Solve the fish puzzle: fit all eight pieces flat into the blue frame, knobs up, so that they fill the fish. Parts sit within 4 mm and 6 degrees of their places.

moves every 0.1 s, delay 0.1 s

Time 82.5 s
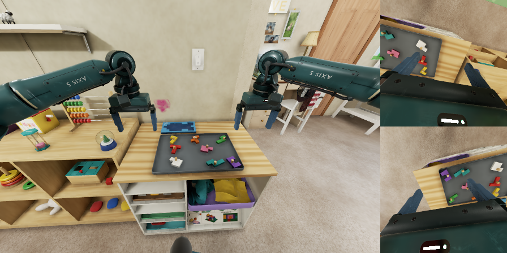C533 R559565346500600501400500495110e608523290 L454567344500600500400500494110e403530293 E497533

hold
L496501495
L489503488
L481506479
L474508470
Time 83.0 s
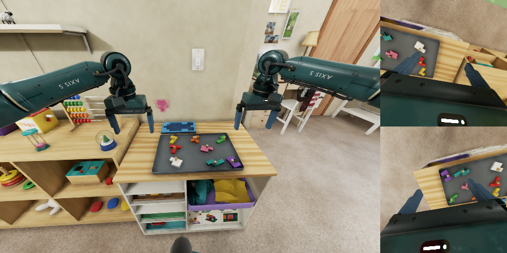C533 R559565346500600501400500495110e608523290 L450568339500600500400500494110e397531289 E497533

L469509465
L467510463
L467510462
L467510462
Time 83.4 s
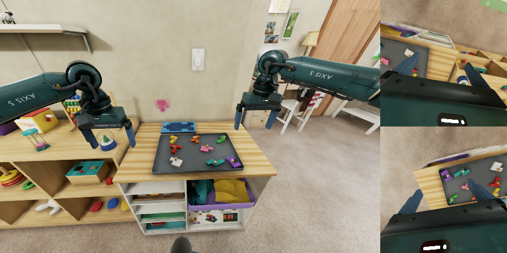C533 R559565346500600501400500495110e608523290 L438572325500600501400500494110e386534278 E497533

L467510463
L467510463
L470509466
L474508471
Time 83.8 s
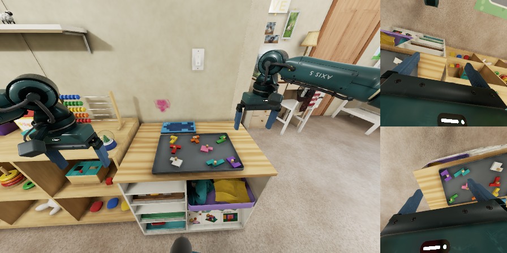C533 R559565346500600501400500495110e608523290 L422577307500600501400500494110e371539255 E497533

L480506478
L485504484
L491502490
hold
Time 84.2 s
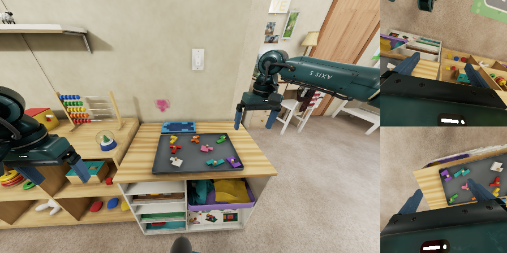C533 R559565346500600501400500495110e608523290 L415579300500600500400500494110e368541245 E497533

hold
hold
B501499497
B505498488
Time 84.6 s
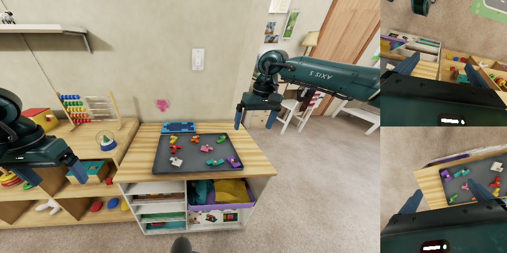C533 R559565346500600501400500495110e608523290 L415579299500600500400500494110e368541244 E497533

B510496477
B515493465
B520491454
B524489445
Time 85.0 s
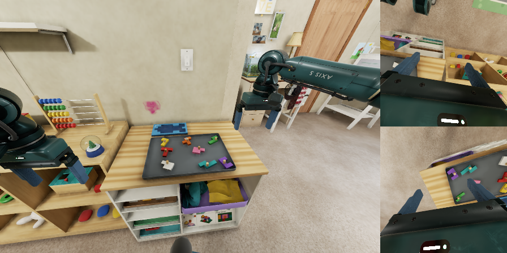C533 R559565346500600501400500495110e608523290 L415579300500600500400500494110e368541244 E497533

B526487438
B529485432
B531484427
B532484423
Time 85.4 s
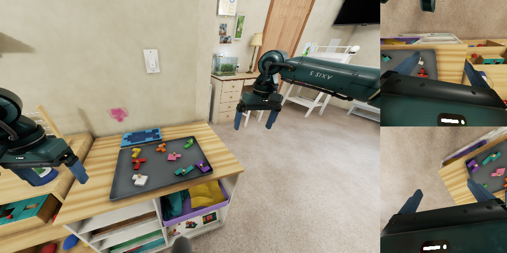C533 R559565346500600501400500495110e608523290 L415579299500600500400500494110e368541244 E497533

B532484422
B532484423
B531484425
B529485430
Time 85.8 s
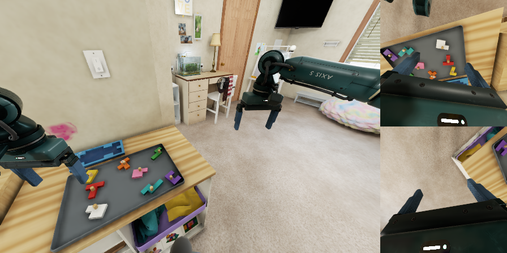C533 R559565346500600501400500495110e608523290 L415579299500600500400500494110e368541244 E497533

B527486436
B523488444
B520491453
B515493464
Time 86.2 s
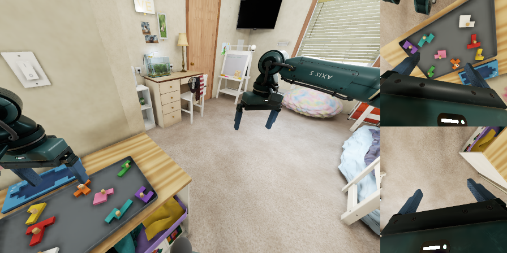C533 R559565346499600501400499495110e608523290 L415578299500600500400500494110e368541244 E497533

B511495474
B506497485
hold
hold
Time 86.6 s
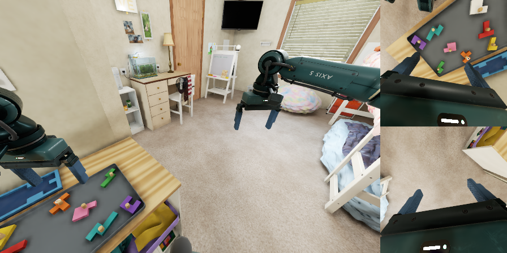C533 R559565346500600501400500495110e608523290 L415579299500600500400500494110e368541244 E497533

hold
hold
hold
R500502500 L500502500
R500508500e500508500 L500508500e500508500
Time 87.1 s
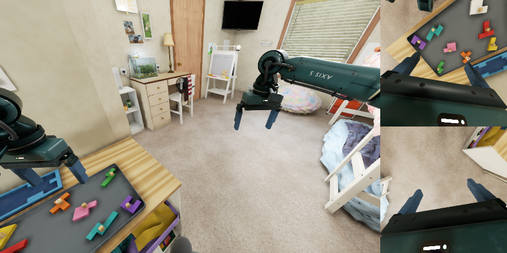C533 R559565346500600501400500495110e608523290 L415579299500600500400500494110e368541244 E497533

R500516500e500517500 L500516500e500517500
R500523500e500522500 L500523500e500522500
R500526500e501523500 L500526500e500522499
R500525500e501522500 L500524500e500521499
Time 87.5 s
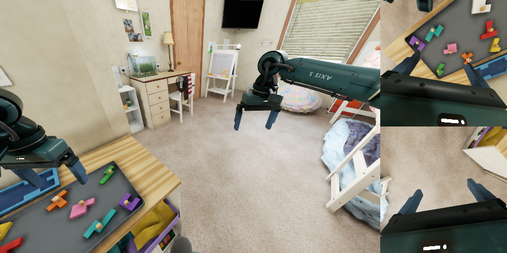C533 R559566346500600501400500495110e608524290 L415580299500600500400500494110e368542244 E497533

R500520500e500520500 L500520500e500519500
R500518500e500520500 L500518500e500520500
R500512500e499517500 L500512500e500518501
R500505500 L500505500e500510501
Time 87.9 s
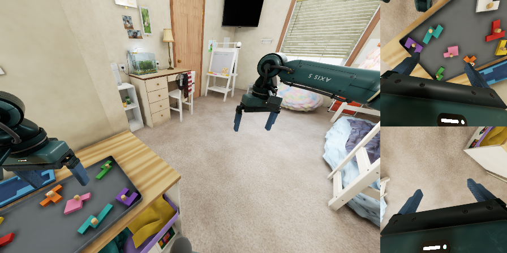C533 R559567346500600501400500495110e608523290 L415580299500600500400500494110e368541244 E497533

hold
hold
hold
hold
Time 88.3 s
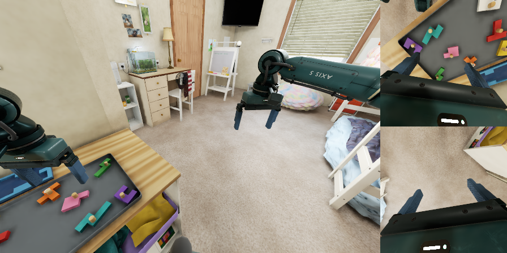C533 R559565346500600501400500495110e608523290 L415579299500600500400500494110e368541244 E497533

E504501
E523504
E555509
E589514
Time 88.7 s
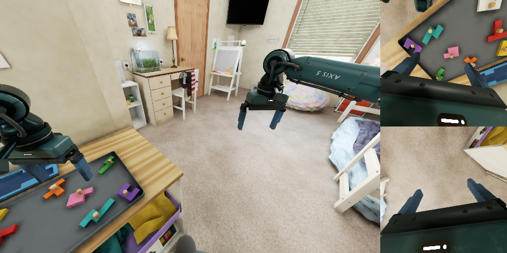C534 R569565341500600501400500503110e613522281 L422578306500600500400500503110e370540255 E502534

E613518
E620520
E608518
E579513
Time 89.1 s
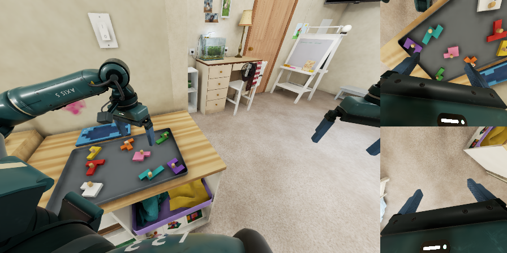C539 R615563297500600501413500550110e626521223 L469576335500600500413500549110e399539314 E530538

hold
hold
hold
hold
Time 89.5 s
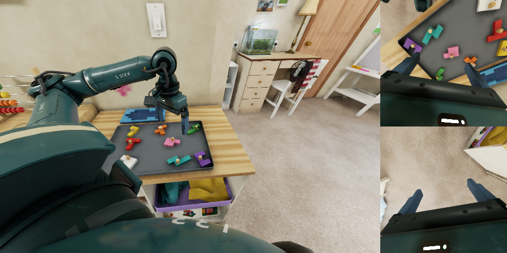C540 R624563279500600501422500562110e624520205 L485576339500600500421500562110e413538329 E538540

hold
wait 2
L496504508500491500460
L490507517500480500460
L484512526500471500460
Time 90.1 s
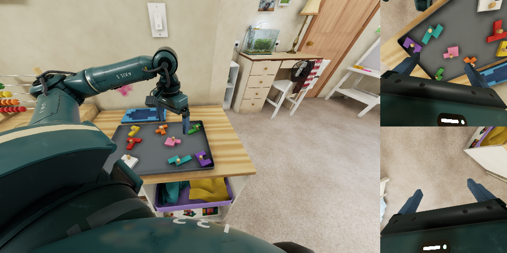C540 R624563279500600501422500562110e624520204 L484577342500600500416500554104e412539328 E539540

L480516532500465500460
L478518535500460500460
L477518536500457500460
L480518533500456500460
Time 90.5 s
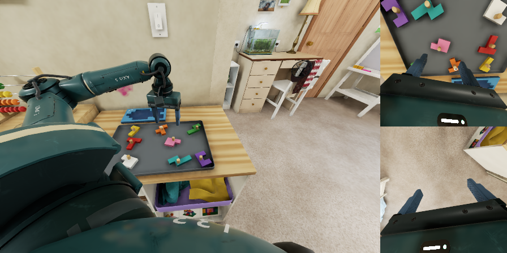C540 R624562279500600501422500562110e624520204 L476584355500600499400500503068e408540325 E539540

L482518528501457500467
L485518524501459500500
L487517521500463500500
L491515515500469500500
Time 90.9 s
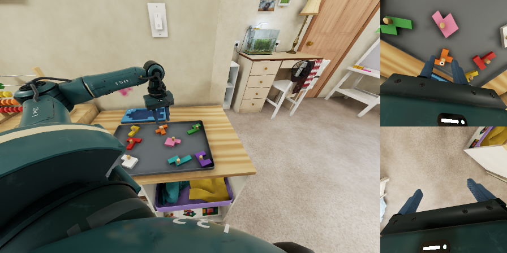C540 R624562279500600501422500562110e624520204 L469591366500600500414500448036e408541324 E539540

L495512509501477500500
L498506505501487500500
hold
hold
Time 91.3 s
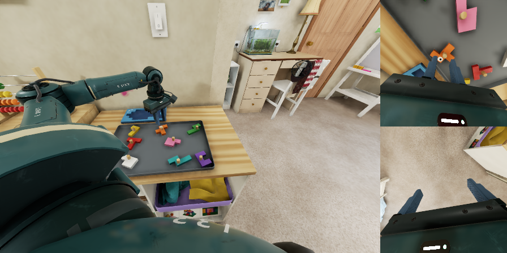C540 R624563279500600501422500562110e624520204 L466596371500600500438500422030e408542324 E539540

hold
L499510498500500500494
L499521497500500500489
L499525498
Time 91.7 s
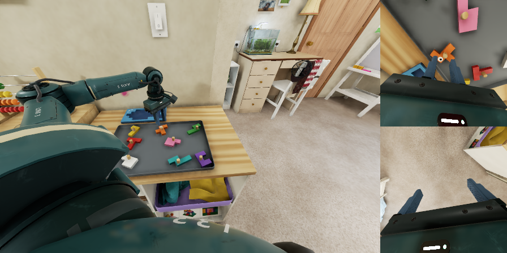C540 R624563279500600501422500562110e624520204 L466599370500600500438500421025e407542324 E539540

L499522499
L500515500
L500507500
hold
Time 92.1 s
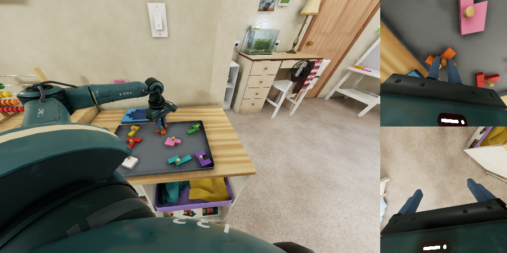C540 R624562279500600501422500562110e624520204 L465606370500600500438500422019e408543324 E539540

L500501500
hold
hold
L500501500500500500481
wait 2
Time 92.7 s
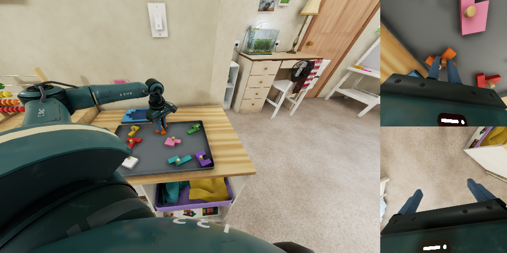C540 R624563279500600501422500562110e624520204 L465607370500600500438500422012e408543324 E539540

hold
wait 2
L500496500
L500486500
L499478501500501499500
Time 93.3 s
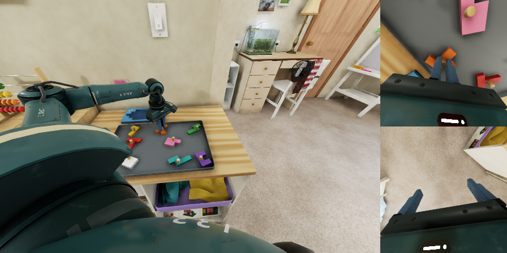C540 R624563279500600501422500562110e624520204 L465606370500600500438500422012e407543324 E539540

L497477502500502500500
L492480504500503500500
L487483509500504500500
L480487514500505500500
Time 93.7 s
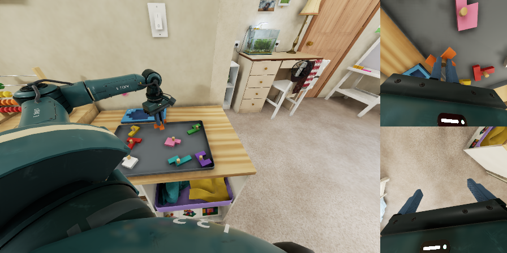C540 R624563279500600501422500562110e624520204 L463596372500600500435500424012e406541323 E539540

L474491518500506500500
L467494522500506500500
L461497527500507500500
L456499530500507500500
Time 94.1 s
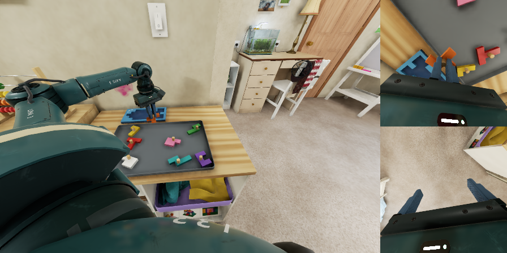C540 R624562279500600501422500562110e624520204 L450592380500600500429500430012e405541321 E539540

L451500533501507501500
L450501534501507501500
L452502533501506500500
Re500501500 L458504529501506500500e514498513
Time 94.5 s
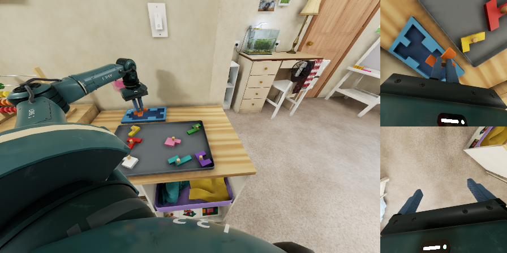C540 R624562279500600501422500562110e624520204 L429592394501600499422500438012e407542324 E539540

L465507524501506501500
L475507519501505501500
L484511511500503501500
L492509506501502501500
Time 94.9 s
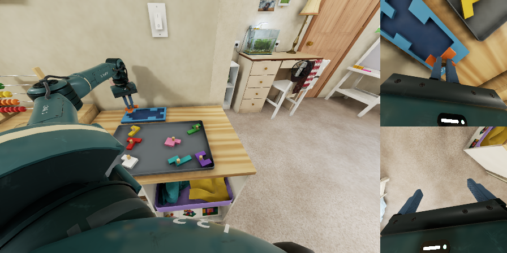C540 R624562279500600501422500562110e624520204 L416596403501600499417500444012e413541329 E539540

hold
L500501501
hold
hold
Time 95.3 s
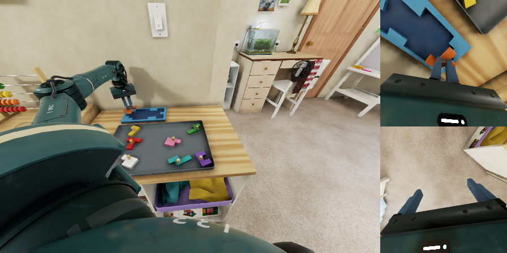C540 R624562279500600501422500563110e624520204 L414597404500600500416500445012e414542329 E539540

L501505500
L502510500
L502513500
L501513500
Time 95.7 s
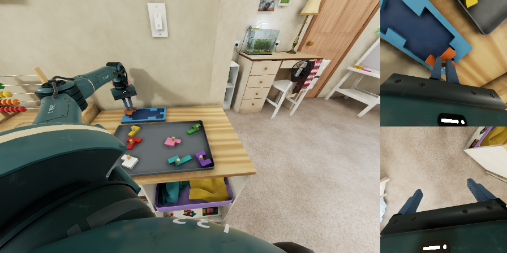C540 R624562279500600501422500562110e624520204 L415600404500600500416500445012e414543329 E539540

L500512500
L500510500
L499508500
L498506500
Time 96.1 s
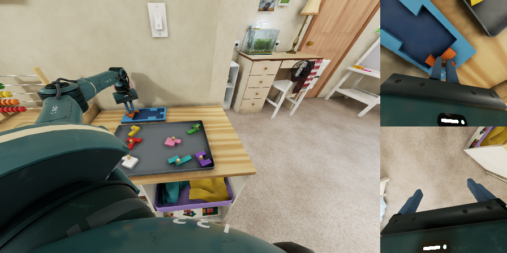C540 R624562279500600501422500562110e624520204 L415605404500600500416500445012e414543329 E539540

hold
hold
hold
L500501500499500500510
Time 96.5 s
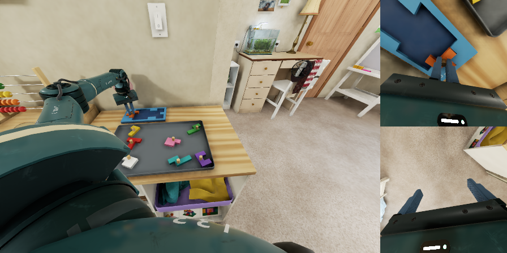C540 R624563279500600501422500562110e624520204 L415606404500600500416500445012e414544330 E539540

L500500500499500500508
L499499500500500500500
hold
hold
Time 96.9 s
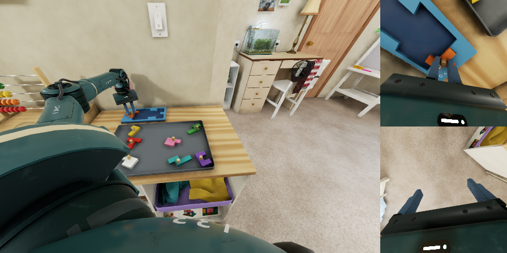C540 R624562279500600501422500562110e624520204 L414606404500600500416500445020e415544330 E539540

L501500500
hold
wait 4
L499500500
hold
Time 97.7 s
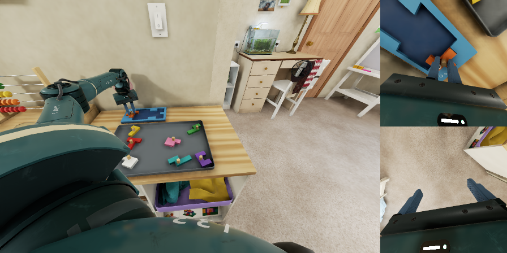C540 R624562279500600501422500562110e624520204 L415606404500600500416500445020e415544330 E539540

hold
hold
L500490499
L500481499
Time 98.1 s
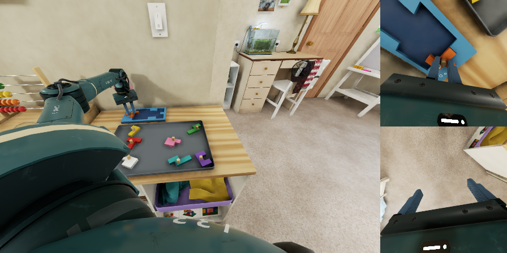C540 R624562279500600501422500562110e624520204 L414605404500600500416500445020e415544330 E539540

L500478498500501500500
L502481495500502500511
L505484489500503500500
L507487483500503500500
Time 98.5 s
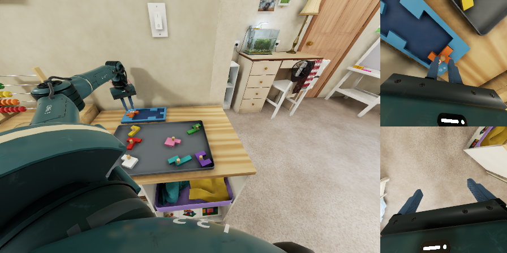C540 R624563279500600501422500562110e624520204 L415596401500600500415500447030e411541327 E539540

L510490477500503500500
L512493472500504500500
L515496464499504500500
L517499459499504499500
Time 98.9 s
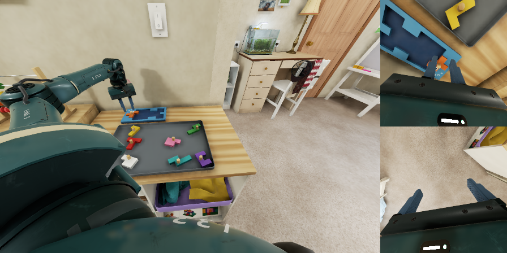C540 R624562279500600501422500562110e624520204 L420593392499600501413500452031e404541320 E539540

L518501458499504499500
L517503461499504500500e482500476
L514506467499504500500e487502481
L511508474499504499500
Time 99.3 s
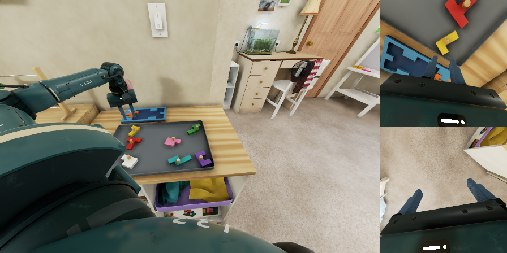C540 R624562279500600501422500562110e624520204 L428594373499600500409500457031e393540307 E539540

L508510483499503499500
L505511490500502500500
L502507496500501500500
L500503499
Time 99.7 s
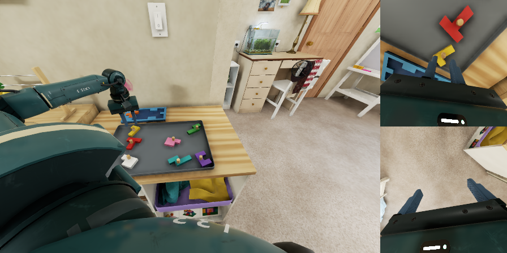C540 R624562279500600501422500562110e624520204 L430597368500600500408500461031e392540304 E539540

hold
L500500500
L500501500500500500493
L500509500
L500518500500500500489
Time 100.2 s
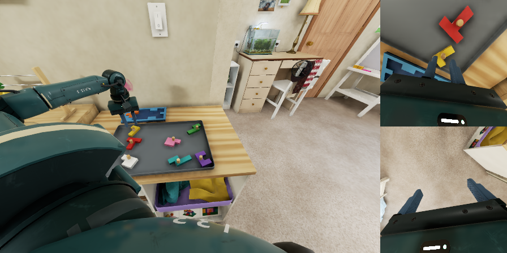C540 R624562279500600501422500562110e624520204 L430598368500600500408500461031e392540304 E539540

L501520501
L501517500500500500488
L500511500
L500505500
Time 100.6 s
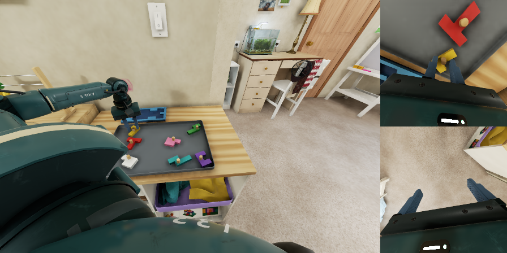C540 R624562279500600501422500562110e624520204 L430605368500600500408500461024e392540304 E539540

L500502500
hold
hold
L500501500500500500481
hold
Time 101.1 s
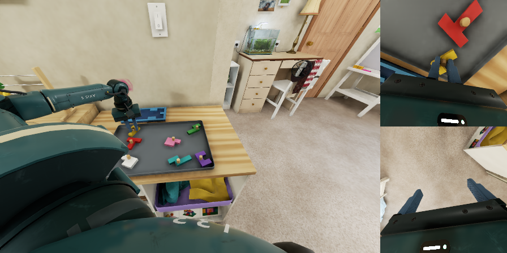C540 R624562279500600501422500562110e624520204 L430606368500600500408500461016e392540305 E539540

hold
hold
L500496499
L500486499
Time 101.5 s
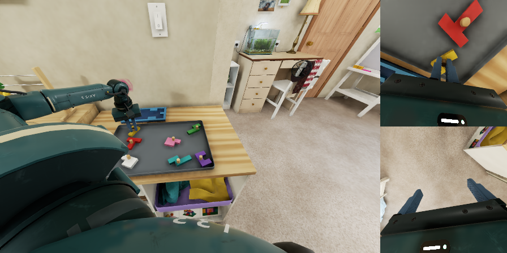C540 R624562279500600501422500562110e624520204 L430606368500600500408500461012e392540304 E539540

L500478501500499500500
L500477503500497500500
L499481508500494500500
L498484514500493500500
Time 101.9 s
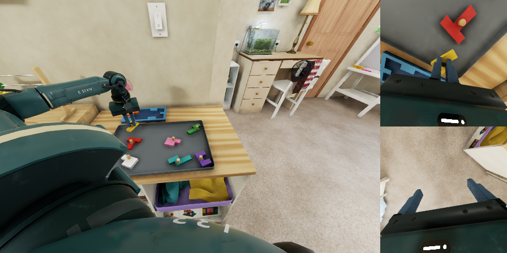C540 R624562279500600501422500563110e624520204 L430597369500600500410500456012e392539305 E539540

L497487521500492500500
L497490528500490500500
L496494535500489500500
L495496542500489500500
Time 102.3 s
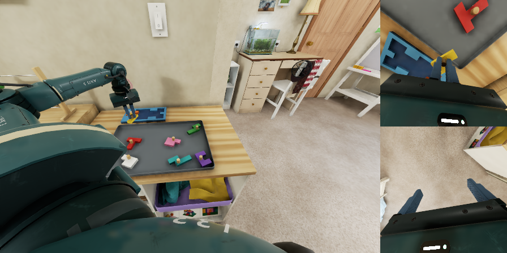C540 R624562279500600501422500562110e624520204 L429592381500600500417500444012e398540313 E539540

L494499547500489500500
L494501550501490500500
L494504547501490501500
L495506540501491501500e538500530
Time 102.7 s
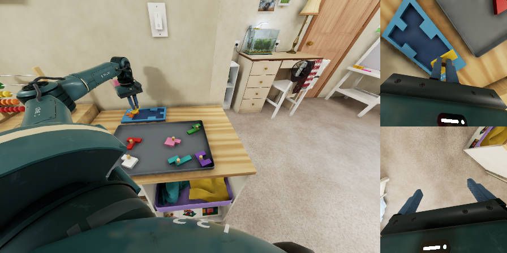C540 R624562279500600501422500562110e624520204 L426592399501600499426500433012e408541325 E539540

L496509529501493501500e532500523
L497511518501494501500e522501513
L498509510501496501500
hold
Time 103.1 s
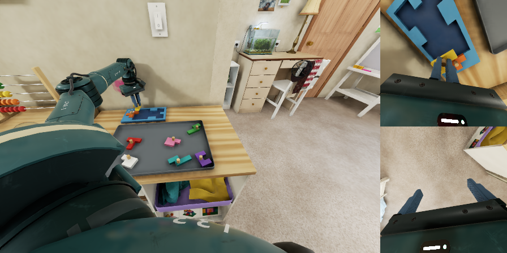C540 R624562279500600501422500562110e624520204 L425597410500600500434500425012e424542335 E539540

L500501501
hold
hold
L501506501500499500500
L501511501
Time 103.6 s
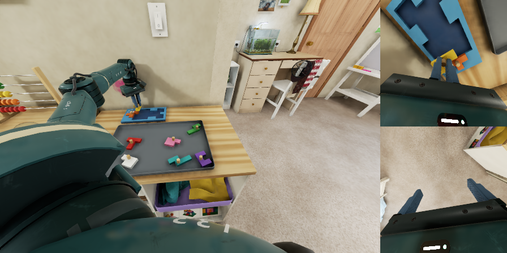C540 R624562279500600501422500562110e624520204 L425597410500600500434500425012e424542335 E539540

L501514500
L501513500
L500512500
L500510500500500499500
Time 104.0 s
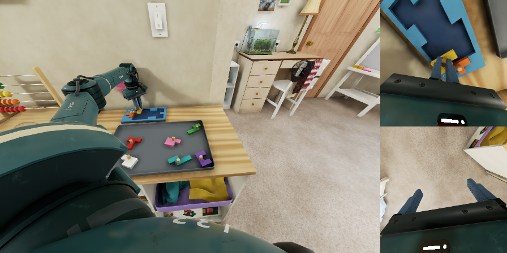C540 R624562279500600501422500562110e624520204 L425602410500600500435500424012e424544336 E539540

L499508500
L498506500
hold
hold
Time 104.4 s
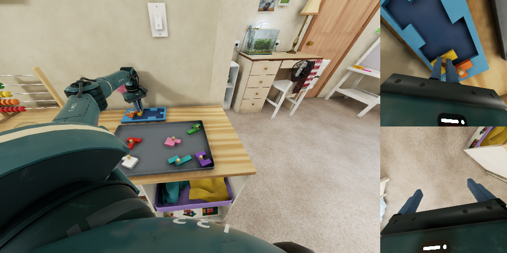C540 R624562279500600501422500562110e624520204 L425606411501600500435500424012e425545336 E539540

hold
L500501500500499500510
L500500500500499500508
hold
L499499500
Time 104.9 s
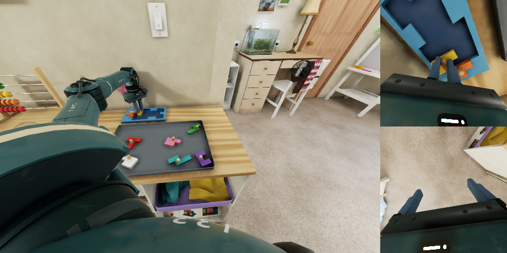C540 R624562279500600501422500562110e624520204 L425606411500600500435500424022e425545336 E539540

hold
hold
hold
hold
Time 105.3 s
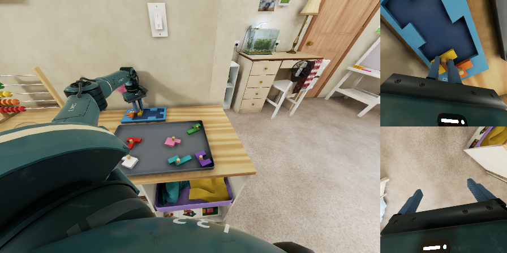C540 R624562279500600501422500562110e624520204 L425606411500600500435500424020e425545336 E539540

hold
L500491500
L500481499500501500500
L500477496500503500500
L501479492500506500511
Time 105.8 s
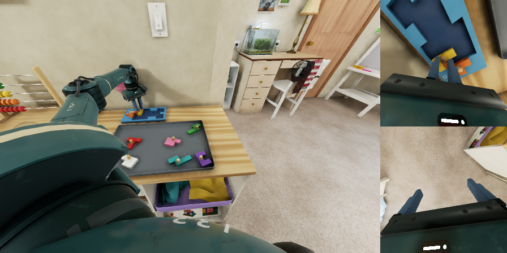C540 R624562279500600501422500562110e624520204 L425602410500600500435500424020e424544335 E539540

L502483485500508500500
L504487476500510500500
L505491468500512500500
L506493461499513500500
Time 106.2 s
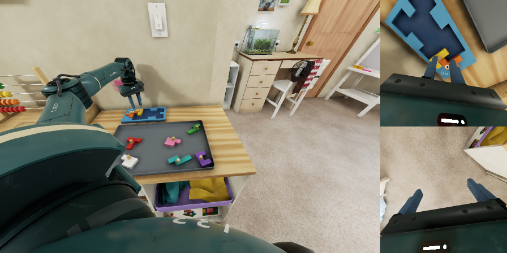C540 R624562279500600501422500562110e624520204 L426594404500600500427500432031e415541330 E539540

L507496452499514500500
L508499444500515500500
L509500439500515500500
L510501439499515499500e472499460
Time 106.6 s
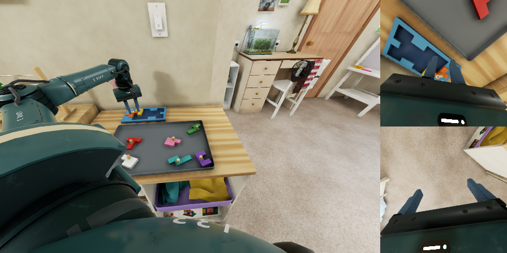C540 R624562279500600501422500562110e624520204 L429592384499600501414500449031e399540315 E539540

L509502441498515499500e478501462
L508504446499514500500e483501466
L507506454499512500500
L506508464499511500500
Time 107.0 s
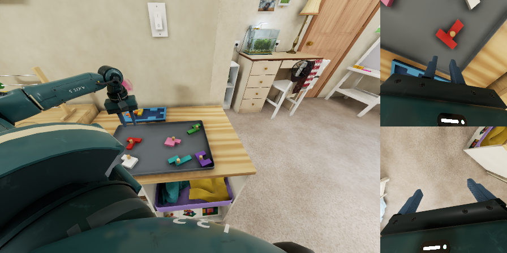C540 R624562279500600501422500562110e624520204 L433593356500600501404500471031e388540295 E539540

L504511476499509500500
L502511486499507499500
L501507494499504499500
hold
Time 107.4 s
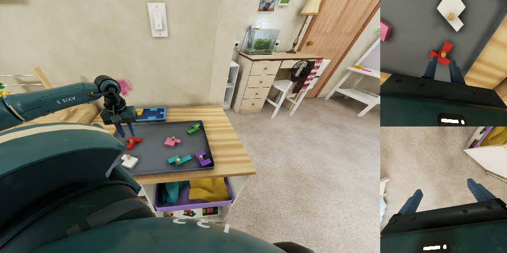C540 R624562279500600501422500562110e624520204 L435597347500600500402500482031e386539290 E539540

hold
hold
L500509500500500500493
L501518500500500500489
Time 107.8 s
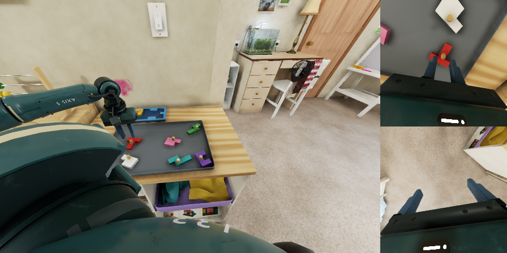C540 R624562279500600501422500562110e624520204 L435598347500600500401500483030e386539290 E539540

L501520500
L501517500
L500511500
L500505500
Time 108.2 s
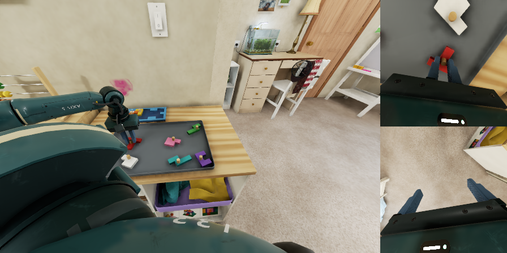C540 R624562279500600501422500562110e624520204 L435606347500600500401500483020e386539291 E539540

L500502500
hold
hold
L500500500500500500480
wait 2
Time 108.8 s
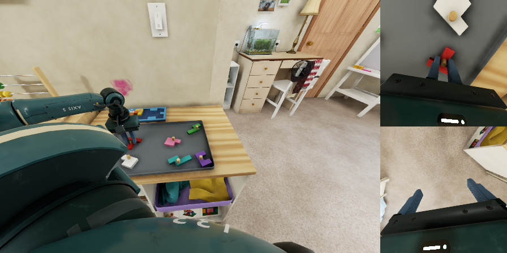C540 R624562279500600501422500562110e624520204 L435606347500600500401500483014e387538292 E539540

hold
hold
hold
L500496500
L500486500e500504499
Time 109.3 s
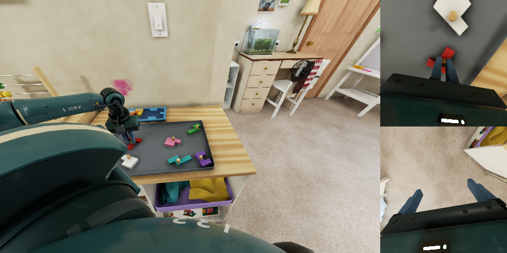C540 R624562279500600501422500562110e624520204 L435606347500600500401500483011e387538291 E539540

L500479501500496500500
L500479502500490500500
L499482507500482500500
L498484513500476500500
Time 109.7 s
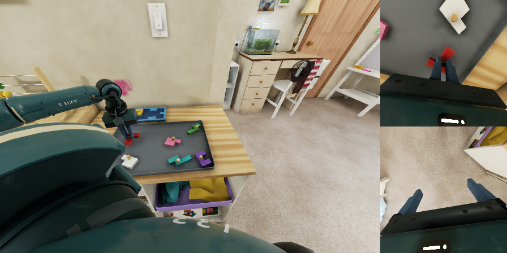C540 R624562279500600501422500562110e624520204 L435597348500600500405500469011e386539291 E539540

L496487520499472500500
L495491527499468500500e506503518
L494494534500465500500e509504522
L494495540501464500500
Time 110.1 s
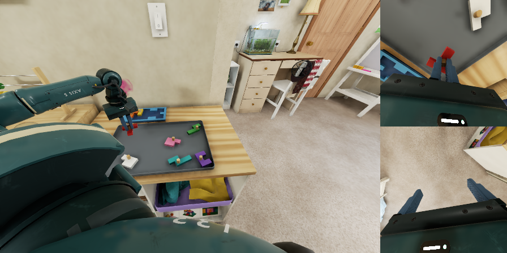C540 R624562279500600501422500562110e624520204 L433593360501600499430500429011e389540299 E539540

L492497547500462501500
L491500553500462501500
L491501555501463500500
L491502551501464500500
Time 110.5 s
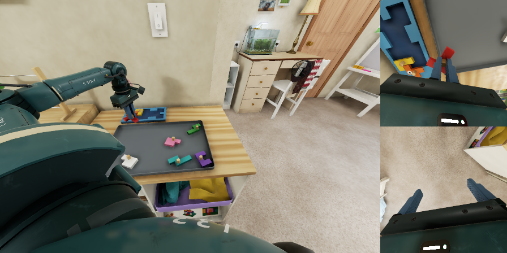C540 R624562279500600501422500562110e624520204 L429592381501600499480499402011e398540314 E539540

L492504544501466501500
L494507536501469501500
L496509526501474500500
L497510517501480500500
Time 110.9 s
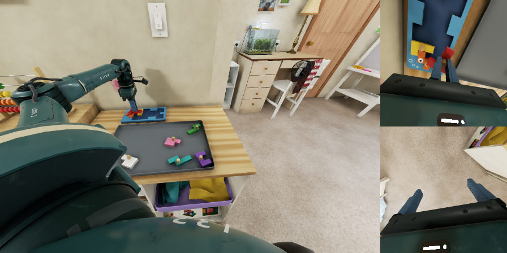C540 R624562279500600501422500562110e624520204 L426595397501600500526499403011e408541325 E539540

L498508509500487501500
L499504504500494501500
hold
hold
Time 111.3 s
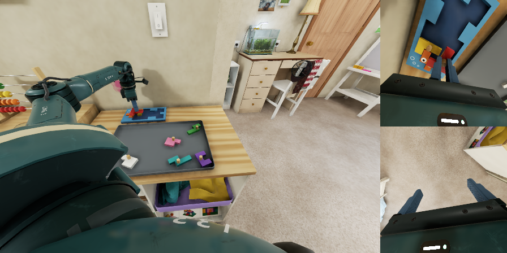C540 R624562279500600501422500562110e624520204 L426597400500600500538500407011e410542327 E539540

L500505500500500500500
L501511500500499500500
L501514500
L501513500
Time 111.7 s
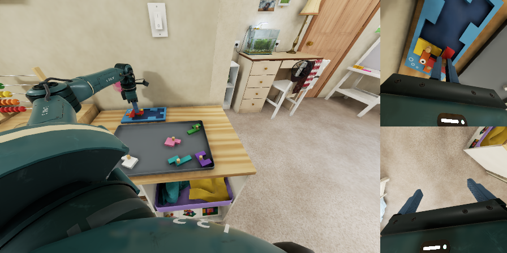C540 R624562279500600501422500562110e624520204 L426601400500600500538500408011e411543327 E539540

L501511500
L500510500
L500508500
L500507500
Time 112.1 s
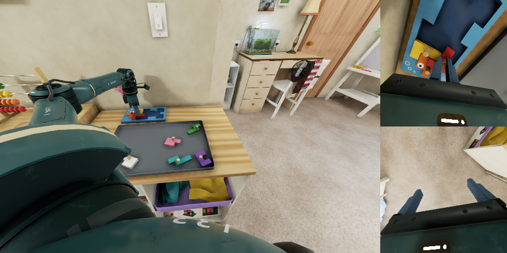C540 R624562279500600501422500562110e624520204 L426605400500600500538500408011e411543327 E539540

hold
hold
L499501500500500499500
hold
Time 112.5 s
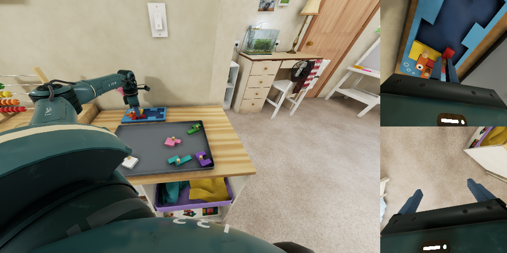C540 R624562279500600501422500562110e624520204 L426606400500600500538500408011e411543327 E539540

hold
L500500500500500500510
L500499500500500500508
hold
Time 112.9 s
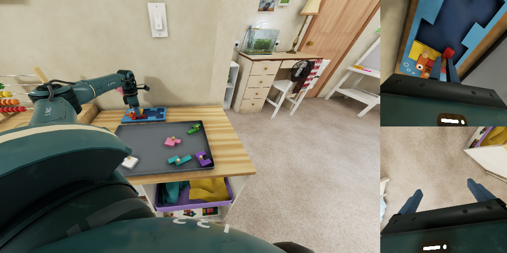C540 R624562279500600501422500562110e624520204 L426606400500600500538500408020e411543327 E539540

hold
hold
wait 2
L499489500
L500478499
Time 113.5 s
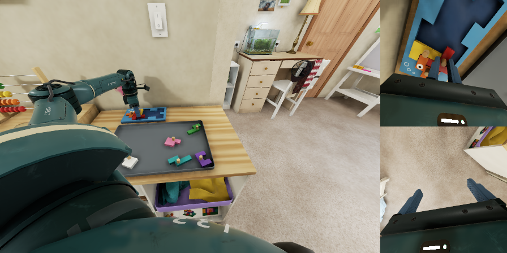C540 R624562279500600501422500562110e624520204 L426604400500600500538500408019e410543326 E539540

L506474495
L513477489500500500511
L522482480
L532487472
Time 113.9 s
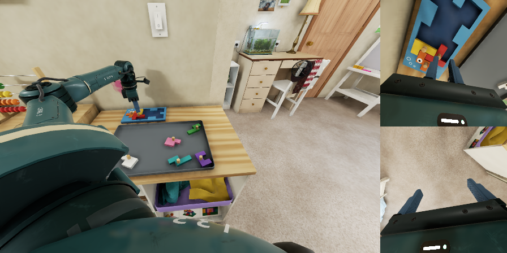C540 R624562279500600501422500562110e624520204 L431594395501600501538500408030e407541324 E539540

L542493463
L548498458
L550500455499500500500
L551500455
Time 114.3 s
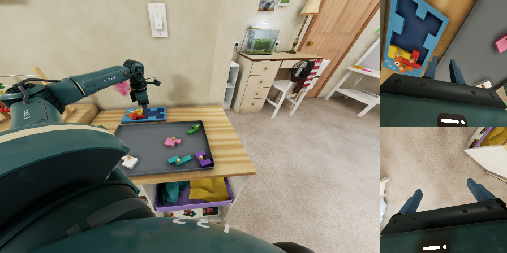C540 R624562279500600501422500562110e624520204 L448592380500600501538501408030e404541320 E539540

L552500454499500500500
L552501454
L551501455e515500515
Re500499500 L552501455e521499519
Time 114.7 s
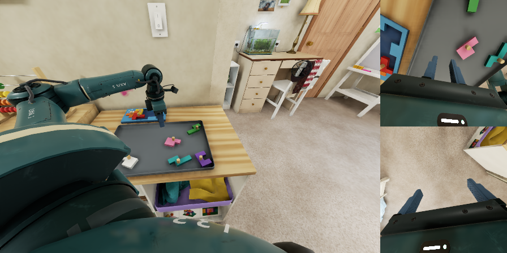C540 R624563279500600501422500562110e624520204 L474593358500600501538501408030e407542324 E539540

L552500456e527500524
L551500456e533501525
L549501456499500500500e539500526
L547503458
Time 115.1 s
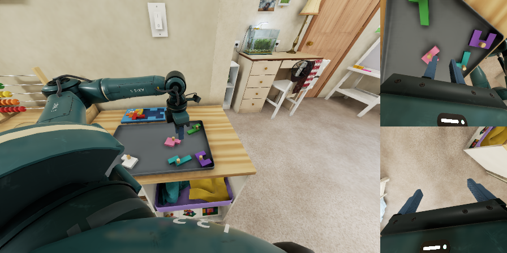C540 R624562279500600501422500562110e624520204 L496592339500600501538501408030e421541334 E539540

L541506464
L533508472
L522510481
L513511489
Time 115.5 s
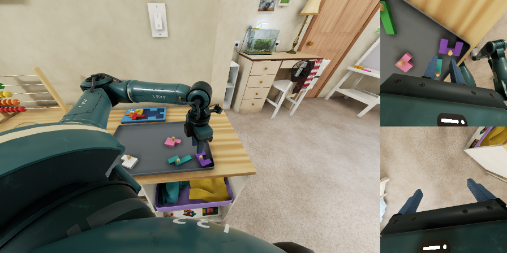C540 R624562279500600501422500562110e624520204 L509595327500600500538500408030e435542340 E539540

L505508495
hold
L500500500
hold
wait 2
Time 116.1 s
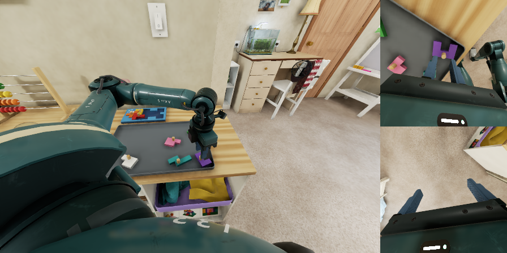C540 R624563279500600501422500562110e624520204 L512598325500600500538500408030e439544341 E539540

L500509500500500500494
L501519501500500500489
L501521501
L501517500
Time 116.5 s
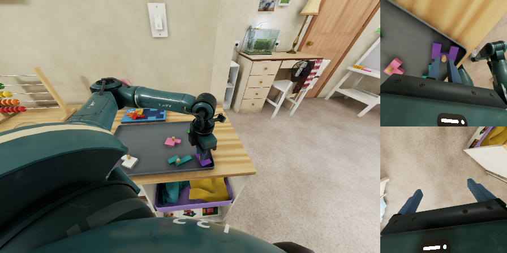C540 R624563279500600501422500562110e624520204 L512604325500600500538500408019e439546341 E539540

L501512500
L500506500
L500502500
hold
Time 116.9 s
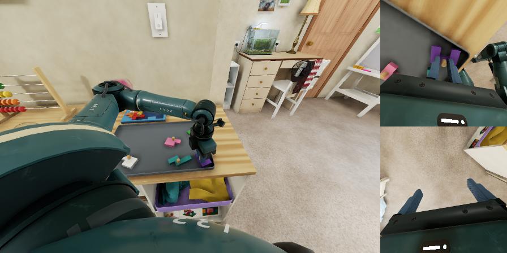C540 R624563279500600501422500562110e624520204 L512607325500600500538500408019e439548341 E539540

hold
L500501500500500500481
hold
hold
hold
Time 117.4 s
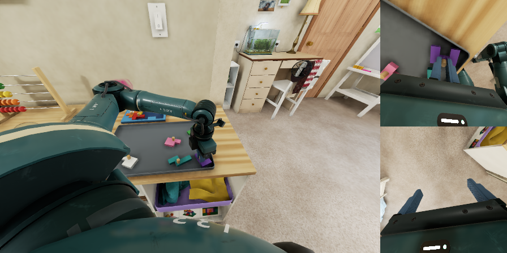C540 R624563279500600501422500562110e624520204 L512607325500600500538500408012e439548341 E539540

L500495500
L500485500
L498477502e498486500
L495474505500501500500e493485499
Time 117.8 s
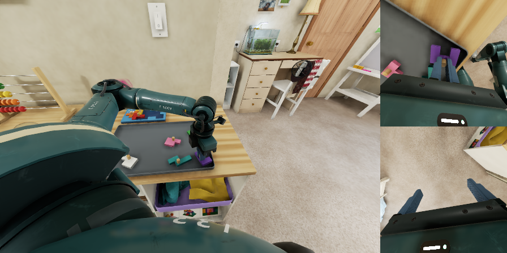C540 R624563279500600501422500562110e624520204 L512601326500600500538500408011e439545341 E539540

L488476512500502500500e485489496
L479482522500503500500
L471487532500504500500
L463492540500504500500
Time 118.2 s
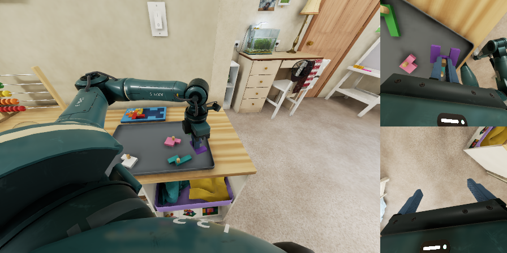C540 R624562279500600501422500562110e624520204 L503592335501600500534500406011e428541338 E539540

L459497544500504500500
L456499547500505500500
L456500546501505501500
L456500546501505501500
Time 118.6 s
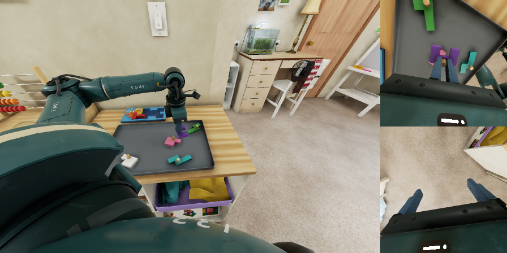C540 R624562279500600501422500562110e624520204 L484591354501600500528500404011e414541329 E539540

L457500547501506500500
L456500547500506500500
L456500547500506500500
L457500547501506500500e499498499
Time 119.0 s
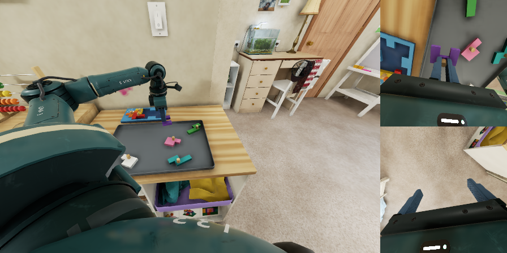C540 R624562279500600501422500562110e624520204 L465591375501600499519499402011e409541325 E539540

L457500547501505501500e503497503
L457501547501505501500e508499507
L459501547501505500500e512500511
L460502545501505500500e518500514
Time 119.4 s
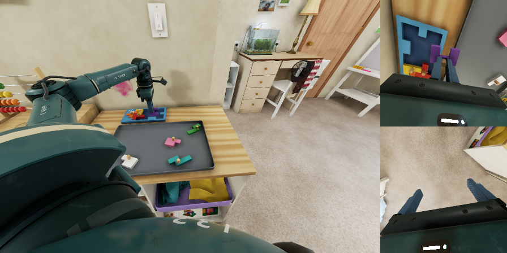C540 R624563279500600501422500563110e624520204 L446592395501600499512499401011e413541328 E539540

L464504540501505501500e522500516
L470507534501504501500e526501518
L480508525501503501500e523501514
L488510516501503501500
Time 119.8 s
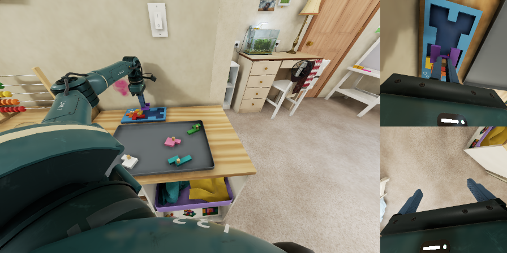C540 R624562279500600501422500563110e624520204 L432595409501600499506499400011e423541335 E539540

L495509509
L499505504501501500500
hold
hold
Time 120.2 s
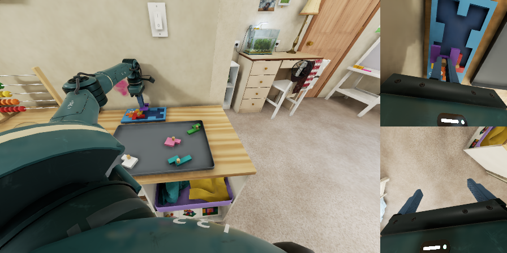C540 R624562279500600501422500562110e624520204 L430597411500600500504500400011e425542336 E539540

hold
hold
L500505500500501500500
L500511499
L500514499500501500500
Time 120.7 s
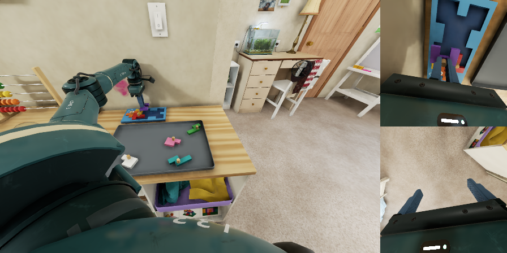C540 R624562279500600501422500562110e624520204 L431598411500600500503500400011e425543336 E539540

L500513500500501500500
L500512500
L500511500
L500508501
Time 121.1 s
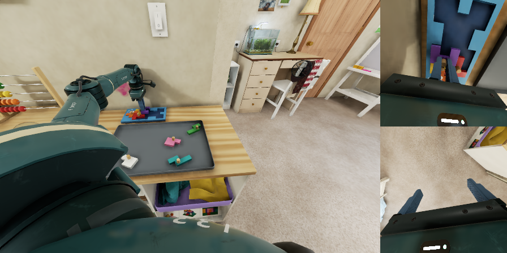C540 R624562279500600501422500562110e624520204 L430604411500600500502500400011e425545336 E539540

L500506501
hold
L500501500
hold
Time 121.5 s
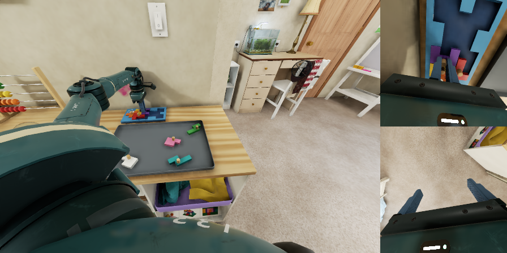C540 R624562279500600501422500562110e624520204 L430606411500600500502500400011e426545337 E539540

hold
L500500500500500500510
L500500500500500500508
L500499500
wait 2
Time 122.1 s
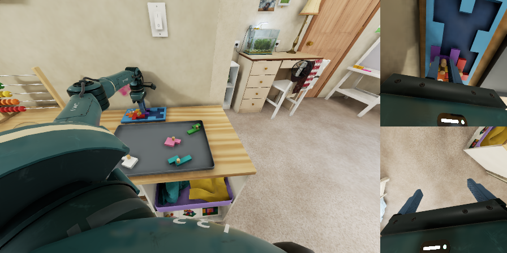C540 R624562279500600501422500562110e624520204 L430606411500600500502500400021e426545336 E539540

hold
hold
hold
L500490500
L501480500
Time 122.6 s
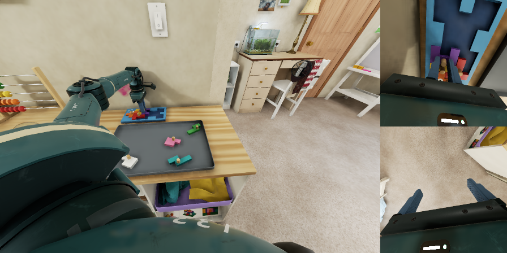C540 R624562279500600501422500562110e624520204 L430606411500600500502500400019e426545336 E539540

L504477497500498500500
L510479495500495500511
L518482490500493500500
L529486485499491500500
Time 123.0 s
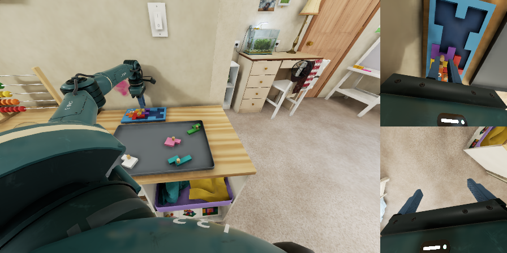C540 R624562279500600501422500562110e624520204 L433597410500600501506501400021e424542335 E539540

L539491480499490500500
L548495476499489500500
L553498473500488500500
L557499471500487500500
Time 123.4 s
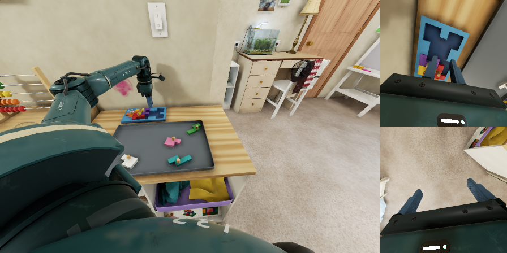C540 R624562279500600501422500562110e624520204 L449592402500600500520500402030e420541333 E539540

L558500470499486500500
L559500470499486499500e513498509
L558501470499487499500
L557500471499487500500
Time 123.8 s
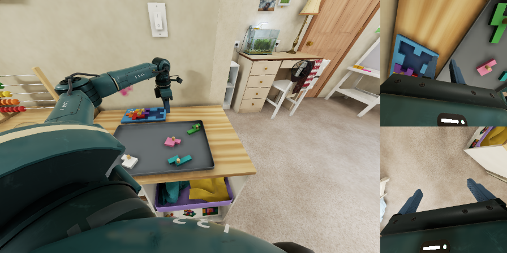C540 R624562279500600501422500562110e624520204 L477592388500600501542501409030e425541336 E539540

L555502472499487500500
L553503473500488500500
L545505477500489500500
L535507483500491499500
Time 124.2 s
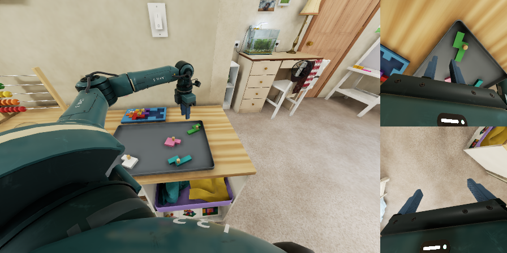C540 R624563279500600501422500563110e624520204 L498593377500600500556501417030e434542340 E539540

L523510489500493499500
L513511493499494500500
L506507497
hold
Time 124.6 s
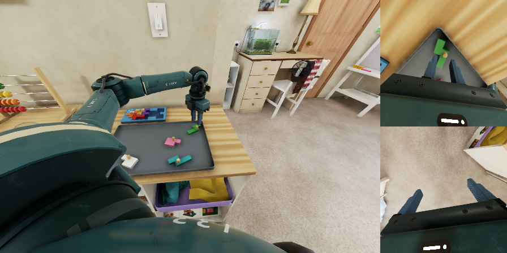C540 R624563279500600501422500562110e624520204 L509597371500600500566500425030e441544342 E539540

hold
hold
L500510500501500500494
L500519501501500499489e500504500
L500521501e500503500
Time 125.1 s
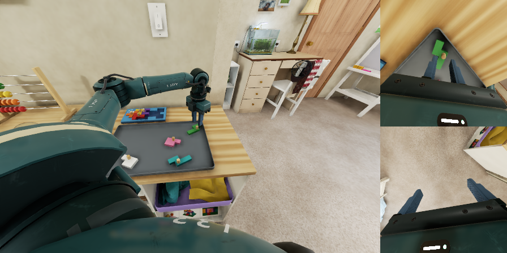C540 R624563279500600501422500562110e624520204 L510600371500600500566500425022e441545342 E539540

L500517501
L501511500
L500506500
L500503500
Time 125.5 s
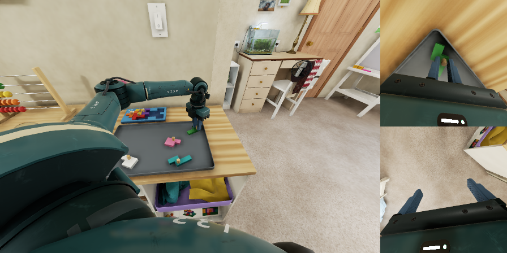C540 R624563279500600501422500563110e624520204 L510606372501600500566500425019e441546342 E539540

hold
hold
L500501500499500500481
hold
hold
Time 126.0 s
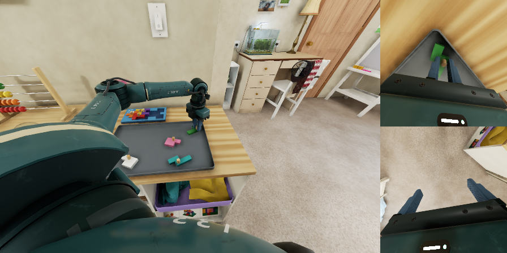C540 R624563279500600501422500562110e624520204 L510607372501600500566500425018e441546342 E539540

hold
L500495500
L500485500
L498476501
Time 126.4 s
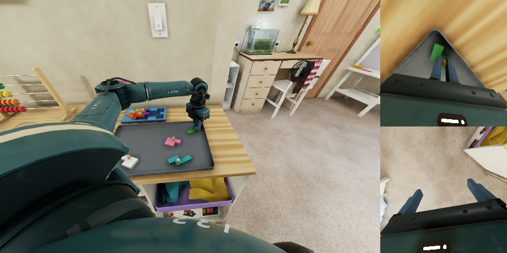C540 R624563279500600501422500562110e624520204 L510606372500600500566500425012e441546342 E539540

L494474502501502500500
L486478505500505501500
L477483508500507501500
L466488511500507500500
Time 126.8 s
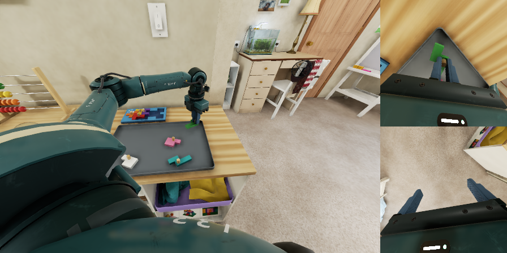C540 R624563279500600501422500562110e624520204 L507596373500600500563500422012e439543342 E539540

L456492514500508500500
L448495517500509500500
L441498519500509500500
L437500520500509500500
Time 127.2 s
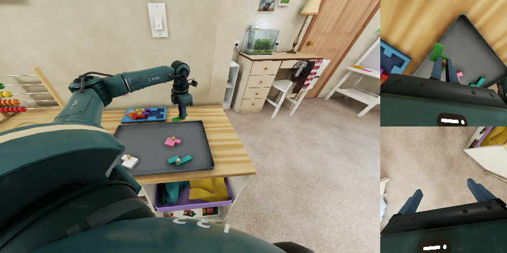C540 R624563279500600501422500562110e624520204 L489592379500600500553500415012e427542337 E539540

L435501521500510500500
L436501521500510500500
L439502521500510500500
L444504519501509501500
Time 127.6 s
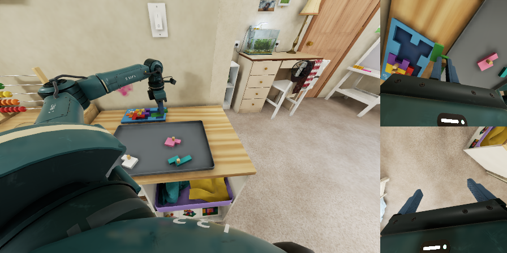C540 R624563279500600501422500562110e624520204 L461592388501600500540499409012e414542329 E539540

L453506515501508501500
L466508511500507500500
L478511508500505500500
L489510504501503501500
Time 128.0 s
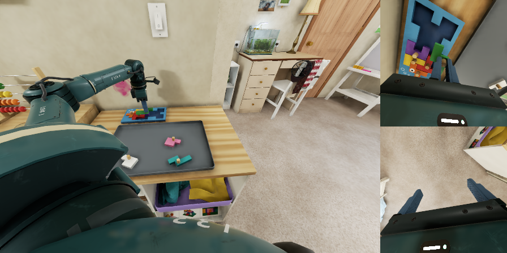C540 R624563279500600501422500562110e624520204 L440595394501600500529499404012e410542326 E539540

hold
L500500500500501500500
hold
hold
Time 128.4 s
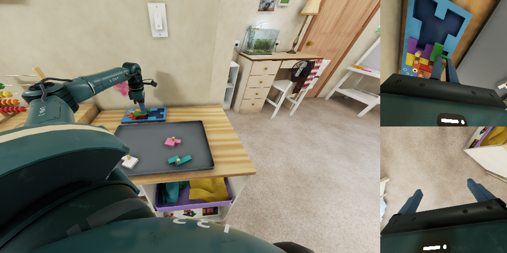C540 R624563279500600501422500563110e624520204 L437597395500600500526500403012e410542326 E539540

L501505500
L501511500500501500500
L500514501500502500500
L500513501
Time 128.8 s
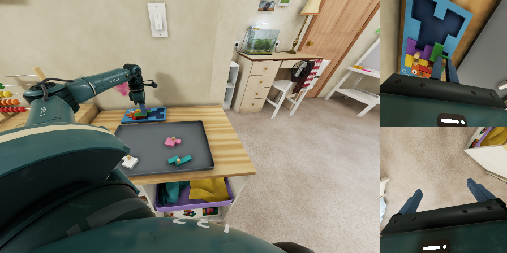C540 R624563279500600501422500562110e624520204 L437600395500600500525500403012e410543326 E539540

L500511500
L500510500
L500509500
L501507500
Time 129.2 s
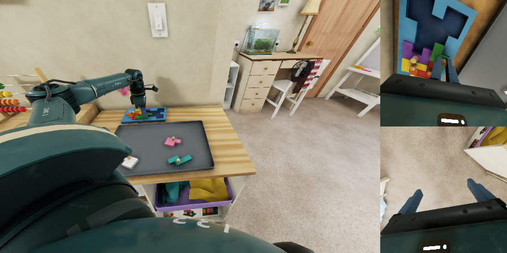C540 R624563279500600501422500562110e624520204 L437605395500600500524500403012e410543326 E539540

hold
hold
hold
L500500499500500500510
L500499499500500500508
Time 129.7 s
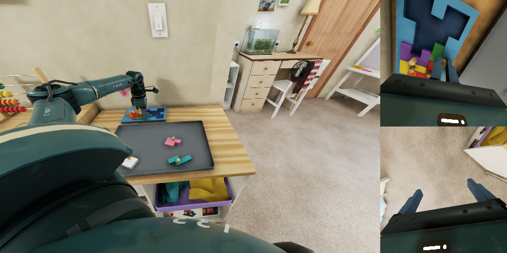C540 R624563279500600501422500562110e624520204 L438606395500600500524500403012e410544326 E539540

L500499500
hold
hold
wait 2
L500490500
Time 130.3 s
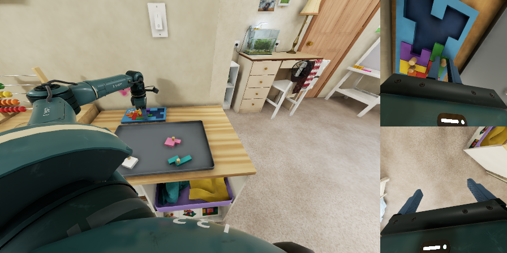C540 R624563279500600501422500562110e624520204 L438606395500600500524500403020e410543326 E539540

L500479499
L503475495500499500500
L507478490500499500511
L513482481500498500500
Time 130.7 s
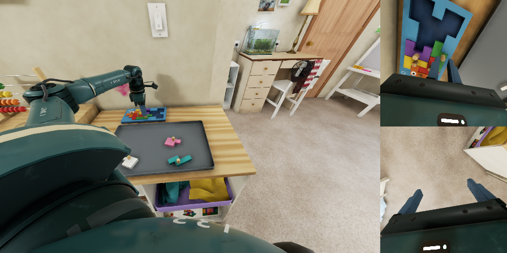C540 R624563279500600501422500562110e624520204 L439598394500600500525500403020e408542325 E539540

L519487472
L526492462499498500500
L531495455499497500500
L535498450500496500500
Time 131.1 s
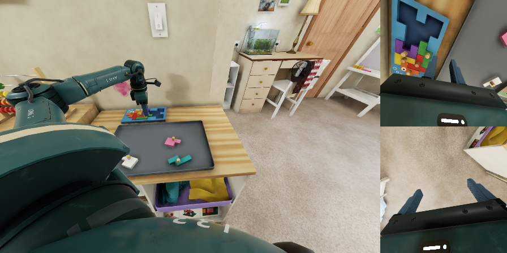C540 R624563279500600501422500562110e624520204 L446593383500600500527500404031e404541321 E539540

L537500447499497500500
L538501446499497500500
L538501446499496500500
L538501446499496499500
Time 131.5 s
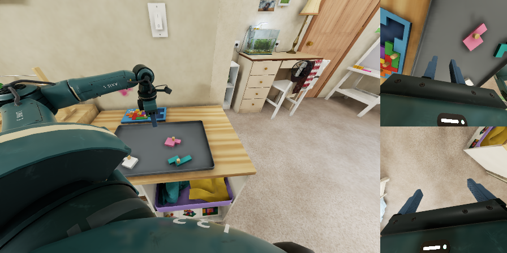C540 R624563279500600501422500562110e624520204 L462592360500600501532501405031e401540317 E539540

L538501446499497499500
L537501448499497500500
Re500501500 L535503451499497500500e521501521
L530506458
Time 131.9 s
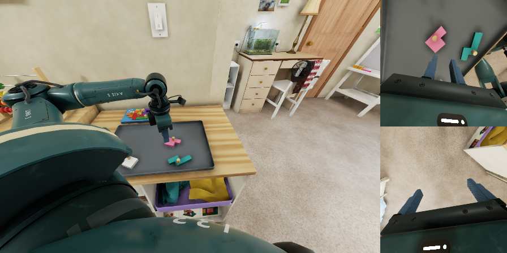C540 R624563279500600501422500562110e624520204 L478592338500600501537501407031e405541322 E539540

L524508466499498499500
L516511477499498500500
L509511488500498500500
L504507494
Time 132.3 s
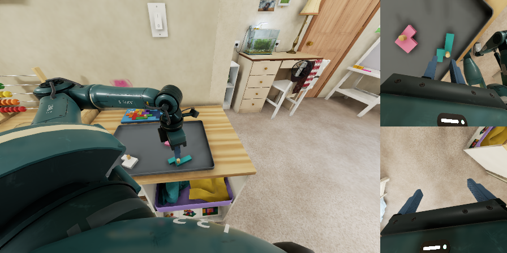C540 R624562279500600501422500562110e624520204 L489596322500600500540501408031e415542330 E539540

L502503498
hold
hold
hold
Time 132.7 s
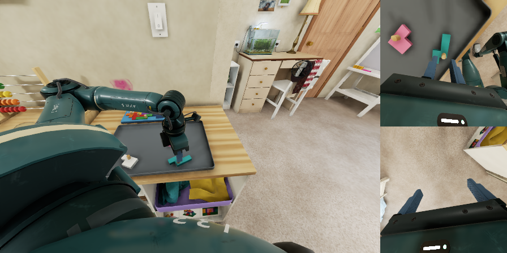C540 R624562279500600501422500562110e624520204 L490598321500600501541500409031e416542330 E539540

hold
L500509500499500500493
L500518500499500500489
L500520501
L501517501
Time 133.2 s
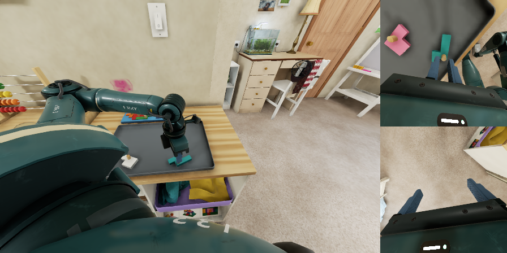C540 R624562279500600501422500562110e624520204 L490603321500600499541499409020e416544330 E539540

L501511500
L500506500
hold
hold
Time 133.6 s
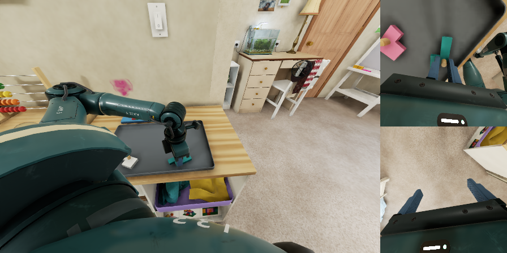C540 R624562279500600501422500562110e624520204 L490607322500600500540500409019e416545331 E539540

hold
L500501500500500500481
hold
hold
hold
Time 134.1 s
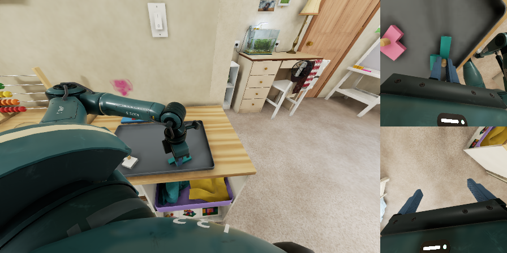C540 R624563279500600501422500562110e624520204 L490607322500600500540500409012e416545331 E539540

L500495500
L500486500
L499478502500501500500
L497475504500502500500
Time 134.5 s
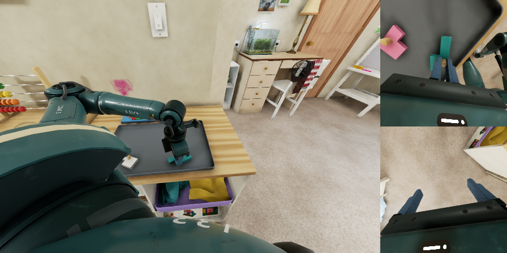C540 R624562279500600501422500562110e624520204 L490603322500600500540500408012e416544330 E539540

L493478511500503500500
L488482521500504500500
L483487532500505500500
L478492541500506500500
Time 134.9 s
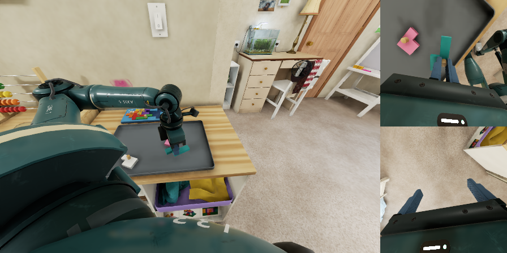C540 R624562279500600501422500562110e624520204 L486594328501600500535499406012e410541326 E539540

L474496547500506500500
L471498552501506500500
L470500554501507500500
L470500555501507500500
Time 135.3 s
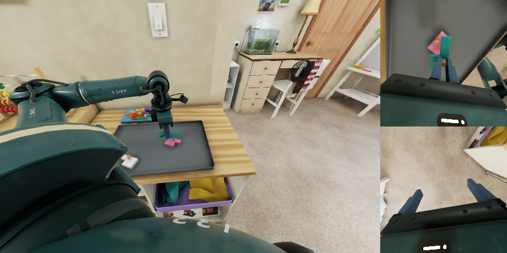C540 R624562279500600501422500562110e624520204 L476592347501600499528499404012e405541322 E539540

L470500555501507500500
L470500555501508500500
L470500555501508501500
L470500556501507501500
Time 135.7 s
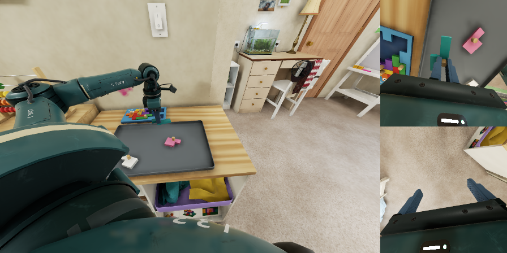C540 R624562279500600501422500562110e624520204 L461592373501600499516499401012e407541323 E539540

Re500501500 L471501554501507500500e518499515
L472502551501507500500e521498517
L476503546501506500500e523499518
L480507539501505501500
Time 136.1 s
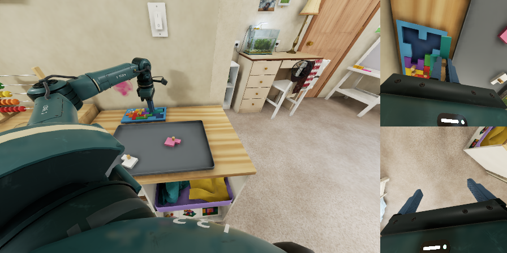C540 R624562279500600501422500562110e624520204 L449592393501600499507499400012e413541328 E539540

L486509528502505501500
L492511518501504501500
L497509510
hold
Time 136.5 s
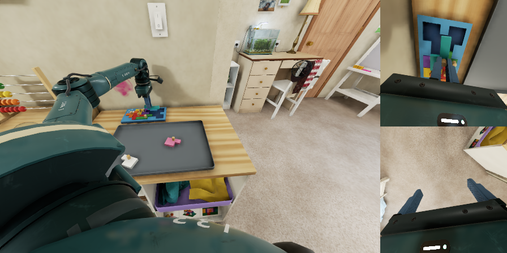C540 R624562279500600501422500562110e624520204 L442596406500600499500499400012e422542334 E539540

L500501500501501500500
hold
L500500500
L500503500
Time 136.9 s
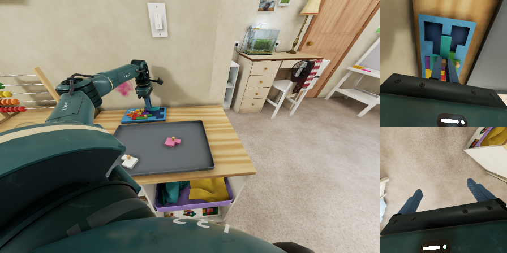C540 R624562279500600501422500562110e624520204 L442597407500600500499500400012e422542335 E539540

L500508500500501500500
L500512500500502500500
L500513500
L500513500
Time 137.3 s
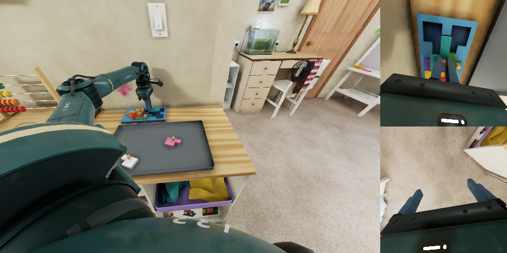C540 R624562279500600501422500562110e624520204 L442601407500600500497500400012e422544335 E539540

L500512500
L500510500
L500507500
L500504500
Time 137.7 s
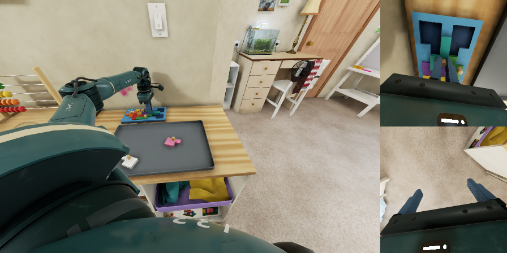C540 R624562279500600501422500562110e624520204 L442605407500600500497500400012e422545335 E539540

L500502500
hold
hold
L500500500500500500510
L500500500500500500508
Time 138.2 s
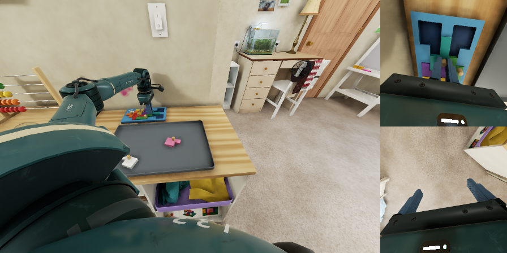C540 R624563279500600501422500562110e624520204 L442606407500600500497500400012e422545335 E539540

hold
L500499500
hold
hold
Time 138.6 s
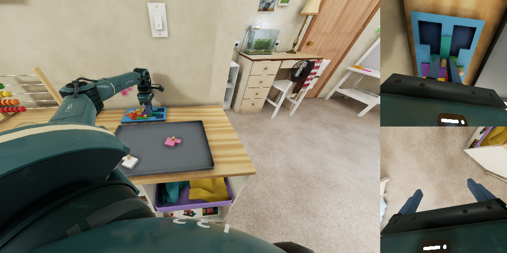C540 R624562279500600501422500562110e624520204 L442606407500600500497500400020e422545335 E539540

L500500500
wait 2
L500490500
L500481499
L500477496
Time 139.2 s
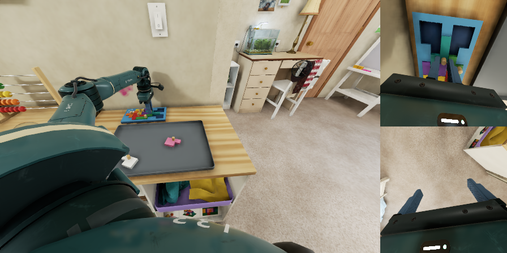C540 R624562279500600501422500562110e624520204 L442602407500600500497500400020e422544334 E539540

L499479491499500500511
L499482481
L499486471500500500500
L499490461
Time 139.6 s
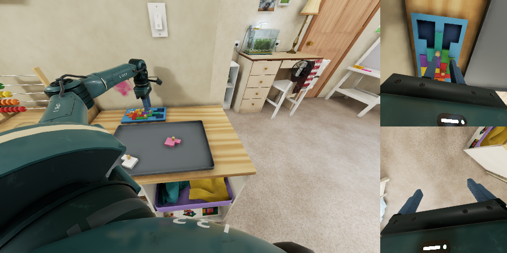C540 R624563279500600501422500562110e624520204 L442595401500600500497500400031e417542332 E539540

L499494453
L498497445
L498499440
L498501438e469498460
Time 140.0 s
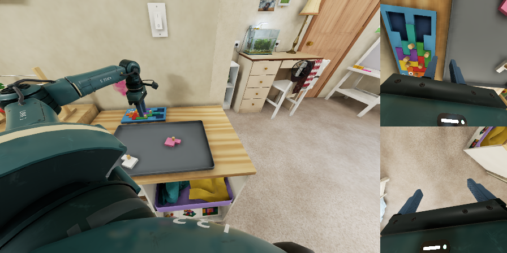C540 R624562279500600501422500562110e624520204 L441592376500600501497501400031e399540314 E539540

L498501437e473500460
L498501437e477500458
L498501438e480499457
L498503441e484500458
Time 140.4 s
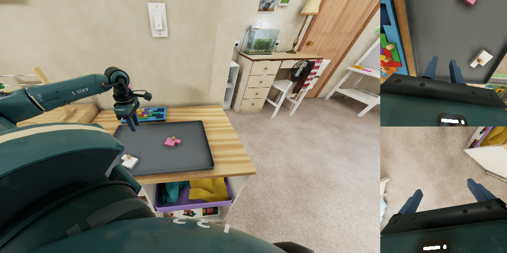C540 R624562279500600501422500562110e624520204 L440592349500600501497501400031e388540296 E539540

L499504446
L499506454
L499508464
L500511476
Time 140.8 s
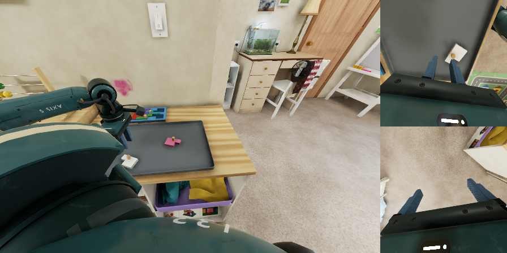C540 R624563279500600501422500562110e624520204 L440594331500600501497501400031e384540283 E539540

L500511487
L500507494
hold
hold
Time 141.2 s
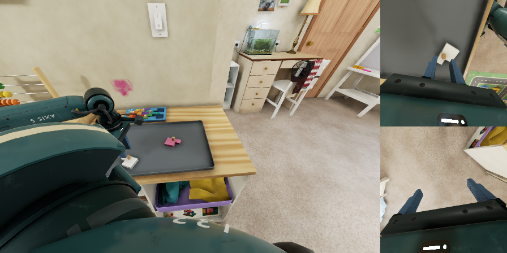C540 R624563279500600501422500562110e624520204 L440598326500600500497500400031e383539277 E539540

hold
L500509500500500500493e501502502
L500518500500500501489e499502502
L500519501
L500516501
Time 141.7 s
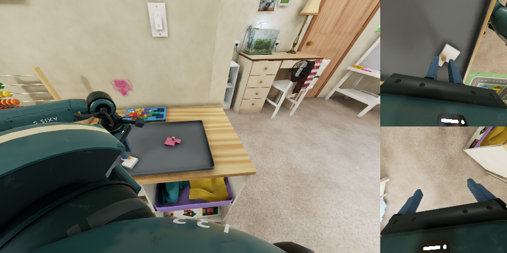C540 R624562279500600501422500563110e624520204 L440601326500600500497500400020e383539278 E539540

L500511500
L500506500
hold
hold
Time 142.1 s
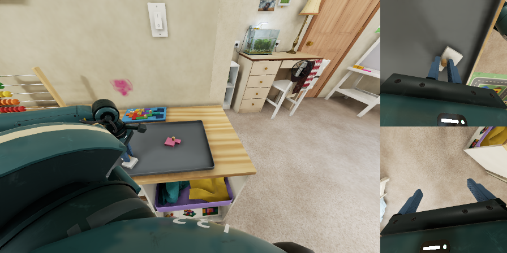C540 R624562279500600501422500562110e624520204 L440606326500600500497500400020e383538279 E539540

L500501500500500500480
hold
hold
hold
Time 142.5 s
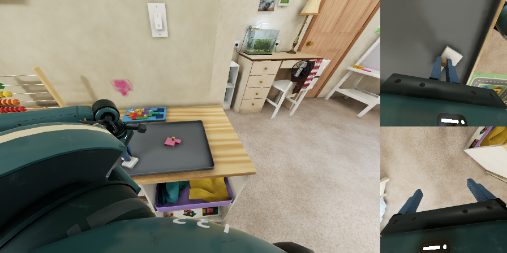C540 R624562279500600501422500562110e624520204 L440606326499600500497500400011e383538279 E539540

L500499500
L500489500
L500479500
L501475505500499499500
L502477511500497499500e502506509
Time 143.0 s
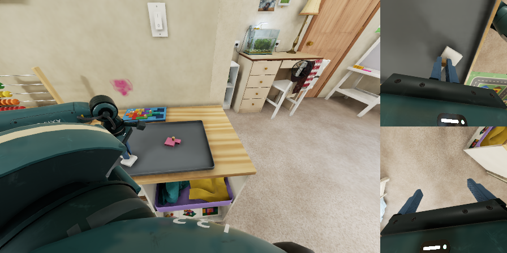C540 R624562279500600501422500562110e624520204 L440600326500600500497500400011e383538278 E539540

L504481522499495500500
L506486533500494500500
R500501500 L508492544500493501500
L509495553500492500500
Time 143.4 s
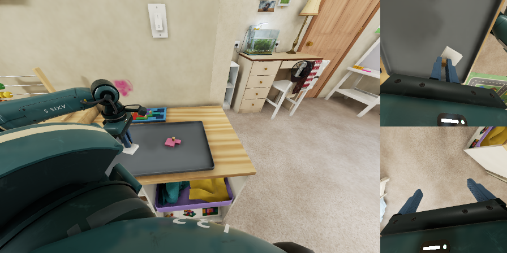C540 R624563279500600501422500562110e624521204 L442594337500600500505500400011e386540291 E539540

L511498561500491500500
L511499564501491500500
L512500567501491500500
L512501567501491500500
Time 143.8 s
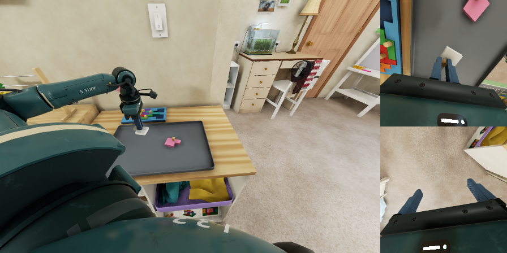C540 R624563279500600501422500563110e624521204 L446593360500600499516499401011e394540307 E539540

L511501565501491500500
L510502561502492501500
L509505553502492501500
L507508543501493500500
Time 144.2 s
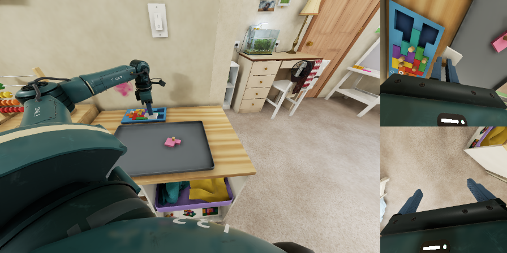C540 R624563279500600501422500562110e624521204 L452593391500600499530499405011e414542330 E539540

L504510529501494500500
L502511517501496501500
L500507508501498501500
hold
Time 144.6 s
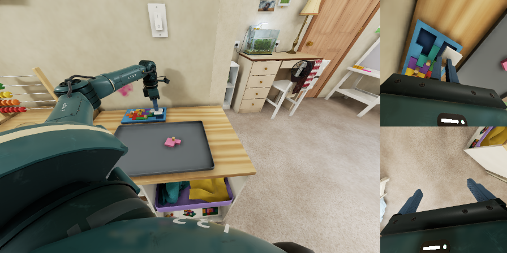C540 R624563279500600501422500562110e624521204 L453598402500600499538499407011e422543334 E539540

hold
hold
L500506500500500501500
L500511501499500502500
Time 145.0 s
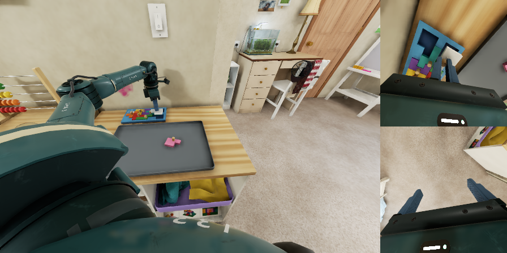C540 R624563279500600501422500562110e624521204 L453599402499600500538500408011e422544335 E539540

L501513501499500502500
L501512500
L500511500500500501500
L500510500
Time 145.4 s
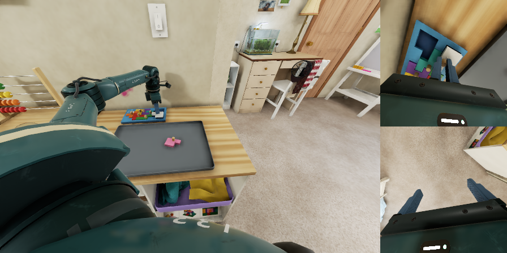C540 R624563279500600501422500562110e624521204 L453603402497600499538500408011e423545335 E539540

L500509500
L500506500
L500503500
hold
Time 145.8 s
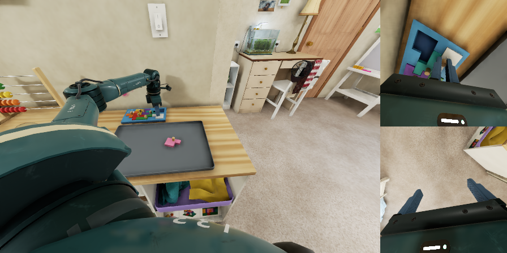C540 R624563279500600501422500562110e624521204 L453607402497600499538500408011e424546335 E539540

hold
L500500500500500500510
L500500500500500500508
hold
hold
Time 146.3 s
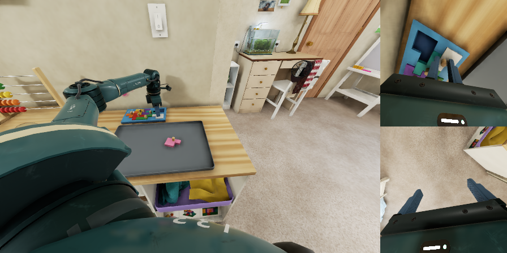C540 R624563279500600501422500562110e624521204 L453607402497600499538500408021e424546335 E539540

hold
hold
hold
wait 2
L500489500
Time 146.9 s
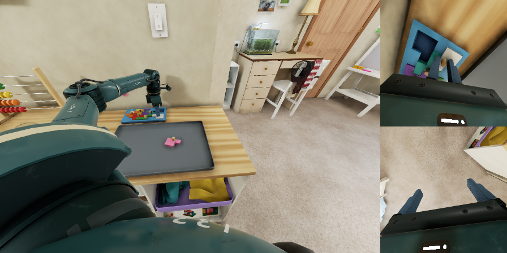C540 R624563279500600501422500562110e624521204 L453607402497600499538500408019e424546335 E539540

L500478499500499500500
L502475495500493500500
L505479490500487500511
L509484483500481500500
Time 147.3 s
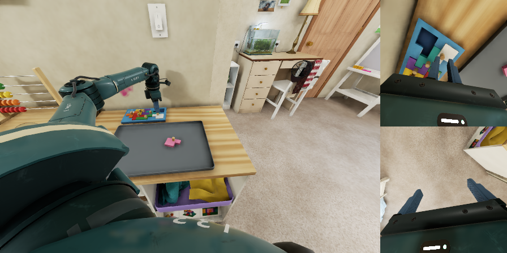C540 R624563279500600501422500562110e624521204 L454597400497600499547500412023e422543334 E539540

L514488475500475500500
L519491466501471500500
L523494458501469499500
L527497449500466499500
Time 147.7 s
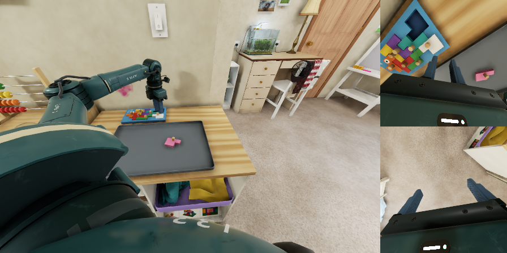C540 R624563279500600501422500562110e624521204 L461593389498600500575502434030e417543331 E539540

L530500444500465499500
L531502444500466499500
L529504448499467499500
L524506456499470499500
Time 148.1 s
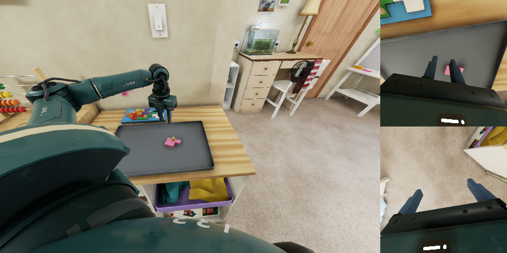C540 R624563279500600501422500562110e624521204 L475593363499600501599501485030e410542327 E539540

L518508466499473500500
L513511477499477500500
Re499500500 L509512486500483499500e501498501
L504507494500491499500
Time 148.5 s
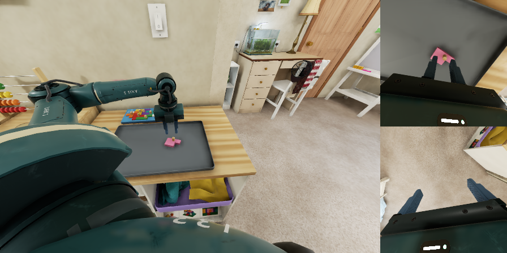C540 R624563279500600501422500562110e624521204 L481597352499600500599501516030e411543327 E539540

L501501498
hold
hold
L500510501500500500494
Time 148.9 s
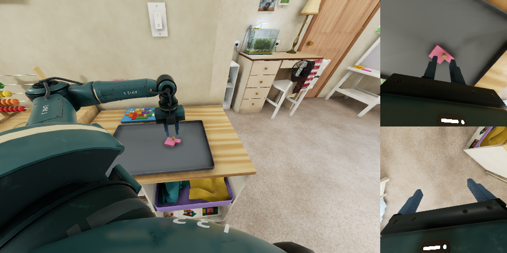C540 R624562279500600501422500562110e624520204 L482597351500600500598500521030e411541327 E539540

L500519501500500500489
L501521500
L501517500
L500512500
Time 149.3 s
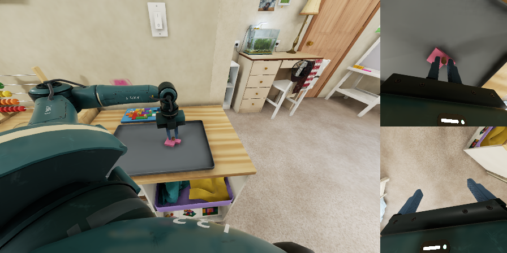C540 R624562279500600501422500562110e624520204 L482604351500600500598500521019e411542327 E539540

L500506500
hold
hold
L500502500500500500481
hold
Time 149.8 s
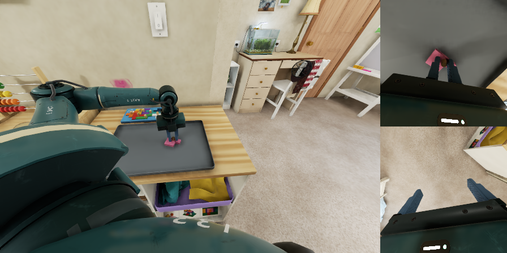C540 R624562279500600501422500562110e624520204 L482606351500600500598500521019e411543327 E539540

hold
L500502500
L500501500
L500495500
L500487500500501500500
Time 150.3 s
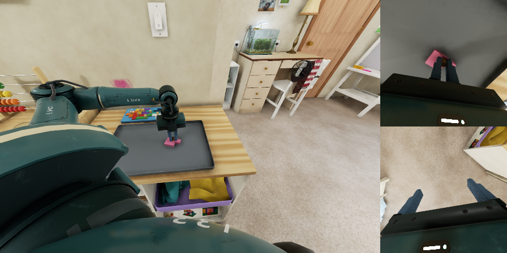C540 R624562279500600501422500562110e624520204 L482606351500600500598500521012e411543327 E539540

L500481500500507500500
L499479502500514500500
L497481506500521500500
L495485510499526500500
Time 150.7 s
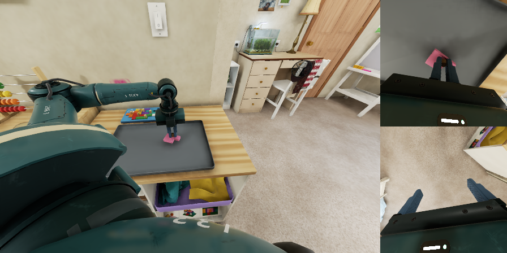C540 R624562279500600501422500563110e624520204 L481598352500600500600500507012e411542327 E539540

L493488515500530500500
L491491518500533500500
L489492524501537500500
L487494529501539500500
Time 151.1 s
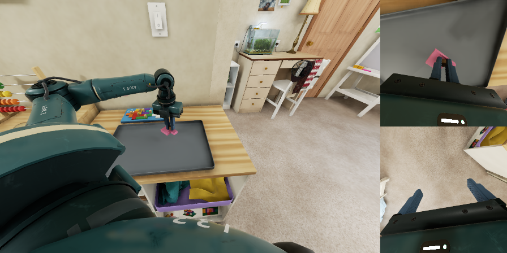C540 R624562279500600501422500562110e624520204 L478593359500600500592500461012e411541327 E539540

L484497535500542500500
L482499539500543500500
L480499542501544500500
L480499543501544500500
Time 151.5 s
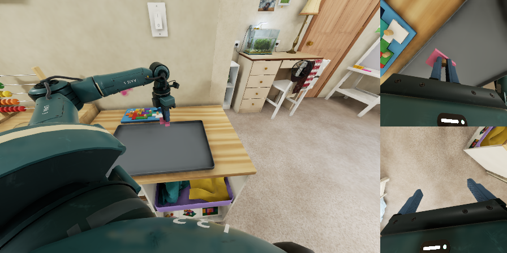C540 R624562279500600501422500562110e624520204 L472592372500600499558499419012e412541328 E539540

L480500544501545500500e513498510
L480500544501544500500e515497511
L481500543502542500500e518498512
L481502541502541500500e521500513
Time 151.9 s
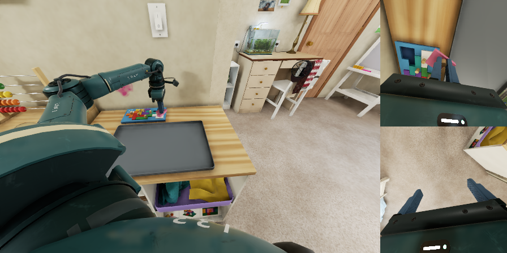C540 R624563279500600501422500562110e624520204 L463592391500600499496499400012e418542332 E539540

L483503537501539500500e524500514
L486504532501536500500e525500513
L489506526501533500500
L491507520501529500500
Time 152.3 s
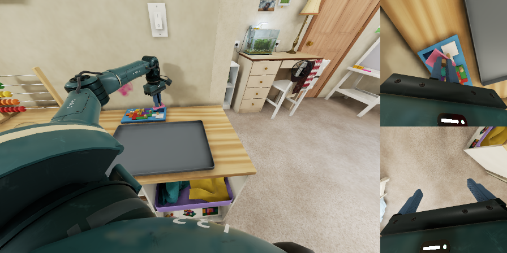C540 R624562279500600501422500563110e624520204 L455594408500600499437500422012e431541339 E539540

L495508514501523501500
L497508508501518501500
L499506503501511500500
hold
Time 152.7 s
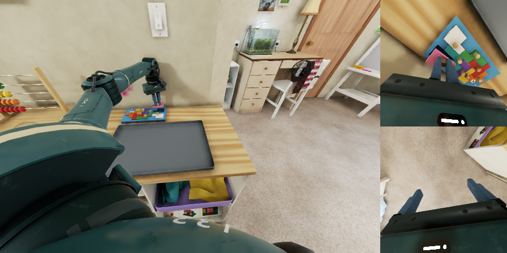C540 R624562279500600501422500562110e624520204 L452597413500600500416499446012e435542340 E539540

hold
hold
hold
L499505500500501500500
L499510499
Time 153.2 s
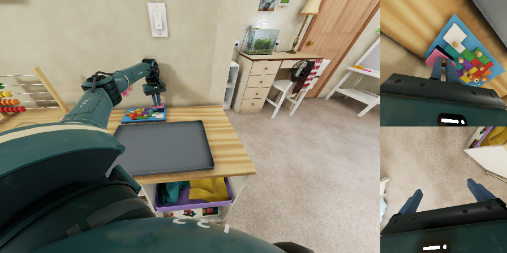C540 R624562279500600501422500562110e624520204 L453597413500600500415500447012e435543340 E539540

L500513499500501500500
L500512500500501500500
L500512500
L500511500
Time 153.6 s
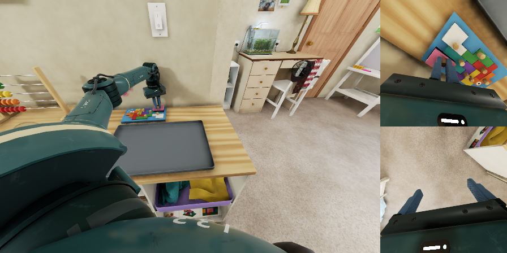C540 R624562279500600501422500562110e624520204 L452602413500600500414500449012e435544340 E539540

L501508500
L500506500
L500504500
hold
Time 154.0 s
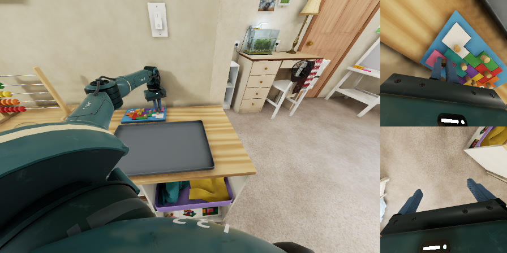C540 R624562279500600501422500562110e624520204 L452606413500600500414500449012e436546340 E539540

hold
L500500500500500500510
L500499500500500500508
hold
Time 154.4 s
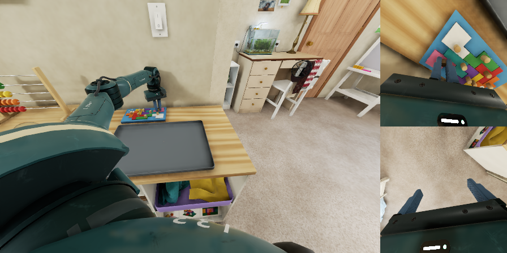C540 R624562279500600501422500562110e624520204 L452606413500600500414500449020e436546340 E539540

hold
hold
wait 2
L500490500
L500479500
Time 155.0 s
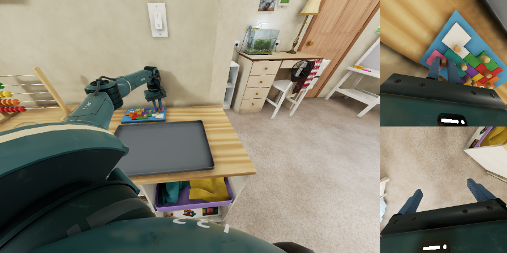C540 R624562279500600501422500562110e624520204 L452606413500600500414500449020e435546340 E539540

L500475499
L500475498500500500521
L500476496
L500476492
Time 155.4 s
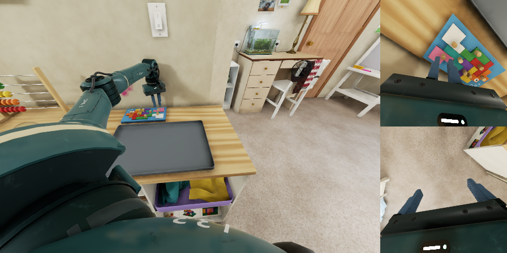C540 R624562279500600501422500562110e624520204 L452595413500600500414500449020e433541340 E539540

L500479488
L500481486
L501483482
L501484478
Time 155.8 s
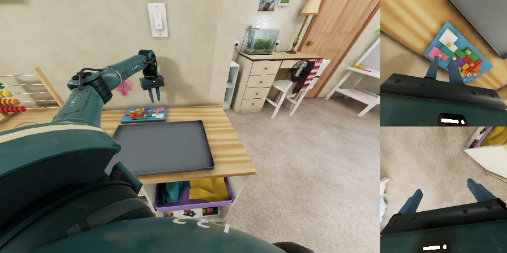C540 R624562279500600501422500562110e624520204 L452586407500600500414500449034e426539337 E539540

L501485475
L501487474
L501490477
L501494483
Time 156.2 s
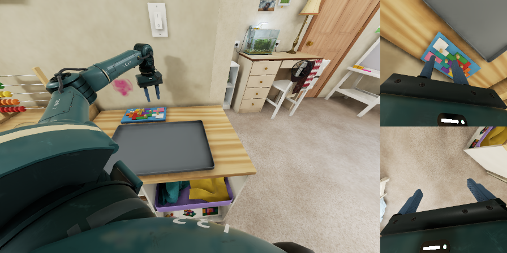C540 R624562279500600501422500562110e624520204 L453580398500600501414500449041e419539333 E539540

L501497491
hold
hold
hold
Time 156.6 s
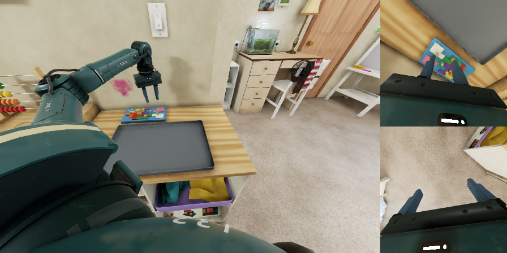C540 R624562279500600501422500562110e624520204 L453578393500600500414500448041e416539330 E539540

hold
hold
hold
hold
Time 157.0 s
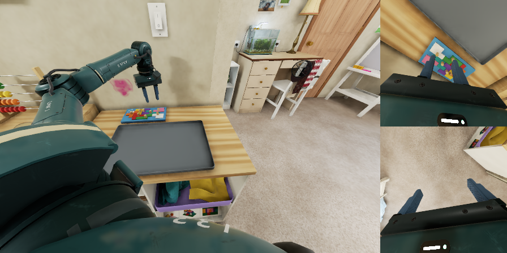C540 R624562279500600501422500562110e624520204 L453578393500600500414500448041e416539330 E539540

hold
hold
hold
hold
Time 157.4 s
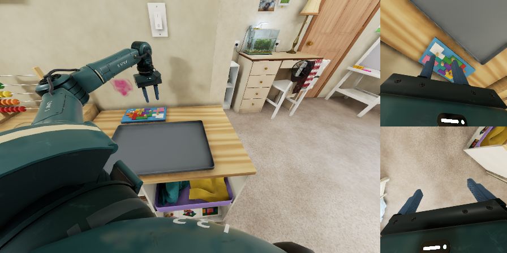C540 R624562279500600501422500562110e624520204 L453578393500600500414500448041e416539330 E539540

done
